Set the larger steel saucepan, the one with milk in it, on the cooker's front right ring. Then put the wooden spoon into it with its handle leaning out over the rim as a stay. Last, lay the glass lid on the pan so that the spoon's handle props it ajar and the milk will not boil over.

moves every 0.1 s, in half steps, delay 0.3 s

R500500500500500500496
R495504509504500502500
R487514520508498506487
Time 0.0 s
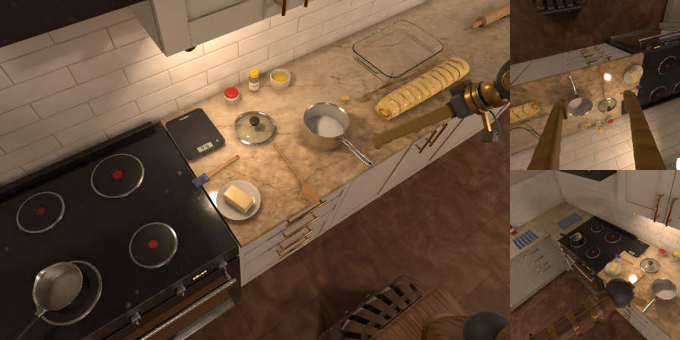C558 R601684397461588528417479449140

R475528539514496512500
R466542557521496516481
R458552568528496515500
R452560574534498513485
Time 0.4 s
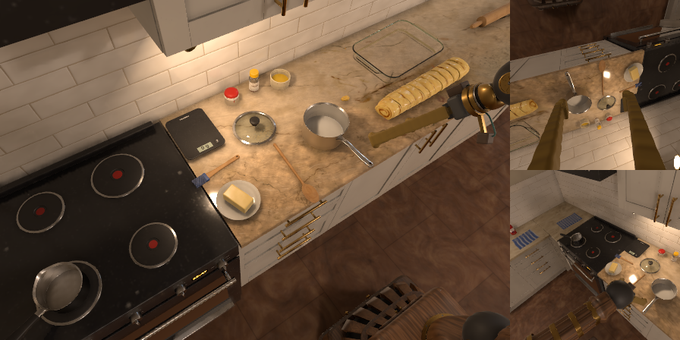C558 R598687401457585532418479446128

R454566575537500510500
R459566571539502507484
R467568564541504499500
R472566553539508493486
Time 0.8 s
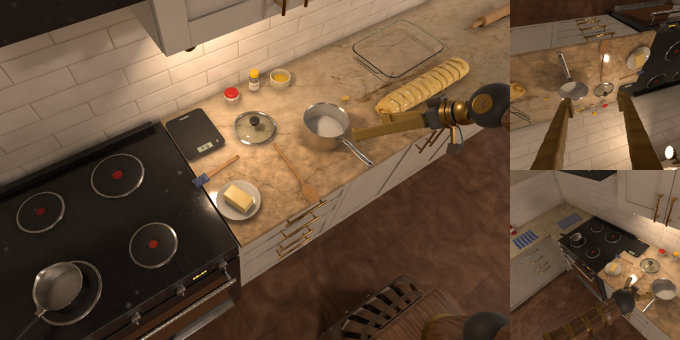C558 R589699416449572548421484440106

R478556538532508490500
R488542523524506488500
R493534517520506488500
R495532513518508487494
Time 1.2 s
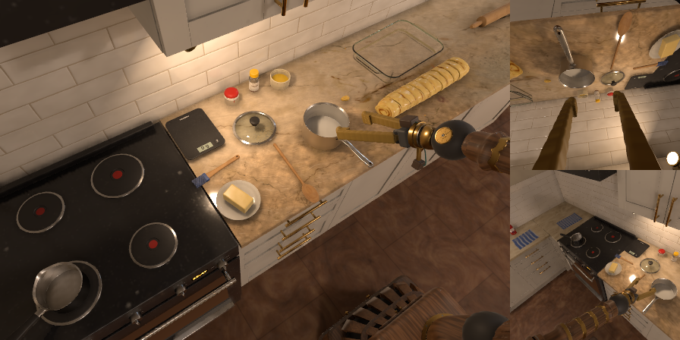C558 R583713428454558567419503442088

R495540509519508481500
R499542506522508475492
R503546504522510471500
R506544501521510468493
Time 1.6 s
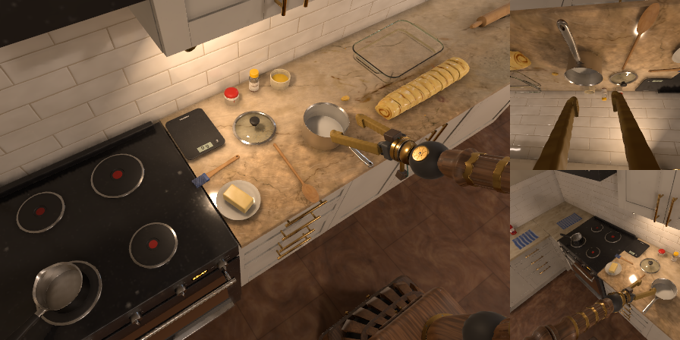C558 R582721431464553577417520447082

R507544499518510466500
R507540499515510467494
R504536500513512466500
R504536500513512466495
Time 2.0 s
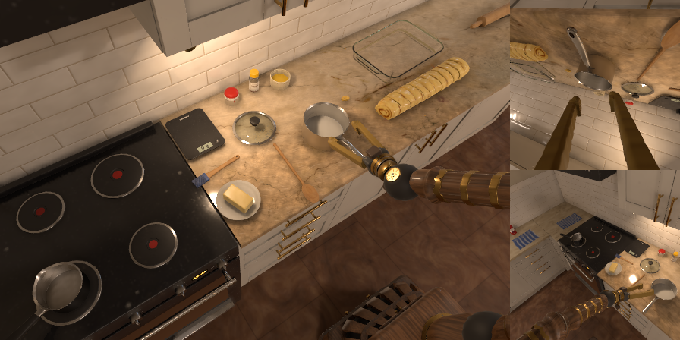C558 R583730431481547586422546458070

R505536498511512465500
R505532498509512464496
R504530500509512464500
R504530500509512466495
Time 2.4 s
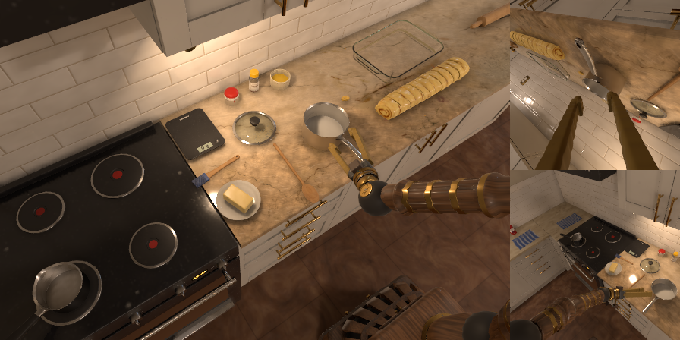C558 R584738431499541591433568469061

R505530498507514465500
R505528498507516465496
R504528500507516465500
R504528500505516464497
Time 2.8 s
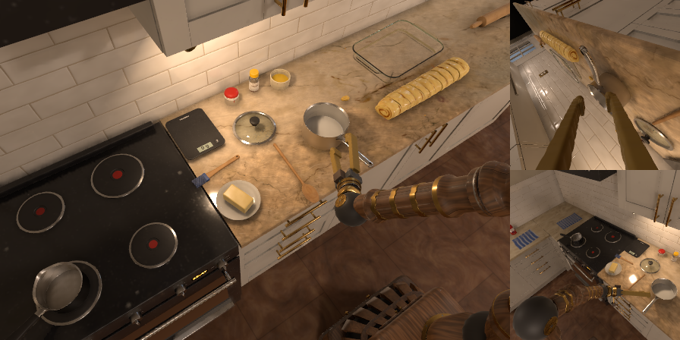C558 R585745431517533593451584479053

R505526498505516464500
R505524498504516466497
R505524498503516468500
R503520499504516471500
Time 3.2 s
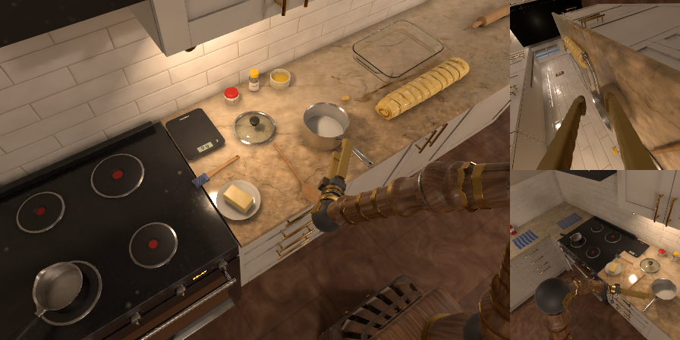C558 R586750431534523591472595486047

R503516499503514477500
R503510499501510485500
hold
R500502500501502498500
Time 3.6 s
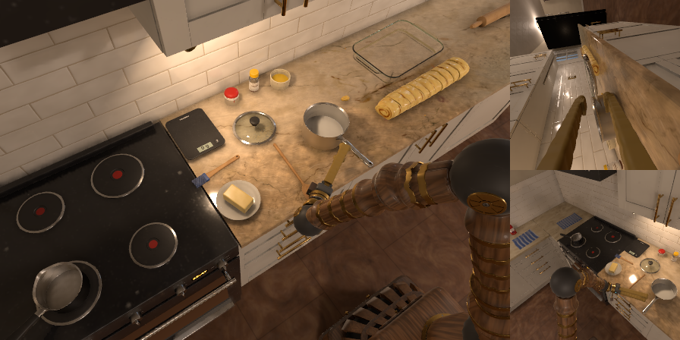C558 R587755430548512587492599490044

R500500500
hold
hold
hold
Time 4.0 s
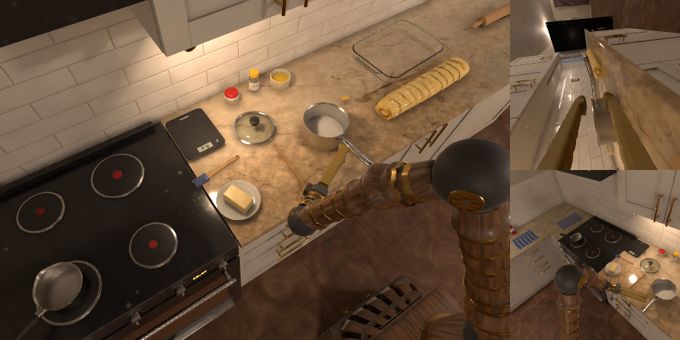C558 R587756430551511586494599491044

R510500516500500500496
R520502535500498500491
R528506551
R532506555500500500488
R531506552
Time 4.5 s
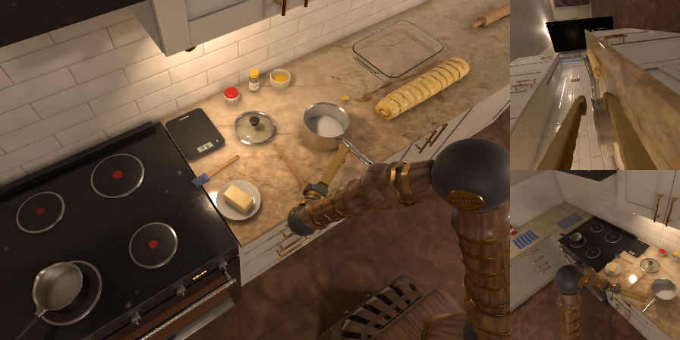C558 R587756431550511586494599491044

R524504542
R513502523
hold
hold
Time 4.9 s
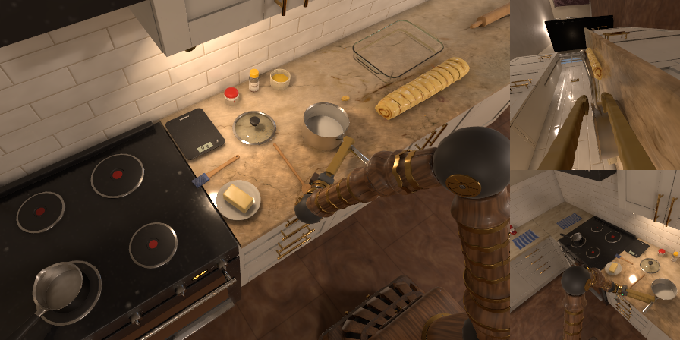C558 R594757444551511586494599491032

hold
hold
R500500500500500500468
hold
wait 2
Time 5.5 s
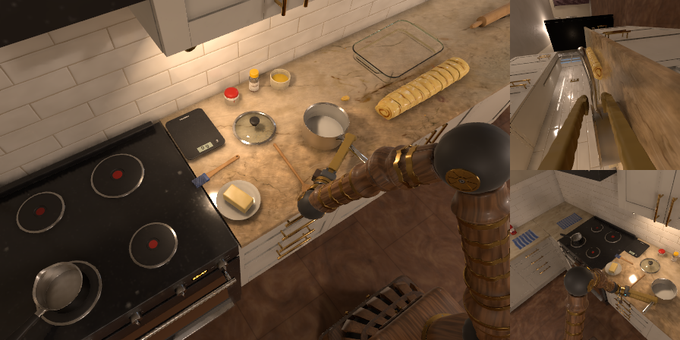C558 R595757445550511586494599491032

hold
hold
hold
hold
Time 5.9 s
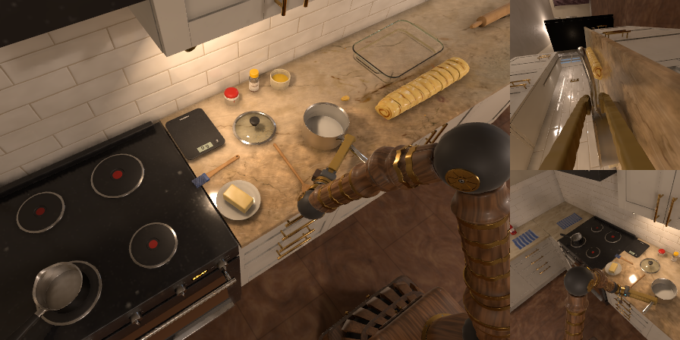C558 R595757445550511586494599491011

hold
hold
R500488500
R500474500
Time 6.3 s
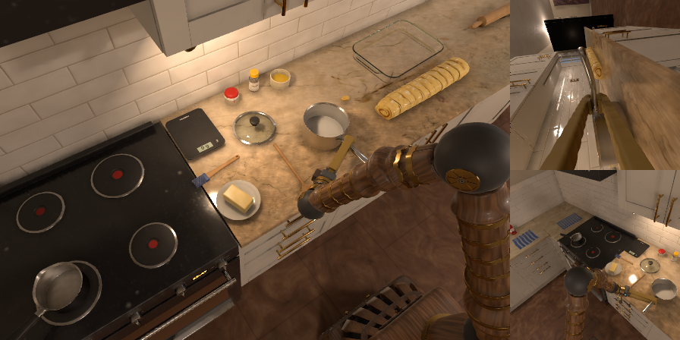C558 R595757445550511586495599491008

R500452500
R500436500
R498428499507500504500
R498430499
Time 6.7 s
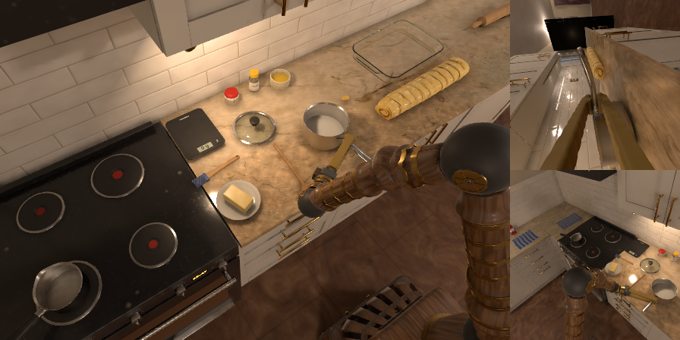C558 R595753445551512585496599488010

R500444500
R500460500
R500478500
hold
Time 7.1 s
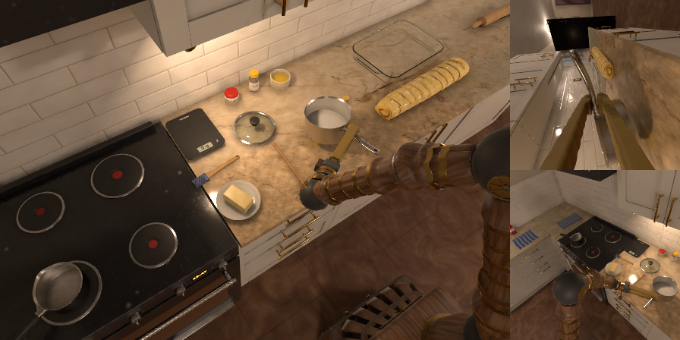C558 R595740445551512585496599488012

hold
R490494493506496505500
R480492487506494505500
R464490479507490508500
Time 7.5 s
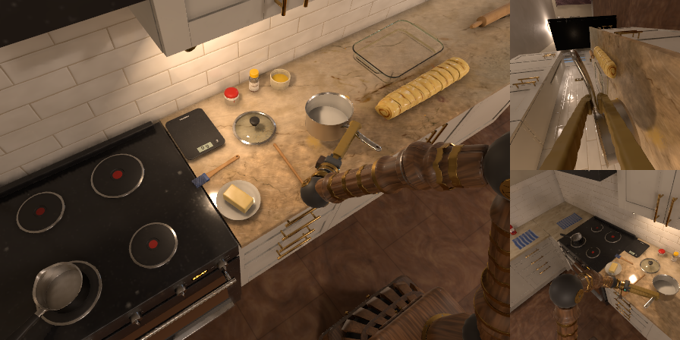C558 R595737445550511586496599489011

R450486474509486509500
R435484464509482509500
R425482459509480509500
R410482451509476509500
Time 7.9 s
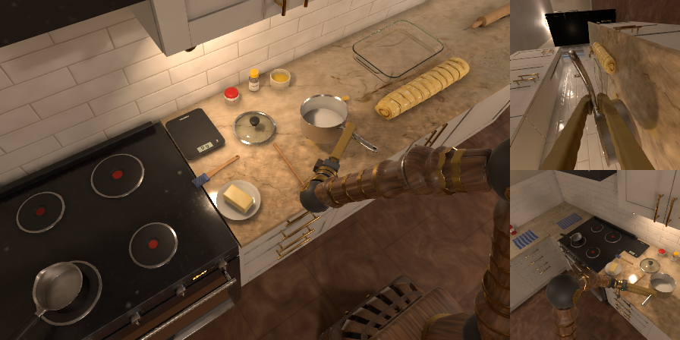C558 R588736441544512589494599490012

R403482448509474509500
R402484447506472510500
R402486447506472510500
R402486445506472510500
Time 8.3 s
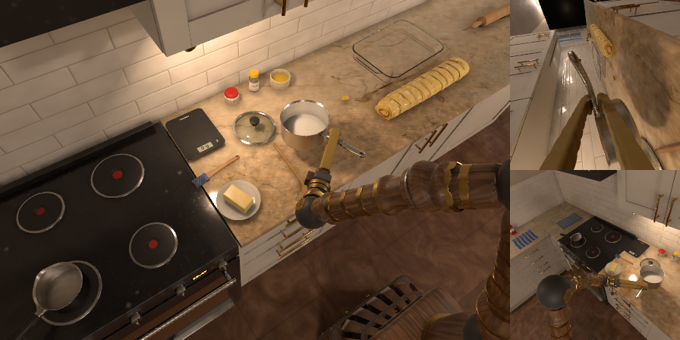C558 R570733431527511596492599491012

R402488445507472508500
R402490447505472507500
R400492446505472507500
R401492444504472509500
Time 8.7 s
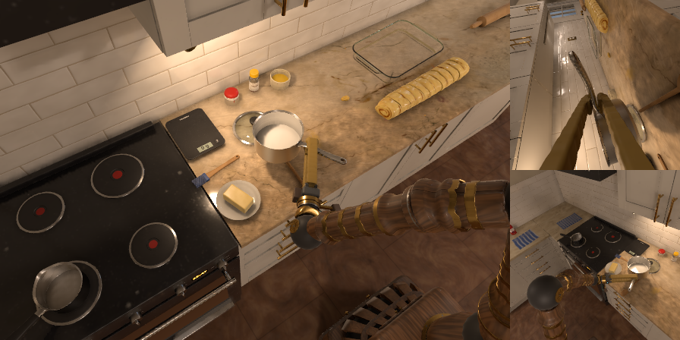C558 R549731419507510599491599491012

R401494444503472508500
R400496446503470508500
R400496446503470506500
R401498444503470506500
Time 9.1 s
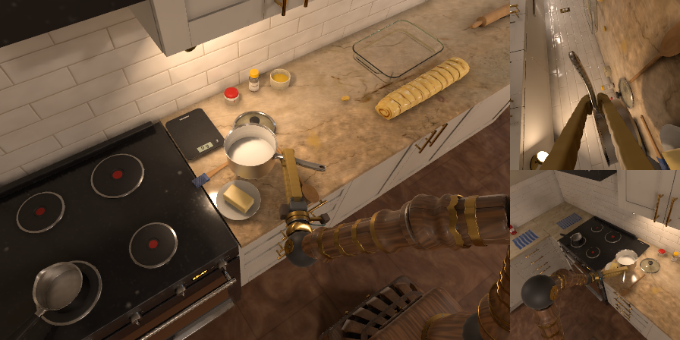C558 R528731408487509599492599490012

R402500445501472507500
R401500444501472507500
R401500444502470505500
R401500444502470505500
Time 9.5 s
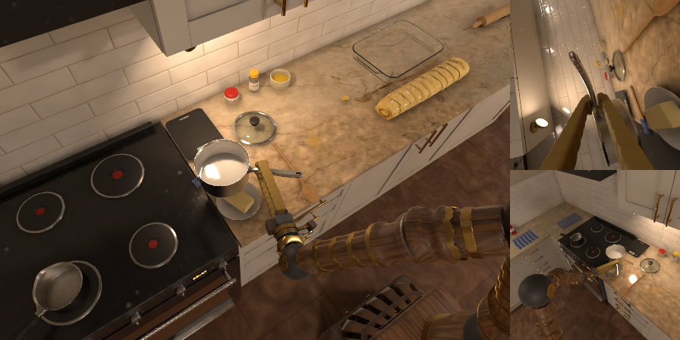C558 R507731396467509594494599488012

R401500444501470507500
R401500444501470507500
R401500444501470507500
R401500444499470506500
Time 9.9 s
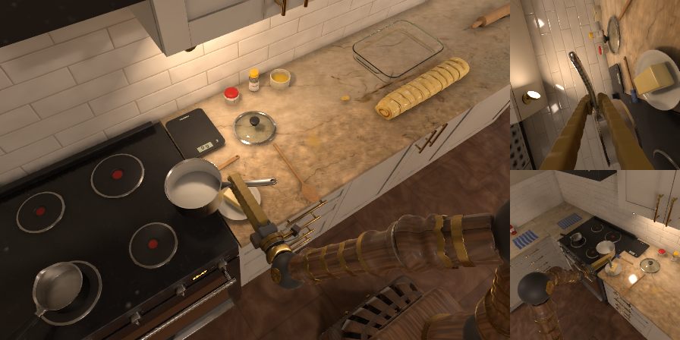C558 R485732384448509585497599488012

R403504443499472506500
R414524449498476508500
R426544460498480508500
R447560472499486506500
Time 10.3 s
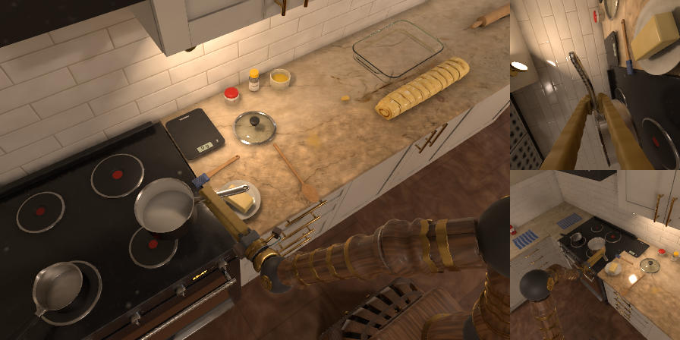C558 R465734371432509572500599488011

R466564482499492506500
R480554490
R488540494497498505500
R495528497
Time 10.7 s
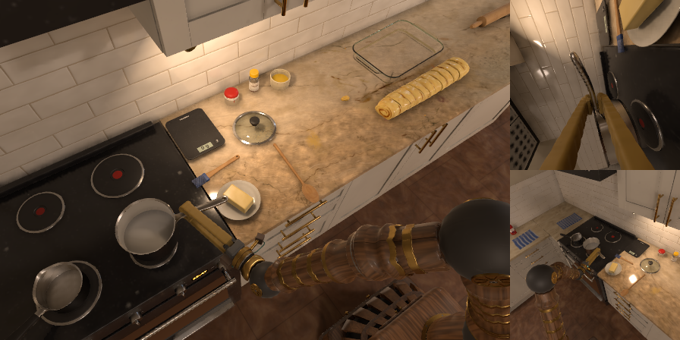C558 R453746365424508565501599488011

R498522499
R500518500495500506500
R500516500494500508500
R500508500
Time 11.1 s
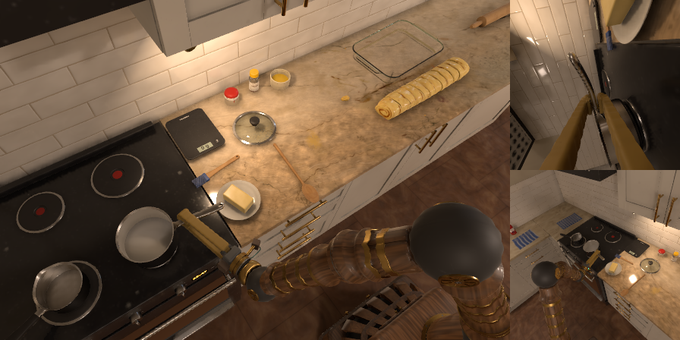C558 R451754364424508564501599488011

R500500500496500507500
hold
hold
R500500500497500501528
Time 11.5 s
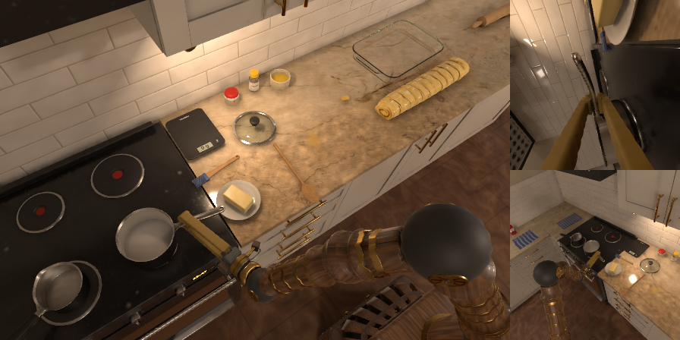C558 R451756364424509564500599487010

hold
hold
hold
R500500500498500504500
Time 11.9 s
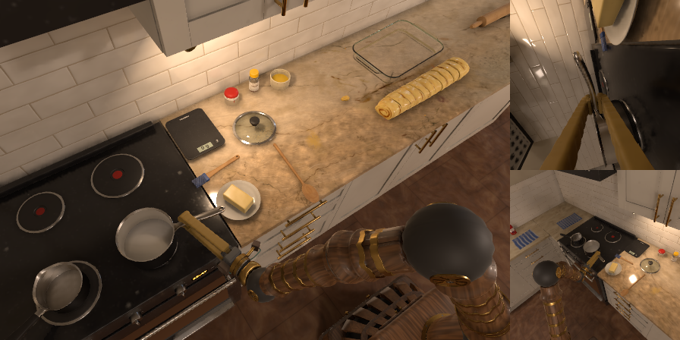C558 R451756364424510564502599486009

hold
hold
hold
hold
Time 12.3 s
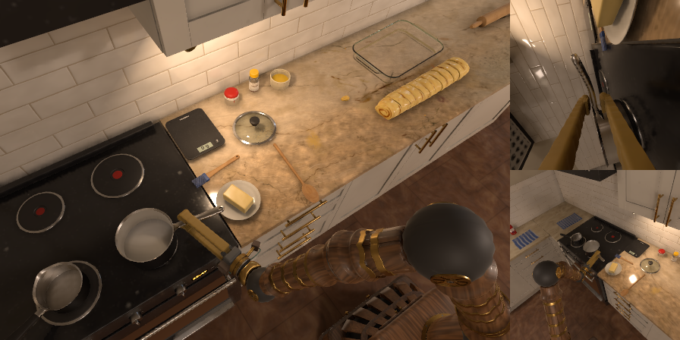C558 R451756364424509564500599486033

hold
R515498488
R532494474500500500503
R551486459
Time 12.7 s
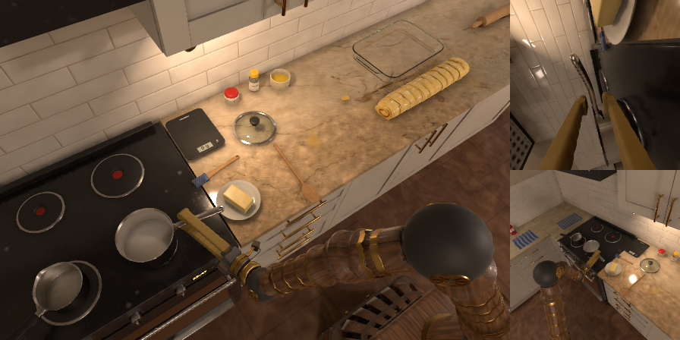C558 R451756364424509564500599485038

R563476452500500500504
R563452470500498496500
R554422496502496492500
R542406524504494488500
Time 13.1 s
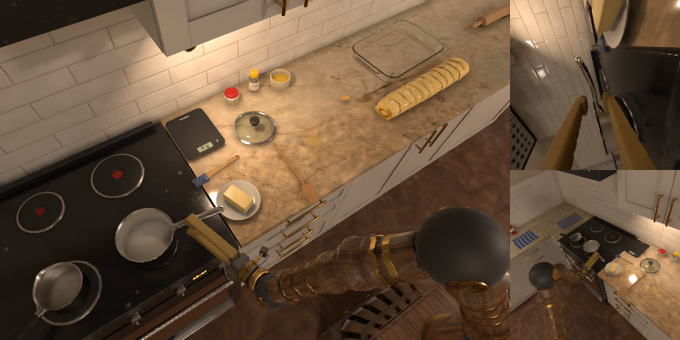C558 R461753356423509564500599485038

R535408541504492484500
R540428557504490475500
R548456568505488469500
R551486571507488465500
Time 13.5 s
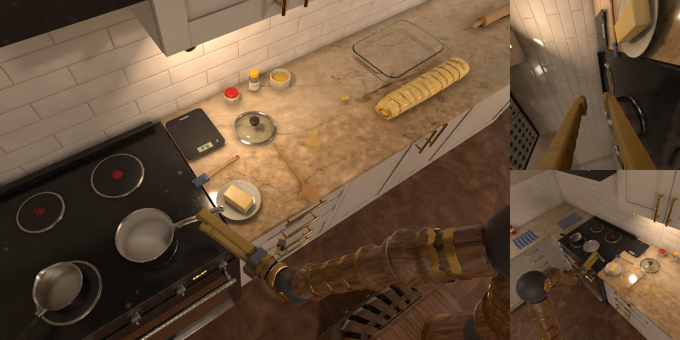C558 R470736359422514561508599488042

R551508571506490463500
R550518569506490463500
R550522569506488463500
R548520568503488463500
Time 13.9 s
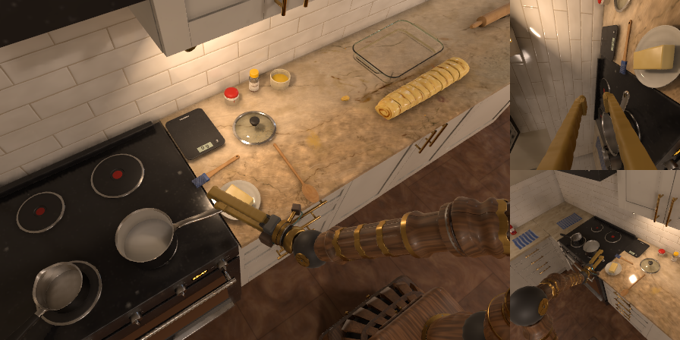C558 R481731374422530555533594495042

R548520568503488463500
R548520568505488464500
R546518567505488464500
R547520565503486463500
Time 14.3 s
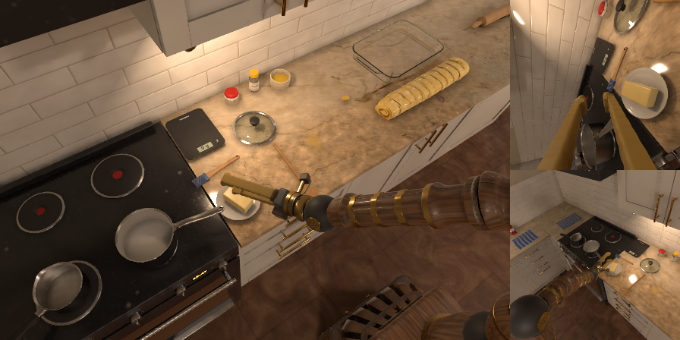C558 R491736388427548548557582503042

R547520565503484463500
R548520568503484463500
R550520569502484465500
R554522571501482467500
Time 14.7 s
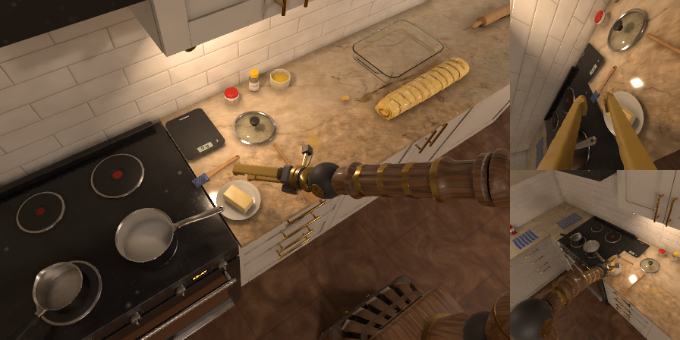C558 R500740402437565543575565513042

R553522568501482467500
R550522564501482464500
R546524562499482463497
R546528560498482465500
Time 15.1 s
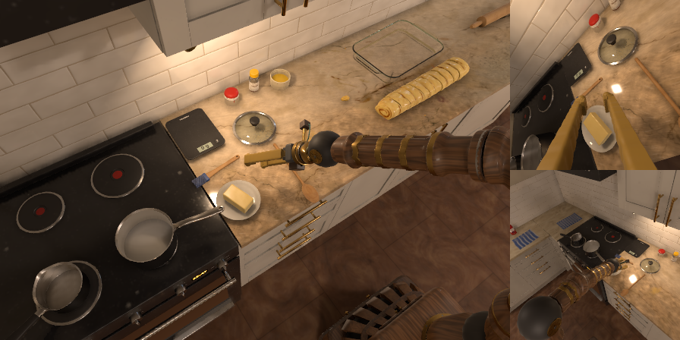C558 R511744416449578535586545524042

R547532558497482467500
R548536554495482466495
R547538553493482465496
R544540550492484467500
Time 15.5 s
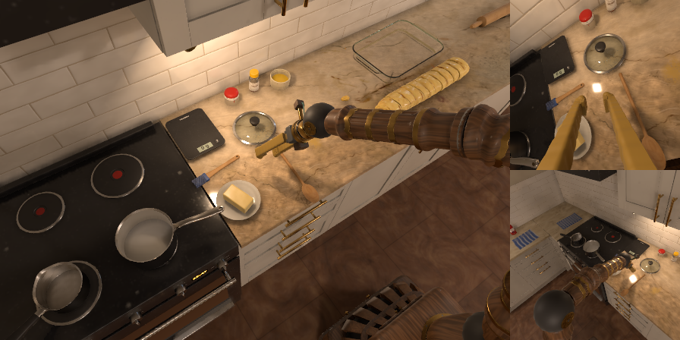C558 R521750428465590527590524536039

R542538544492486471500
R533530533493488478500
R522520523497492485500
R511510513500496491500
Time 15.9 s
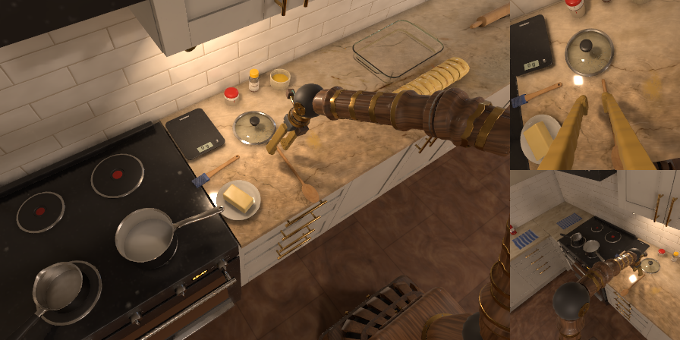C558 R530758439484597519588506547035

hold
hold
hold
hold
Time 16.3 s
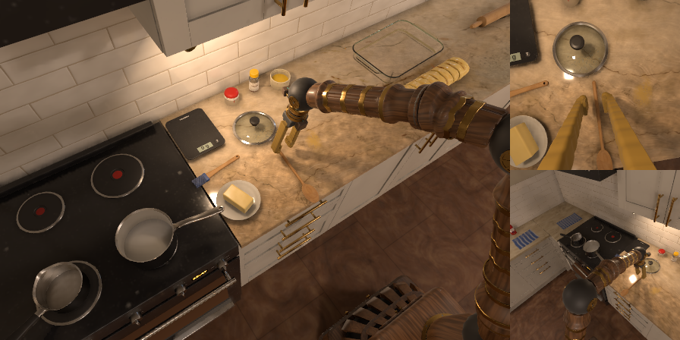C558 R533761442490598516586500550035

R498512504500500500497
R497526505500500500495
R495542509
R494548511
R495544509
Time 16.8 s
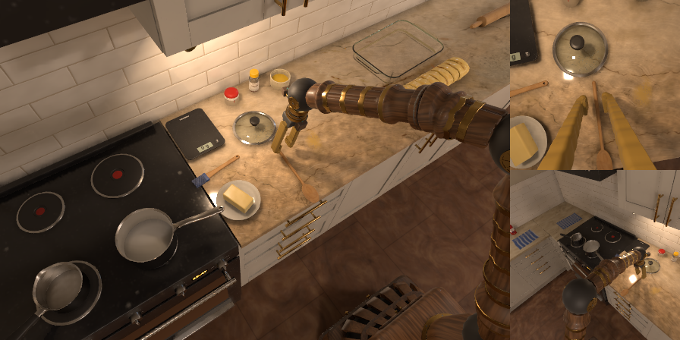C558 R533763443490598517586500550035

R498530504
R499522502
R499518502
R500510500500500500496
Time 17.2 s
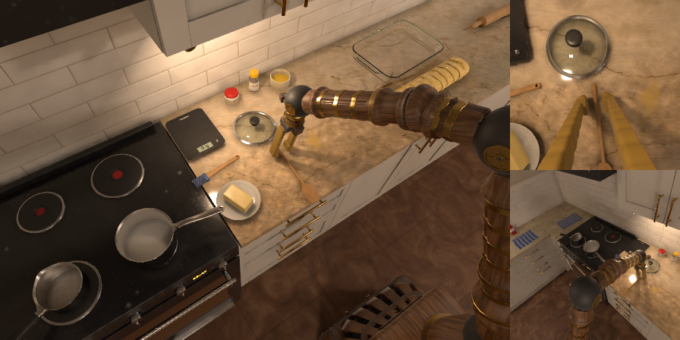C558 R532772444491598517586500550035

R500504500
hold
hold
hold
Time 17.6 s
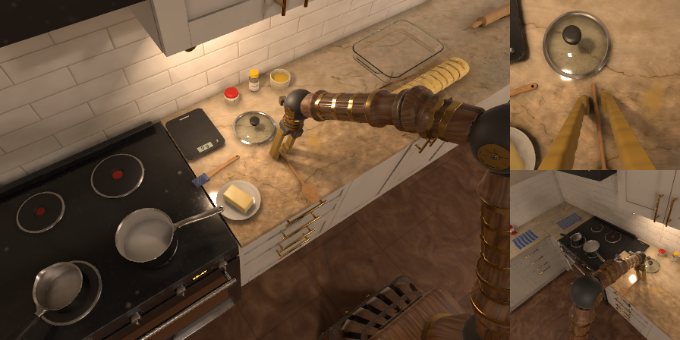C558 R532775445490598517586500550028

hold
R500504500500500500490
R500504500500500500490
R500504500500500500490
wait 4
R500504500500500500479
hold
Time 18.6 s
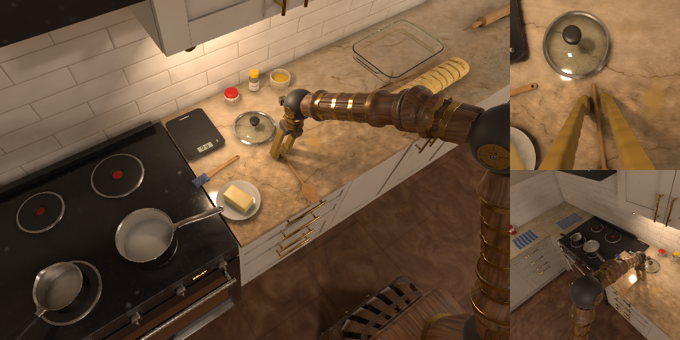C558 R532775445491598516586500550024

hold
hold
hold
hold
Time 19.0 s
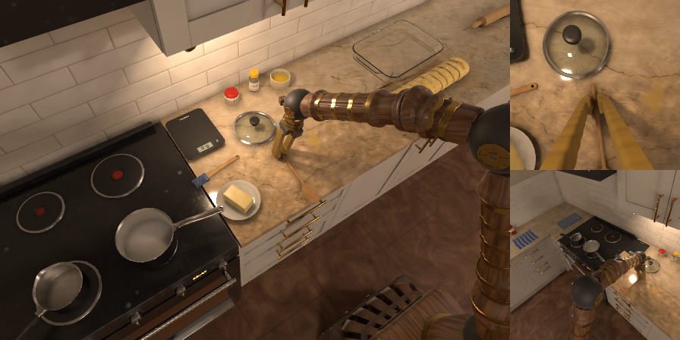C558 R532775445491598516586500550011

hold
R500486500
R500466500
R500440500
R500426500
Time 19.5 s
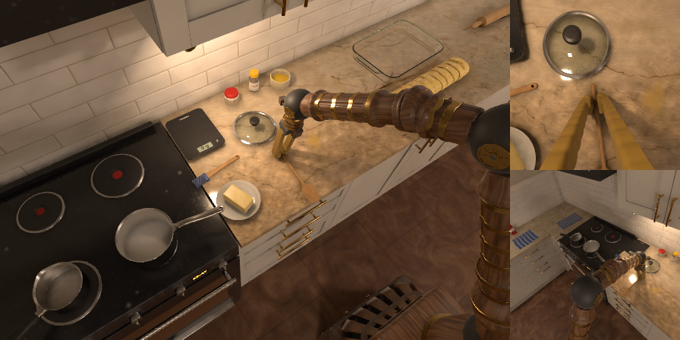C558 R532775445491598516586500550010

R500430500
R500448500
R500476500
R500492500
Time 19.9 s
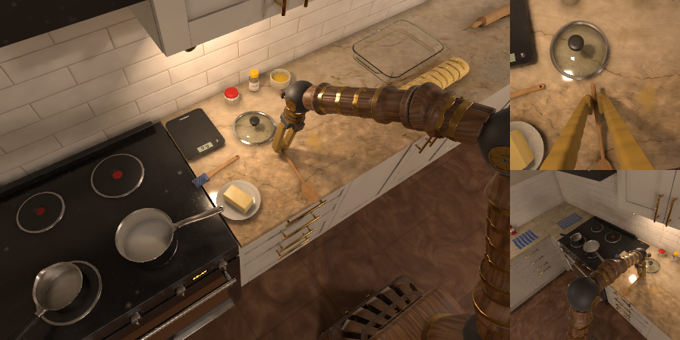C558 R532762445490598517586500550010

hold
hold
R488486494500498500500
R473472486502496501500
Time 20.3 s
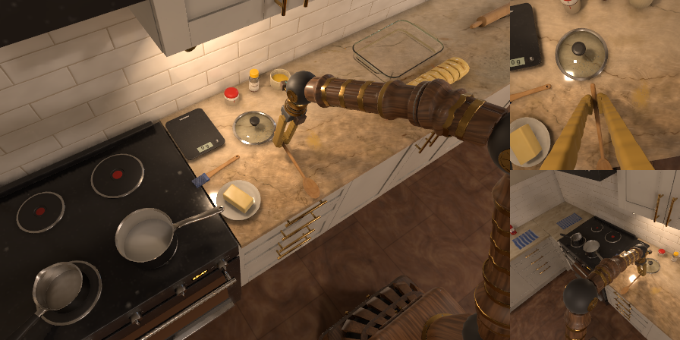C558 R532757445490598516586500550010

R453456478505494503500
R440444469506492505500
R429434463505490507500
R424430460505488507500
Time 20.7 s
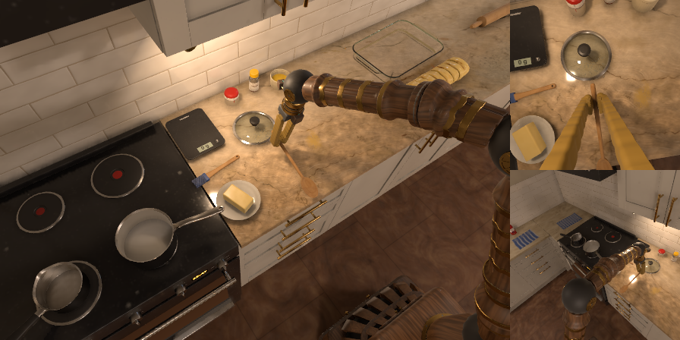C558 R527752442489598518585500553010

R419432460507488508500
R416432458507490508500
R417438457505490507500
R413442455505488507500
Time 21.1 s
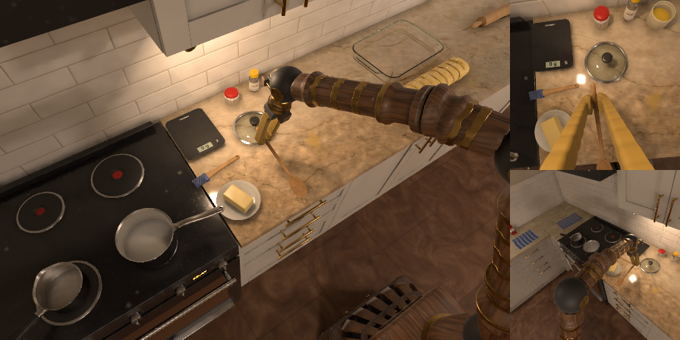C558 R510738434484596522581500559010

R411448454505488507500
R409452455505488507500
R405458453503488506500
R404464450503488506500
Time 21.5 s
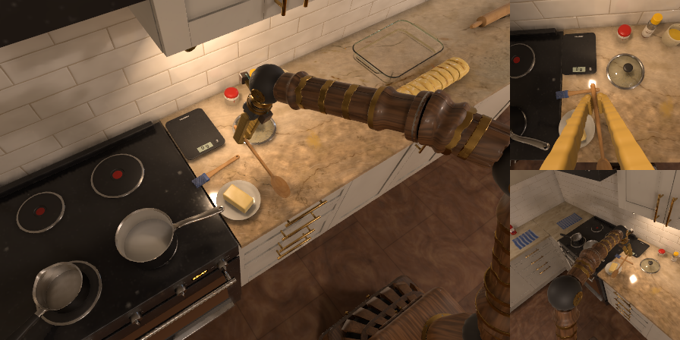C558 R492725424478594525576500565010

R402470449504488505500
R402474449504488505500
R402480449502490505500
R400486450502490505500
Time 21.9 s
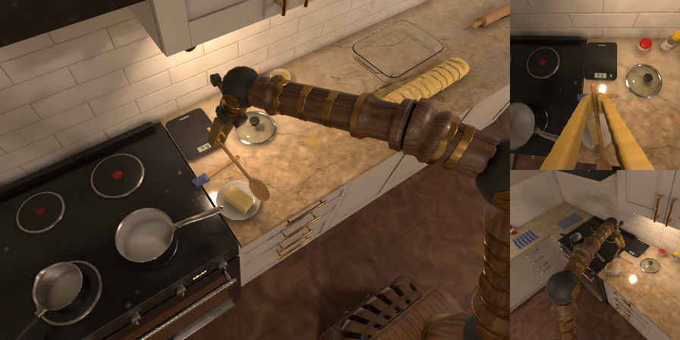C558 R472717414473593526570500571010

R400488450503490506500
R399492447504490505500
R401492448502490505500
R400494450502490505500
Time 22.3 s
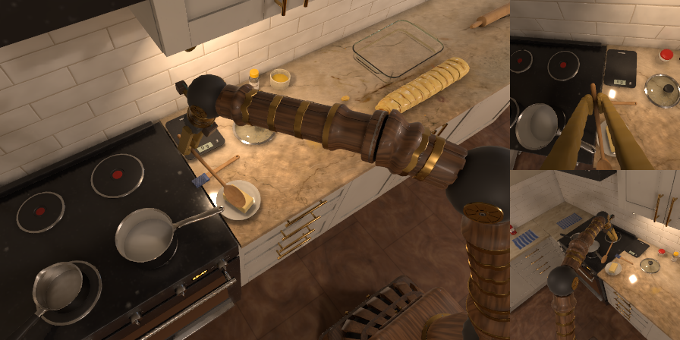C558 R450714403469591527565500576010

R399492447503490506500
R399492447503490506500
R399492447503492506500
R400492450503492508500
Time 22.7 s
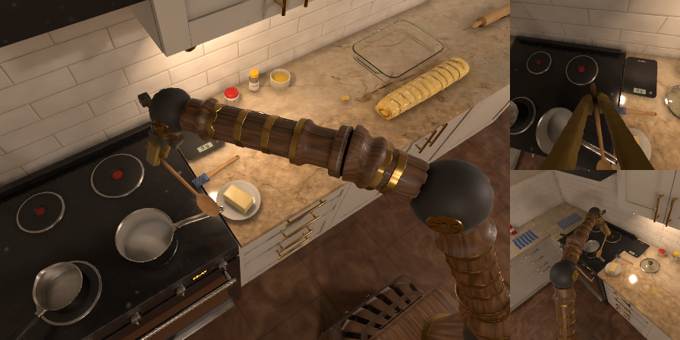C558 R429712392465590526560499580010

R400492450504492509500
R401492448504492509500
R404492450504492509500
R413494455503492508500
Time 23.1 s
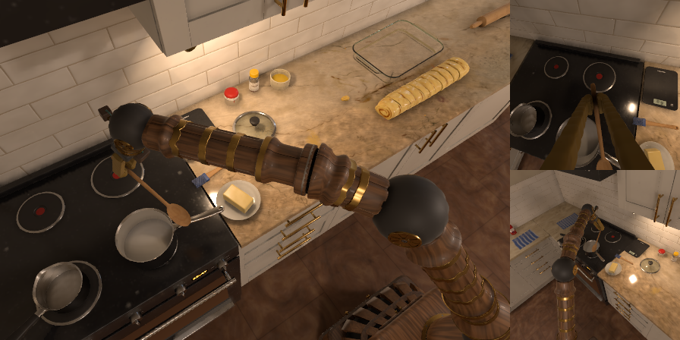C558 R410711382461588526556500583010

R433494468503494508500
R453496478
R475496487
hold
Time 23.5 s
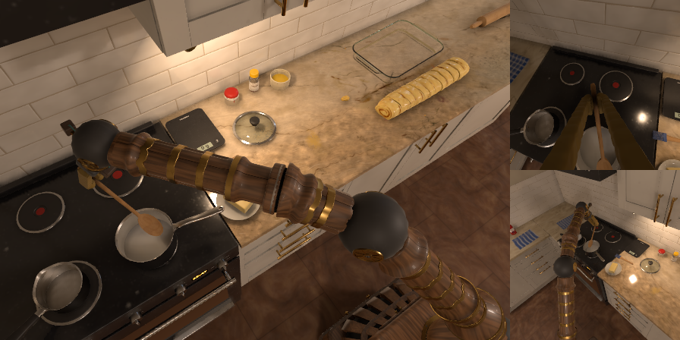C558 R389710372456586527551500586010

hold
hold
R505516498
R509536496
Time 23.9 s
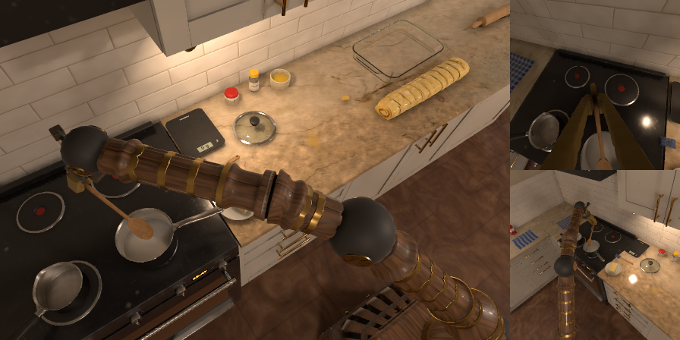C558 R386709370454585527551500586010

R513562493
R516580490
R518590491
R519586490
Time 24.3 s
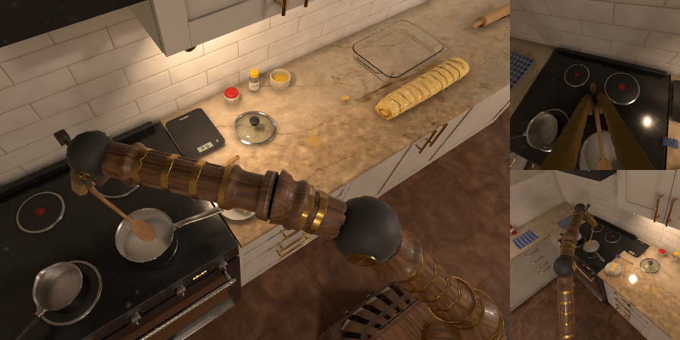C558 R387717369454585527551500586010

R515572492
R513554493
R509538496
R506528497500498500500
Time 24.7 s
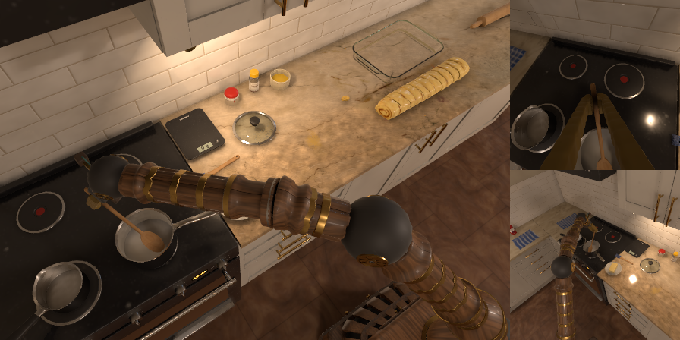C558 R391735367454584527551500586010

R504516497
R503504499500500500500
hold
hold
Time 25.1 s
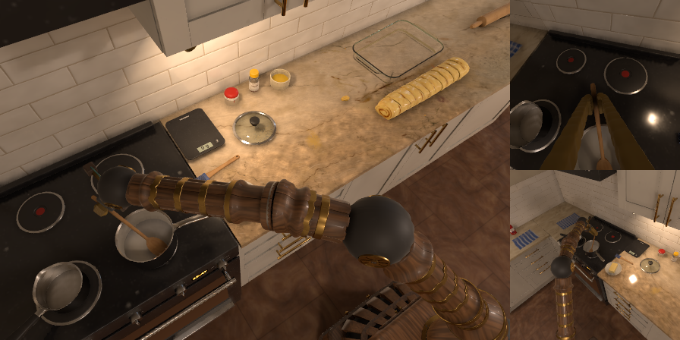C558 R392741367453584527550500587010

R500498500500500500520
hold
hold
hold
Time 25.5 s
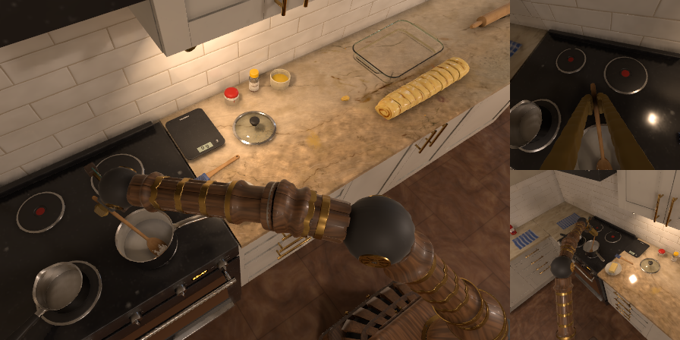C558 R392741367453584527550500586010

hold
hold
hold
hold
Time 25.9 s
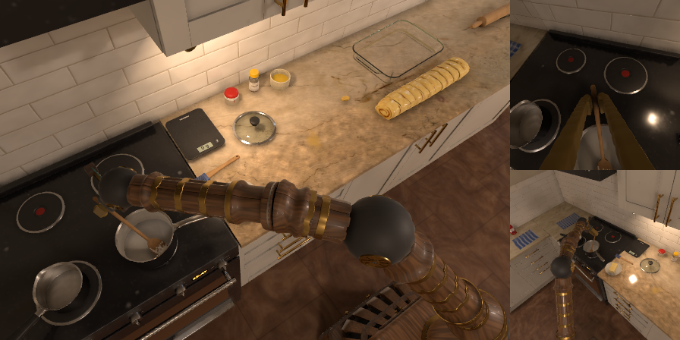C558 R392741367453584527550500586024

hold
hold
hold
hold
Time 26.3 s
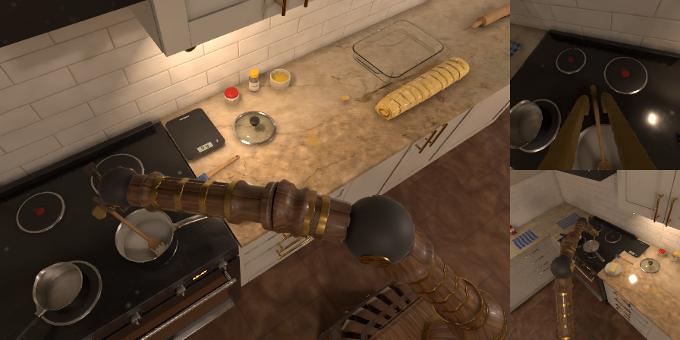C558 R392741367453584527550500586030

R506484497500500500503
R515466492500500500511
R531446496
R548440507500500500516
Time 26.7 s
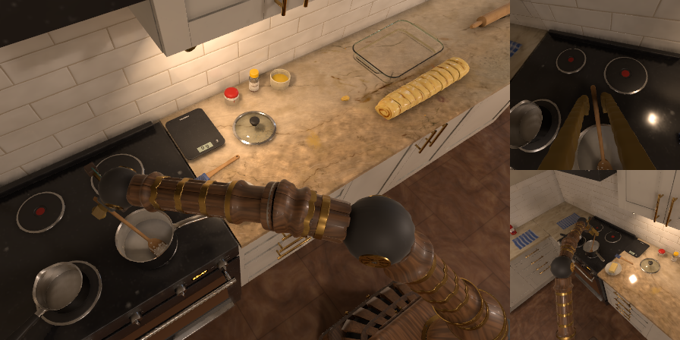C558 R393740366454584527550500586030

R567452532500502500500
R577476556500502500519
R581494569499504502500
R581498574499504502508
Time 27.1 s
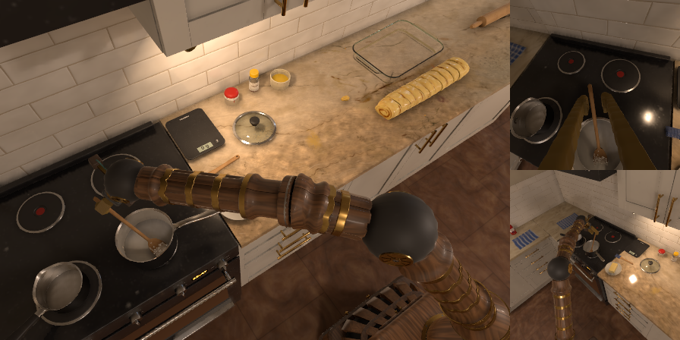C558 R402729368453584527551500586039

R581500574501504503500
R581504574502504501503
R580506571502506501500
R579508573502506501500
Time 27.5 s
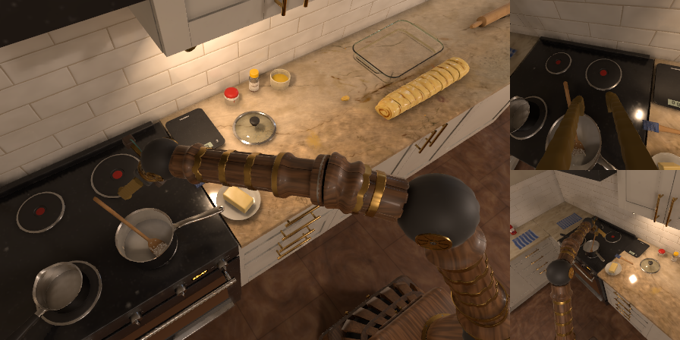C558 R419729384452583528553502585056

R581512574502506501500
R579514573502506501503
R578518572502506501500
R579520573502506501500
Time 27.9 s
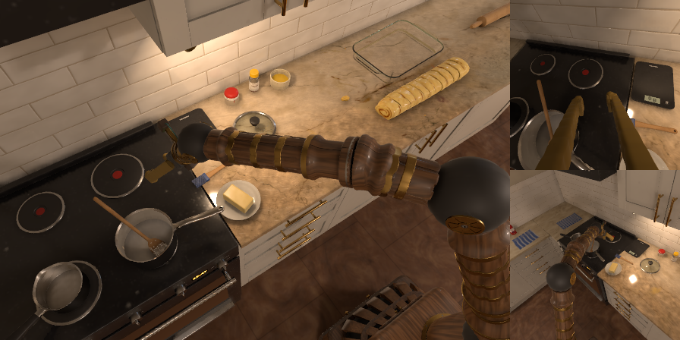C558 R437731399451582531555502583058

R579522573502508501500
R579524570502508501500
R579522570502508501500
R579520573504508502500
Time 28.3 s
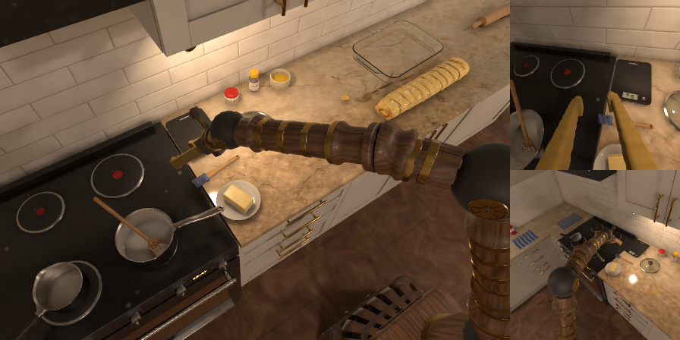C558 R453735415451580533559503581061

R579522573504508502500
R579524573504508500503
R579524573504510500500
R579522573504510502500
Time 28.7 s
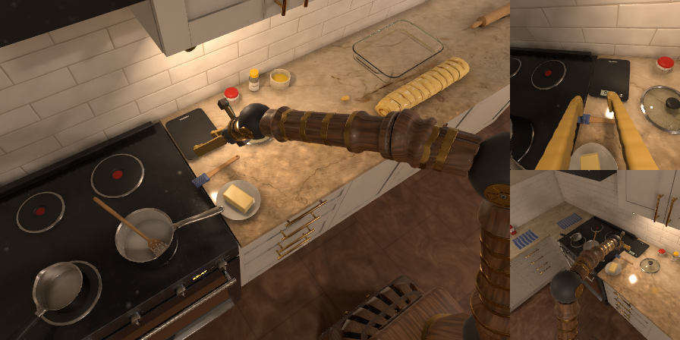C558 R470740430450579537563503578061

R579522570504510502500
R578522572504510500500
R579522573504510500500
R580522571506510501500
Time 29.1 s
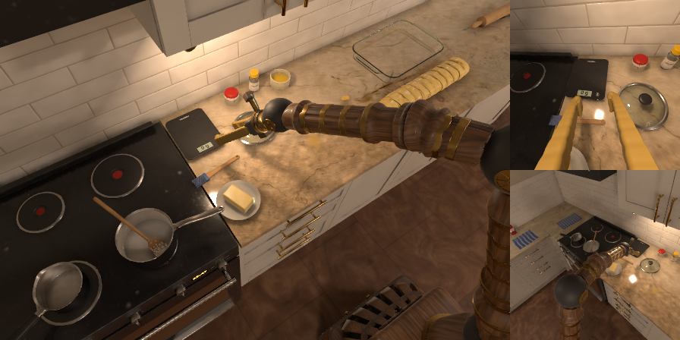C558 R487745446451577542567502574064

R575520568505510503500
R567520562504508502500
R554516548504506500500
R537510533504506500500
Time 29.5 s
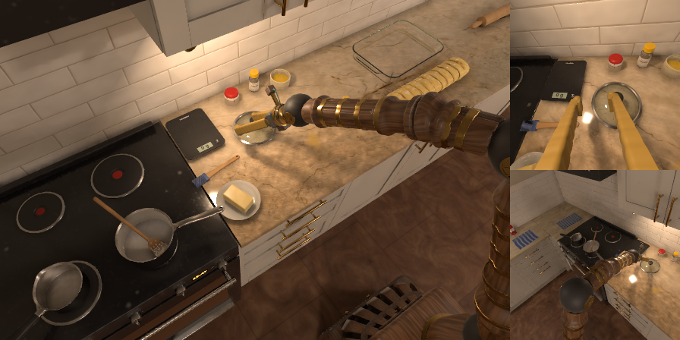C558 R503750461453575547572501569064

R520504517
hold
hold
hold
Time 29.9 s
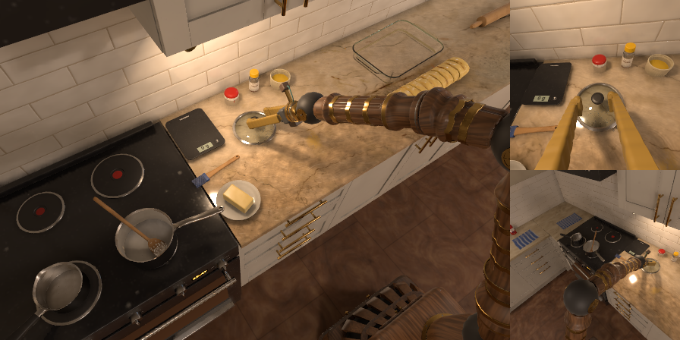C558 R512753468454573550574501567064

hold
R494514508
R485530517500500500496
R479544523
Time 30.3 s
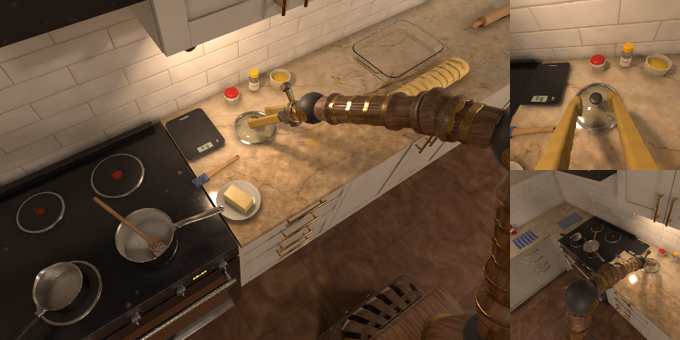C558 R512753468454573551574500567064

R477548526500500500490
R478542525
R484532519
R491516509
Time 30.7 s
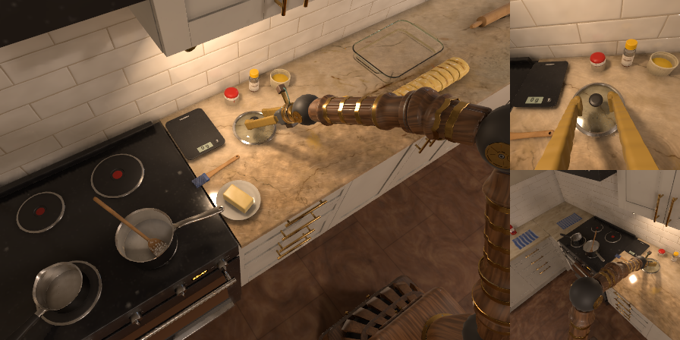C558 R508761473455574550574500567064

hold
hold
hold
hold
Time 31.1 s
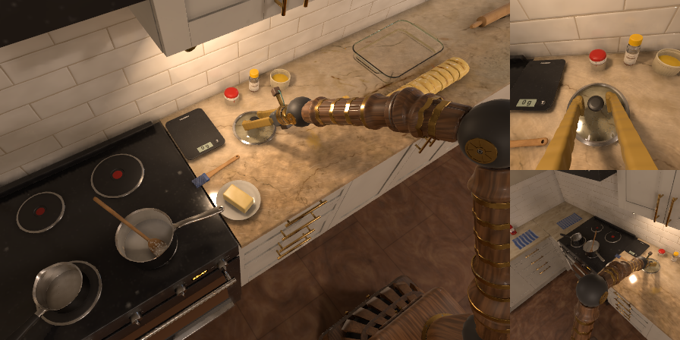C558 R505765475455573550574500567054

hold
hold
R500500500500500500460
R500500500500500500460
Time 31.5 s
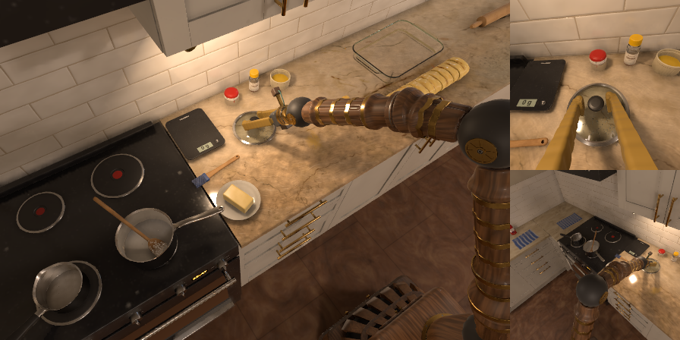C558 R505765475455573550574500567054

R500500500500500500460
hold
hold
R500498500500500500460
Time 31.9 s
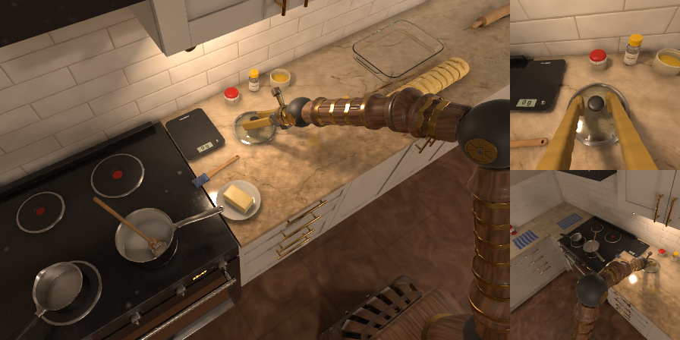C558 R505765475455573550574500567054

R500498500500500500460
R500498500500500500461
hold
hold
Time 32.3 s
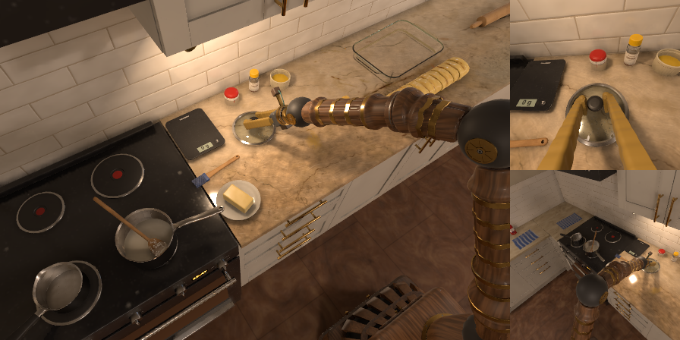C558 R505765475455573550574500567039

hold
hold
hold
hold
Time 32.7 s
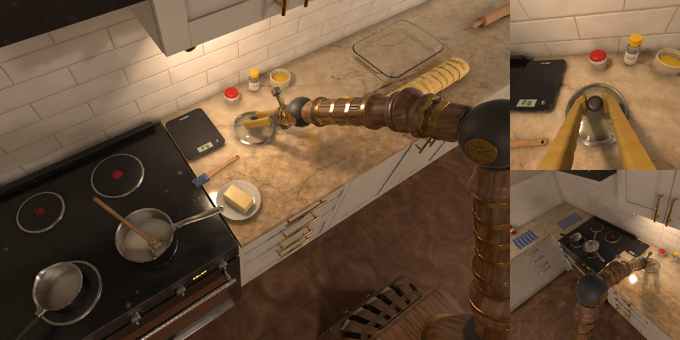C558 R505765475455573550574500567038

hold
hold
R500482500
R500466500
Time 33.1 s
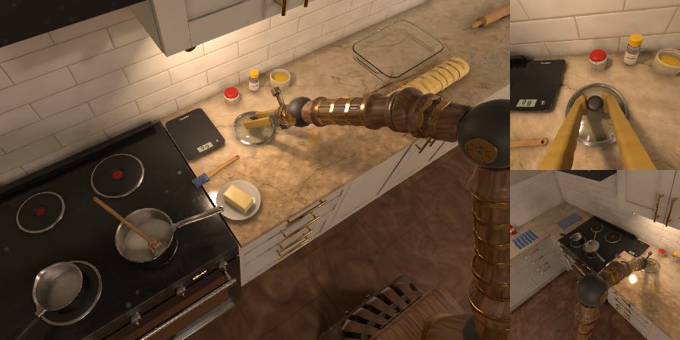C558 R505765475455573550574500567038

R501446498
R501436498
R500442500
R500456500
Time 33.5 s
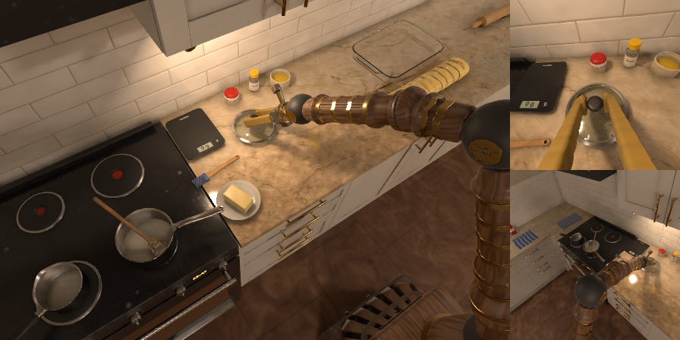C558 R505759475455574550574500567040

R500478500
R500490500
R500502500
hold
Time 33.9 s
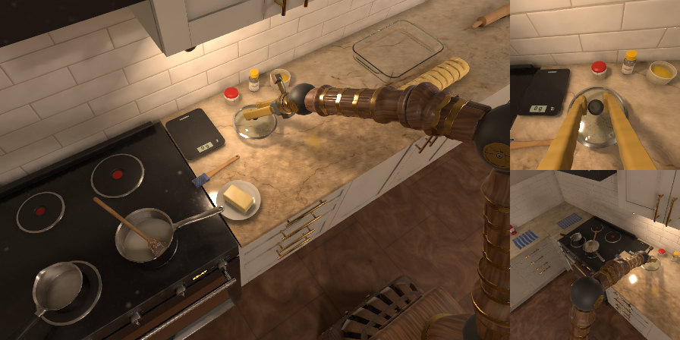C558 R505750475455573550574500567040

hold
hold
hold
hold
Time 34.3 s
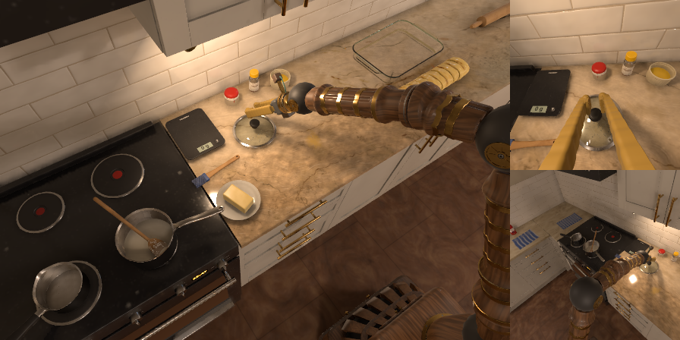C558 R505750475455573550574500567012

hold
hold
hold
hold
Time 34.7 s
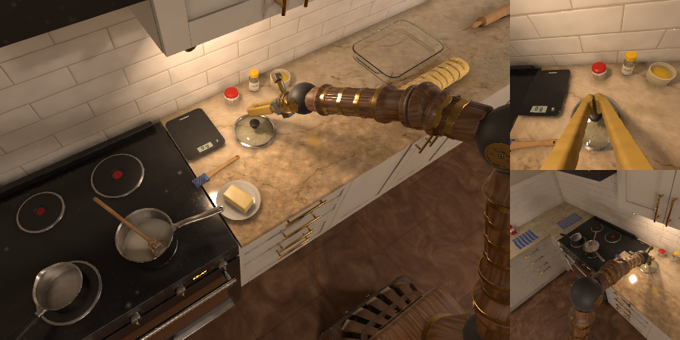C558 R505750475455573550574500567000

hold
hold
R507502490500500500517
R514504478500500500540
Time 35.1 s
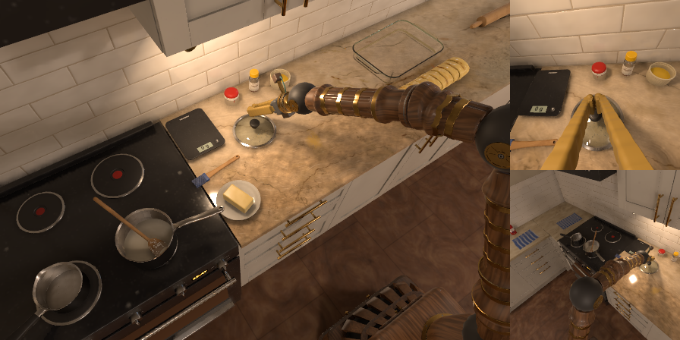C558 R505750475455573550574500567000

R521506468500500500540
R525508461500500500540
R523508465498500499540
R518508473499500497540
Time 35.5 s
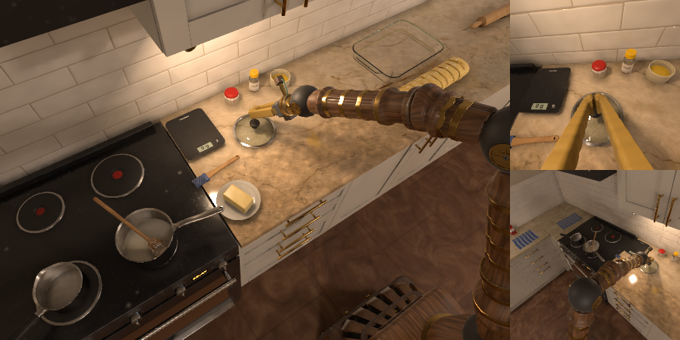C558 R508751471454573551574500567000

R510504485499500497540
R503500495500500500540
R500500500500500500534
hold
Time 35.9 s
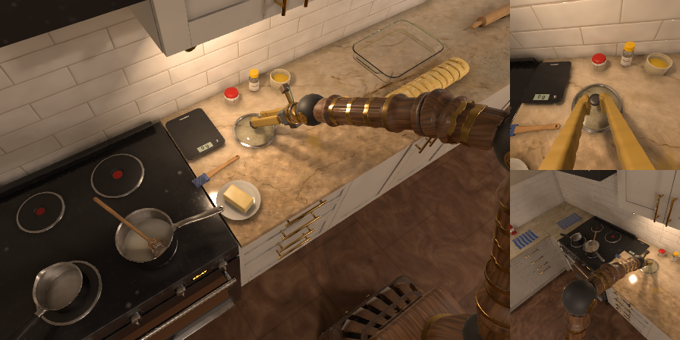C558 R512752465455574551574500567032

hold
hold
hold
hold
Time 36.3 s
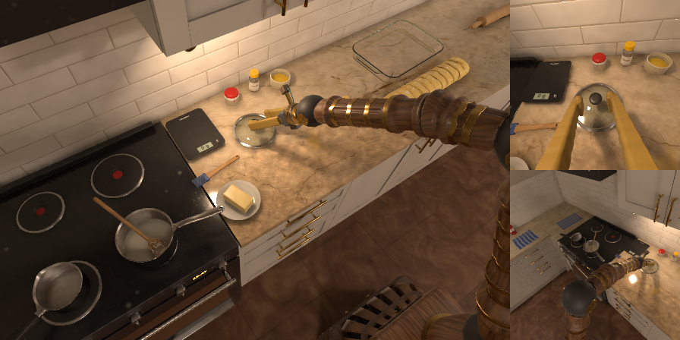C558 R512753465455574551574500567066

R494514508
R486530518500500500495
R479544523
R478546525500500500488
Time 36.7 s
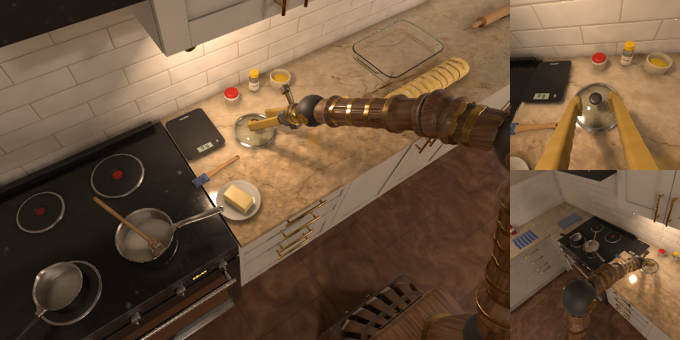C558 R511753466455574551574500567066

R479544523
R484532519
R490516511
hold
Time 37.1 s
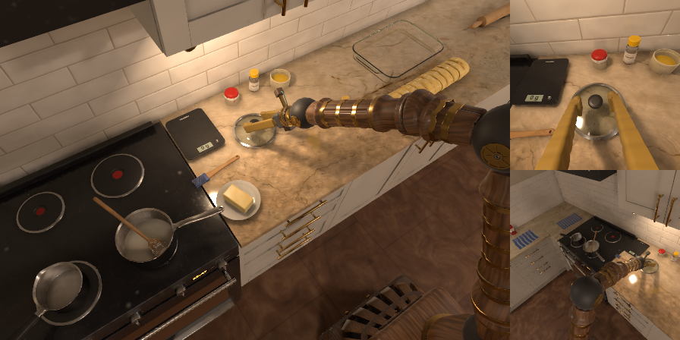C558 R507763471455574550574500567060

hold
hold
hold
hold
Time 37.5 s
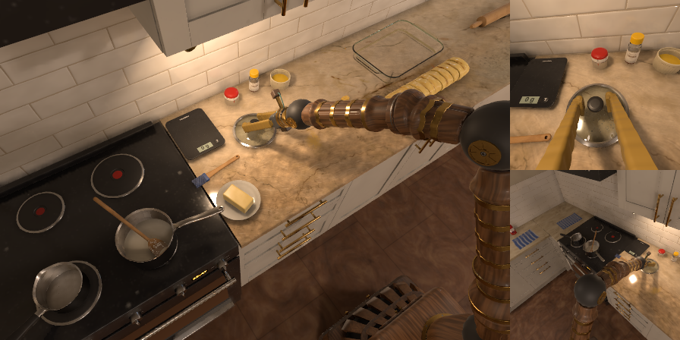C558 R506765472455574550574500567054

hold
R500500500500500500460
R500500500500500500460
R500500500500500500460
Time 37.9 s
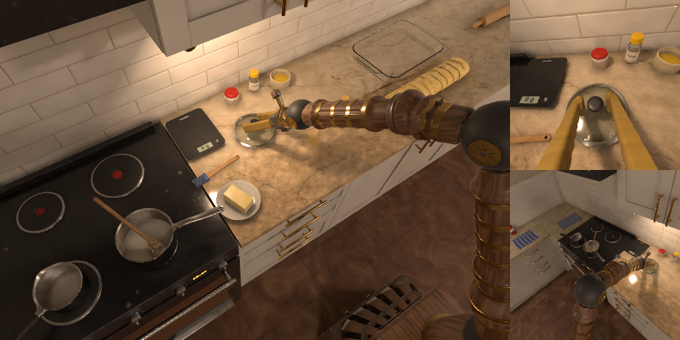C558 R506765472455574550574500567054

hold
hold
R500498500500500500460
R500498500500500500460
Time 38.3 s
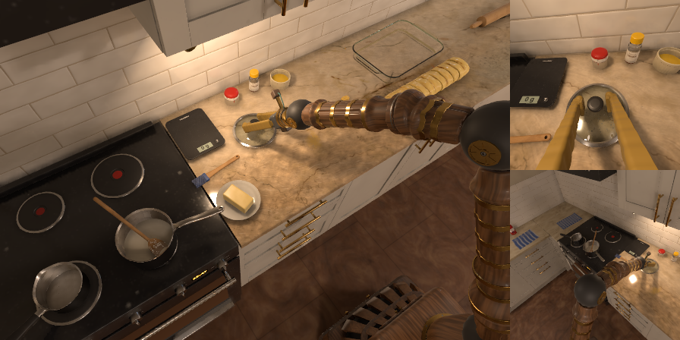C558 R506765472455574550574500567048

hold
hold
hold
hold
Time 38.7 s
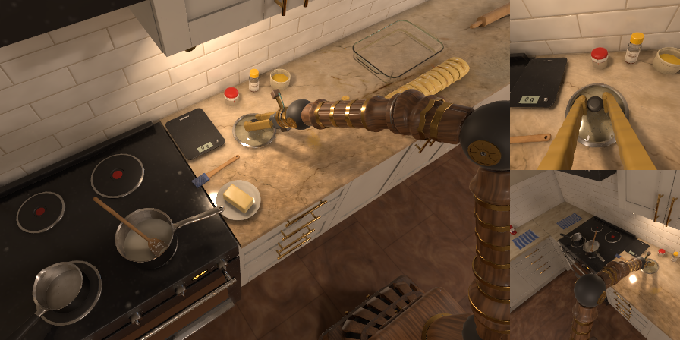C558 R506765472455574550574500567038

hold
R501484498
R501466498
R500448500
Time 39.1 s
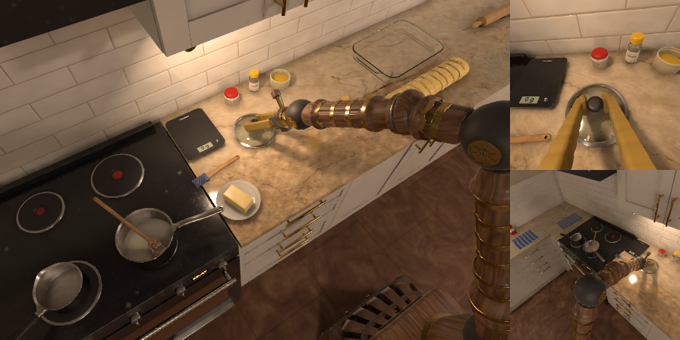C558 R506765472455574550574500567037

R500436500
R500440500
R500456500
R500478500
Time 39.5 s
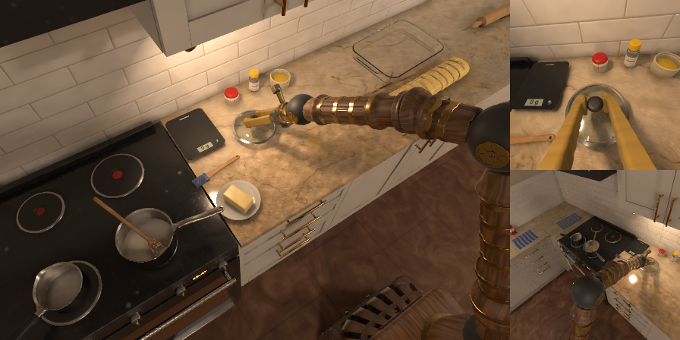C558 R506756472455574550574500567037

hold
hold
hold
R491490486500498500500
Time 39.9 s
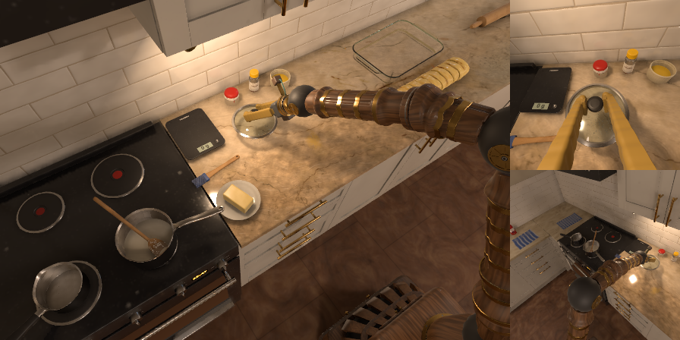C558 R506750472455574550574500567037

R482482470
R469474450500496500500
R459468436499494502500
R450462422501494503500
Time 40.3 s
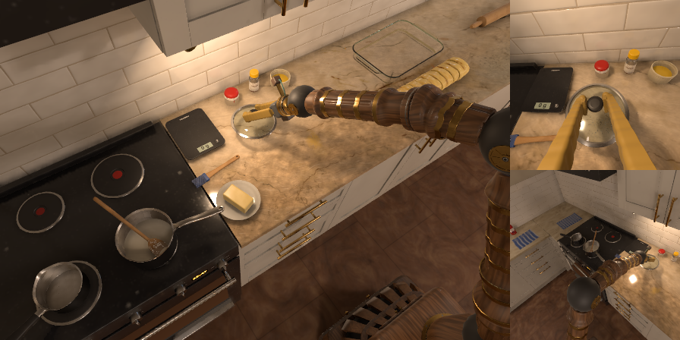C558 R504749469455574550574500567037

R446458418501492503500
R443456414501492503500
R441458413499492502500
R444460412501492503500
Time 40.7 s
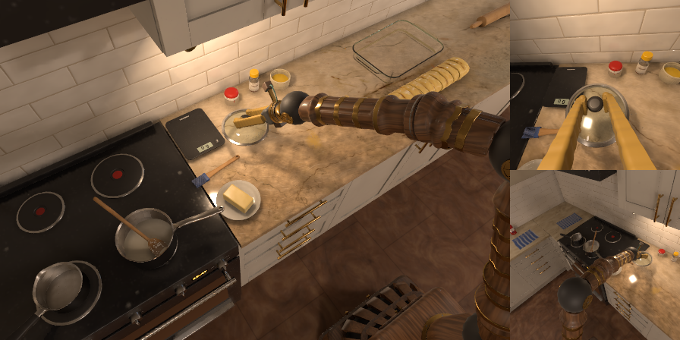C558 R494741454452573549571500570037

R444462412501492503500
R442466411501492503500
R441468411501492503500
R442470411501492503500
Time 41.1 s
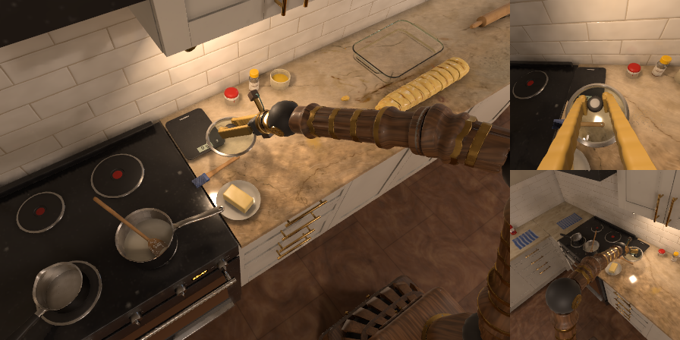C558 R482733436449572547568500574037

R442474411499492502500
R441478411499492502500
R440482408501492503500
R441484409501492503500
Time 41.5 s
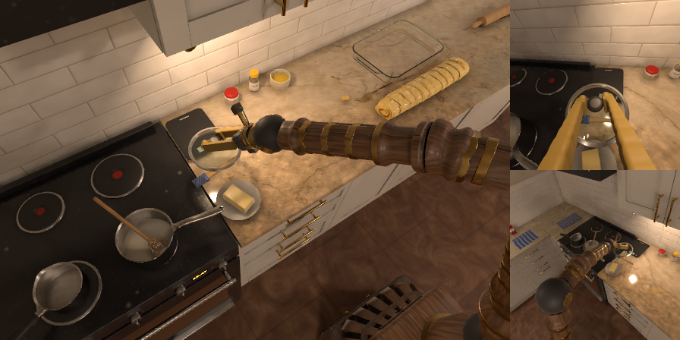C558 R469727417446571545564500577037

R441486409499492502500
R440490408499492502500
R440494408501492503500
R441496409501492503500
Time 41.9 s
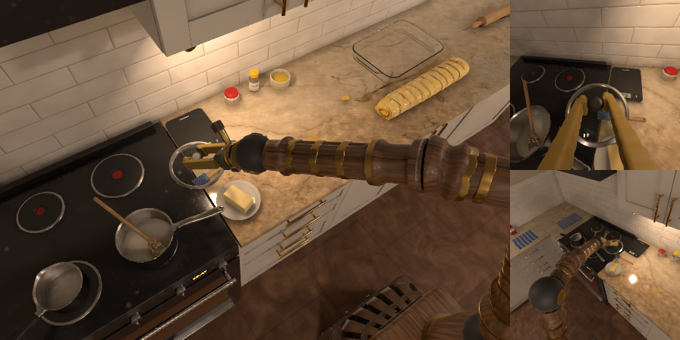C558 R456724398443570543560500580037

R441496409501492503500
R440498408
R440498408501494503500
R441498409501492503500
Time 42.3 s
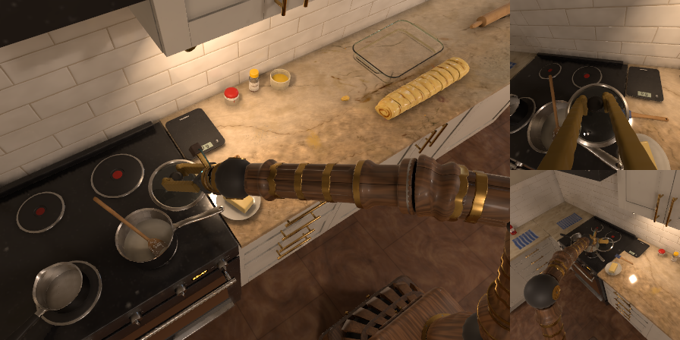C558 R444723378440569541556500583037

R442502411501492503500
R442514416501494503500
R447530428503496504500
R463550458501496503500
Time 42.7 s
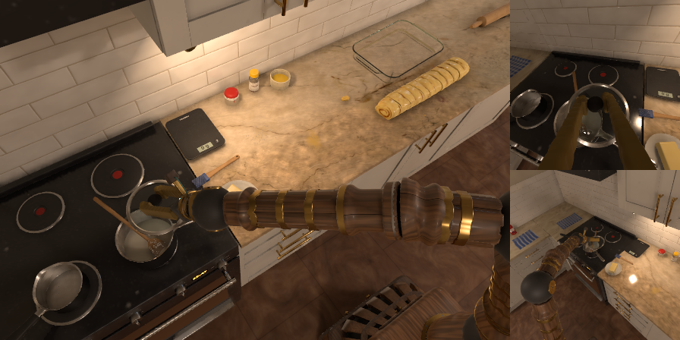C558 R431723359438568539553499585037

R481562488
R493554501
R499536502
R502520501
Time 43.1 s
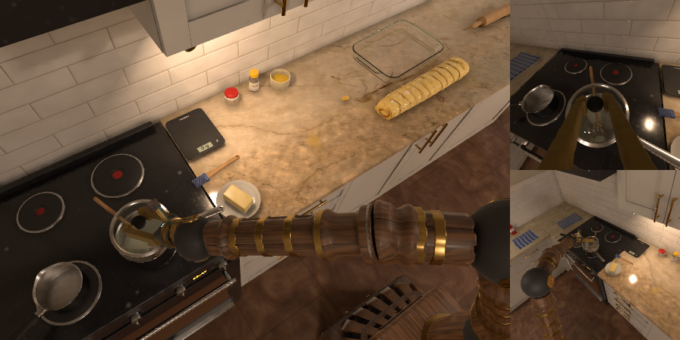C558 R422733349436567539551499586037

R502516501
R500510500
hold
hold
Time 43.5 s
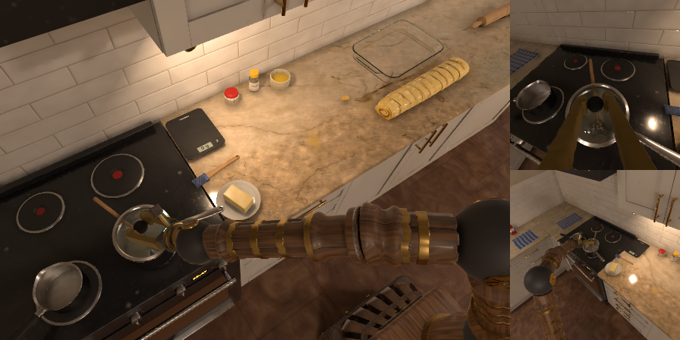C558 R422739349436567538551499586037

hold
R500500500499500502528
hold
R502498501500500500500
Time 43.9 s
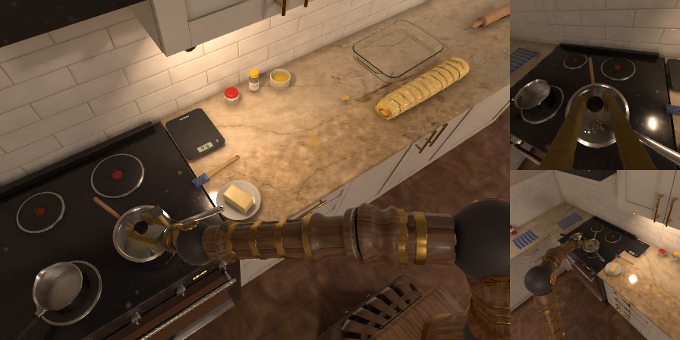C558 R422740349436567538551499586037

hold
hold
hold
hold
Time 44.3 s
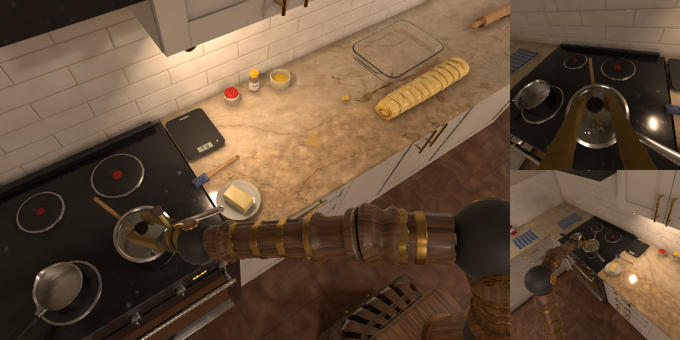C558 R422740349436567538551500586049

hold
R504494497500500500503
R511482492
R523464487500500500509
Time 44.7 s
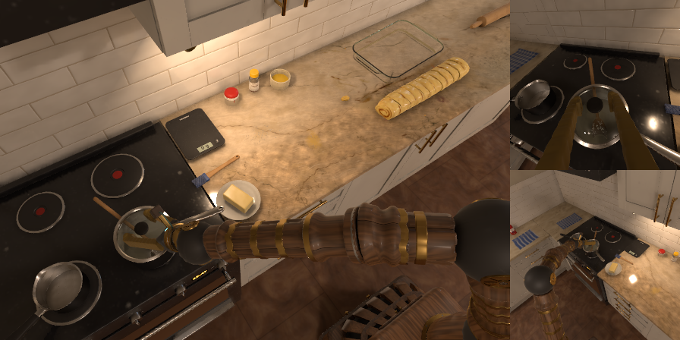C558 R422740349436567538551500586066

R532448481
R540434476501500498516
R546426472
R546424472500502500513
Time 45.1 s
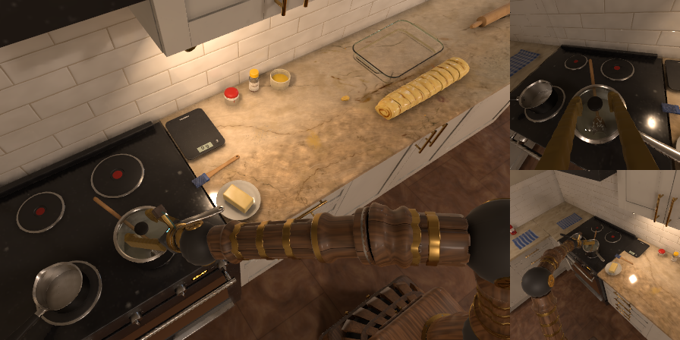C558 R426733347436566538551500586067

R544430476
R536444478500500500504
R526458484
R514474489
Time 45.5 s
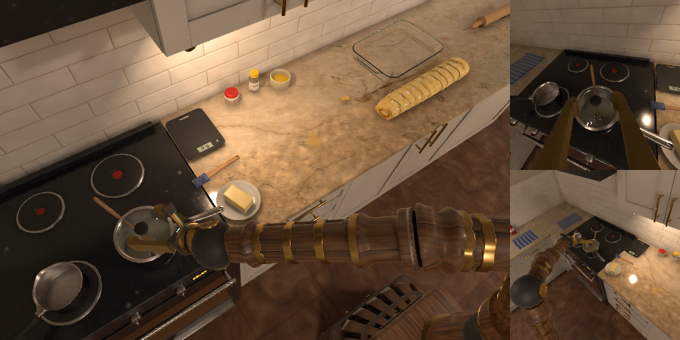C558 R436718341436566539552499586087

R506490497
hold
hold
R500498500
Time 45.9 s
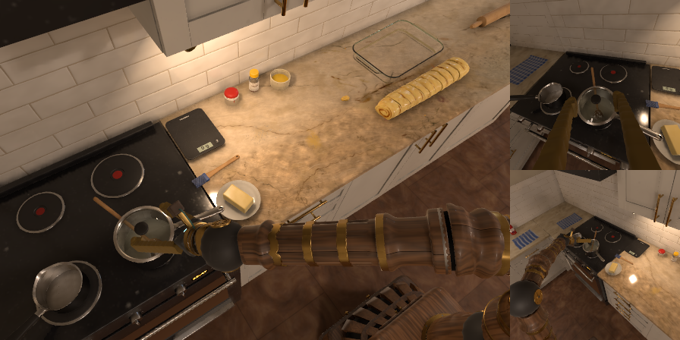C558 R440712339436566539551499586090

hold
hold
hold
hold
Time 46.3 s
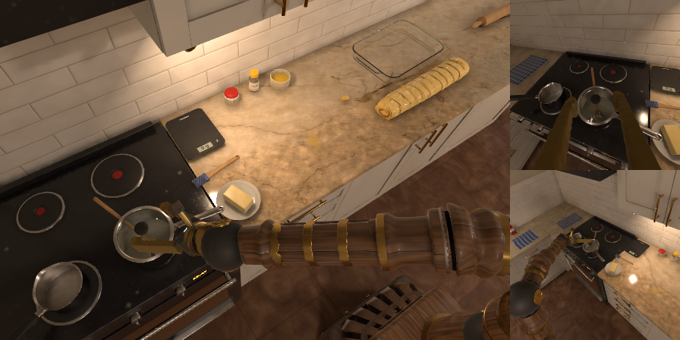C558 R440711339436566539551499586090

hold
hold
hold
hold
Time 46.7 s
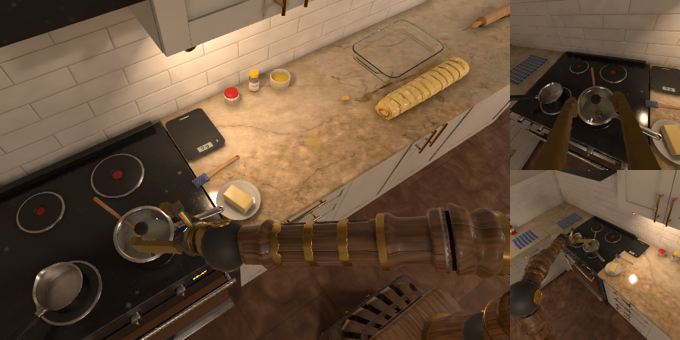C558 R440711339436566539551499586090

hold
hold
hold
hold
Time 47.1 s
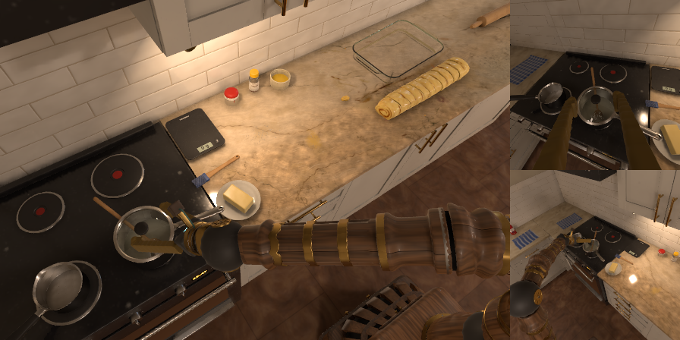C558 R440711339436566539551499586090

hold
hold
hold
hold
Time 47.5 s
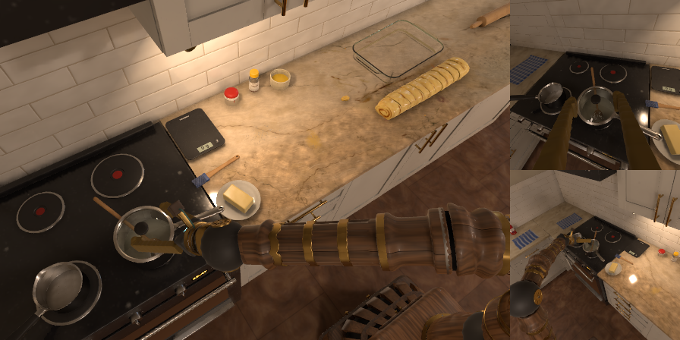C558 R440711339436566539551499586090

done
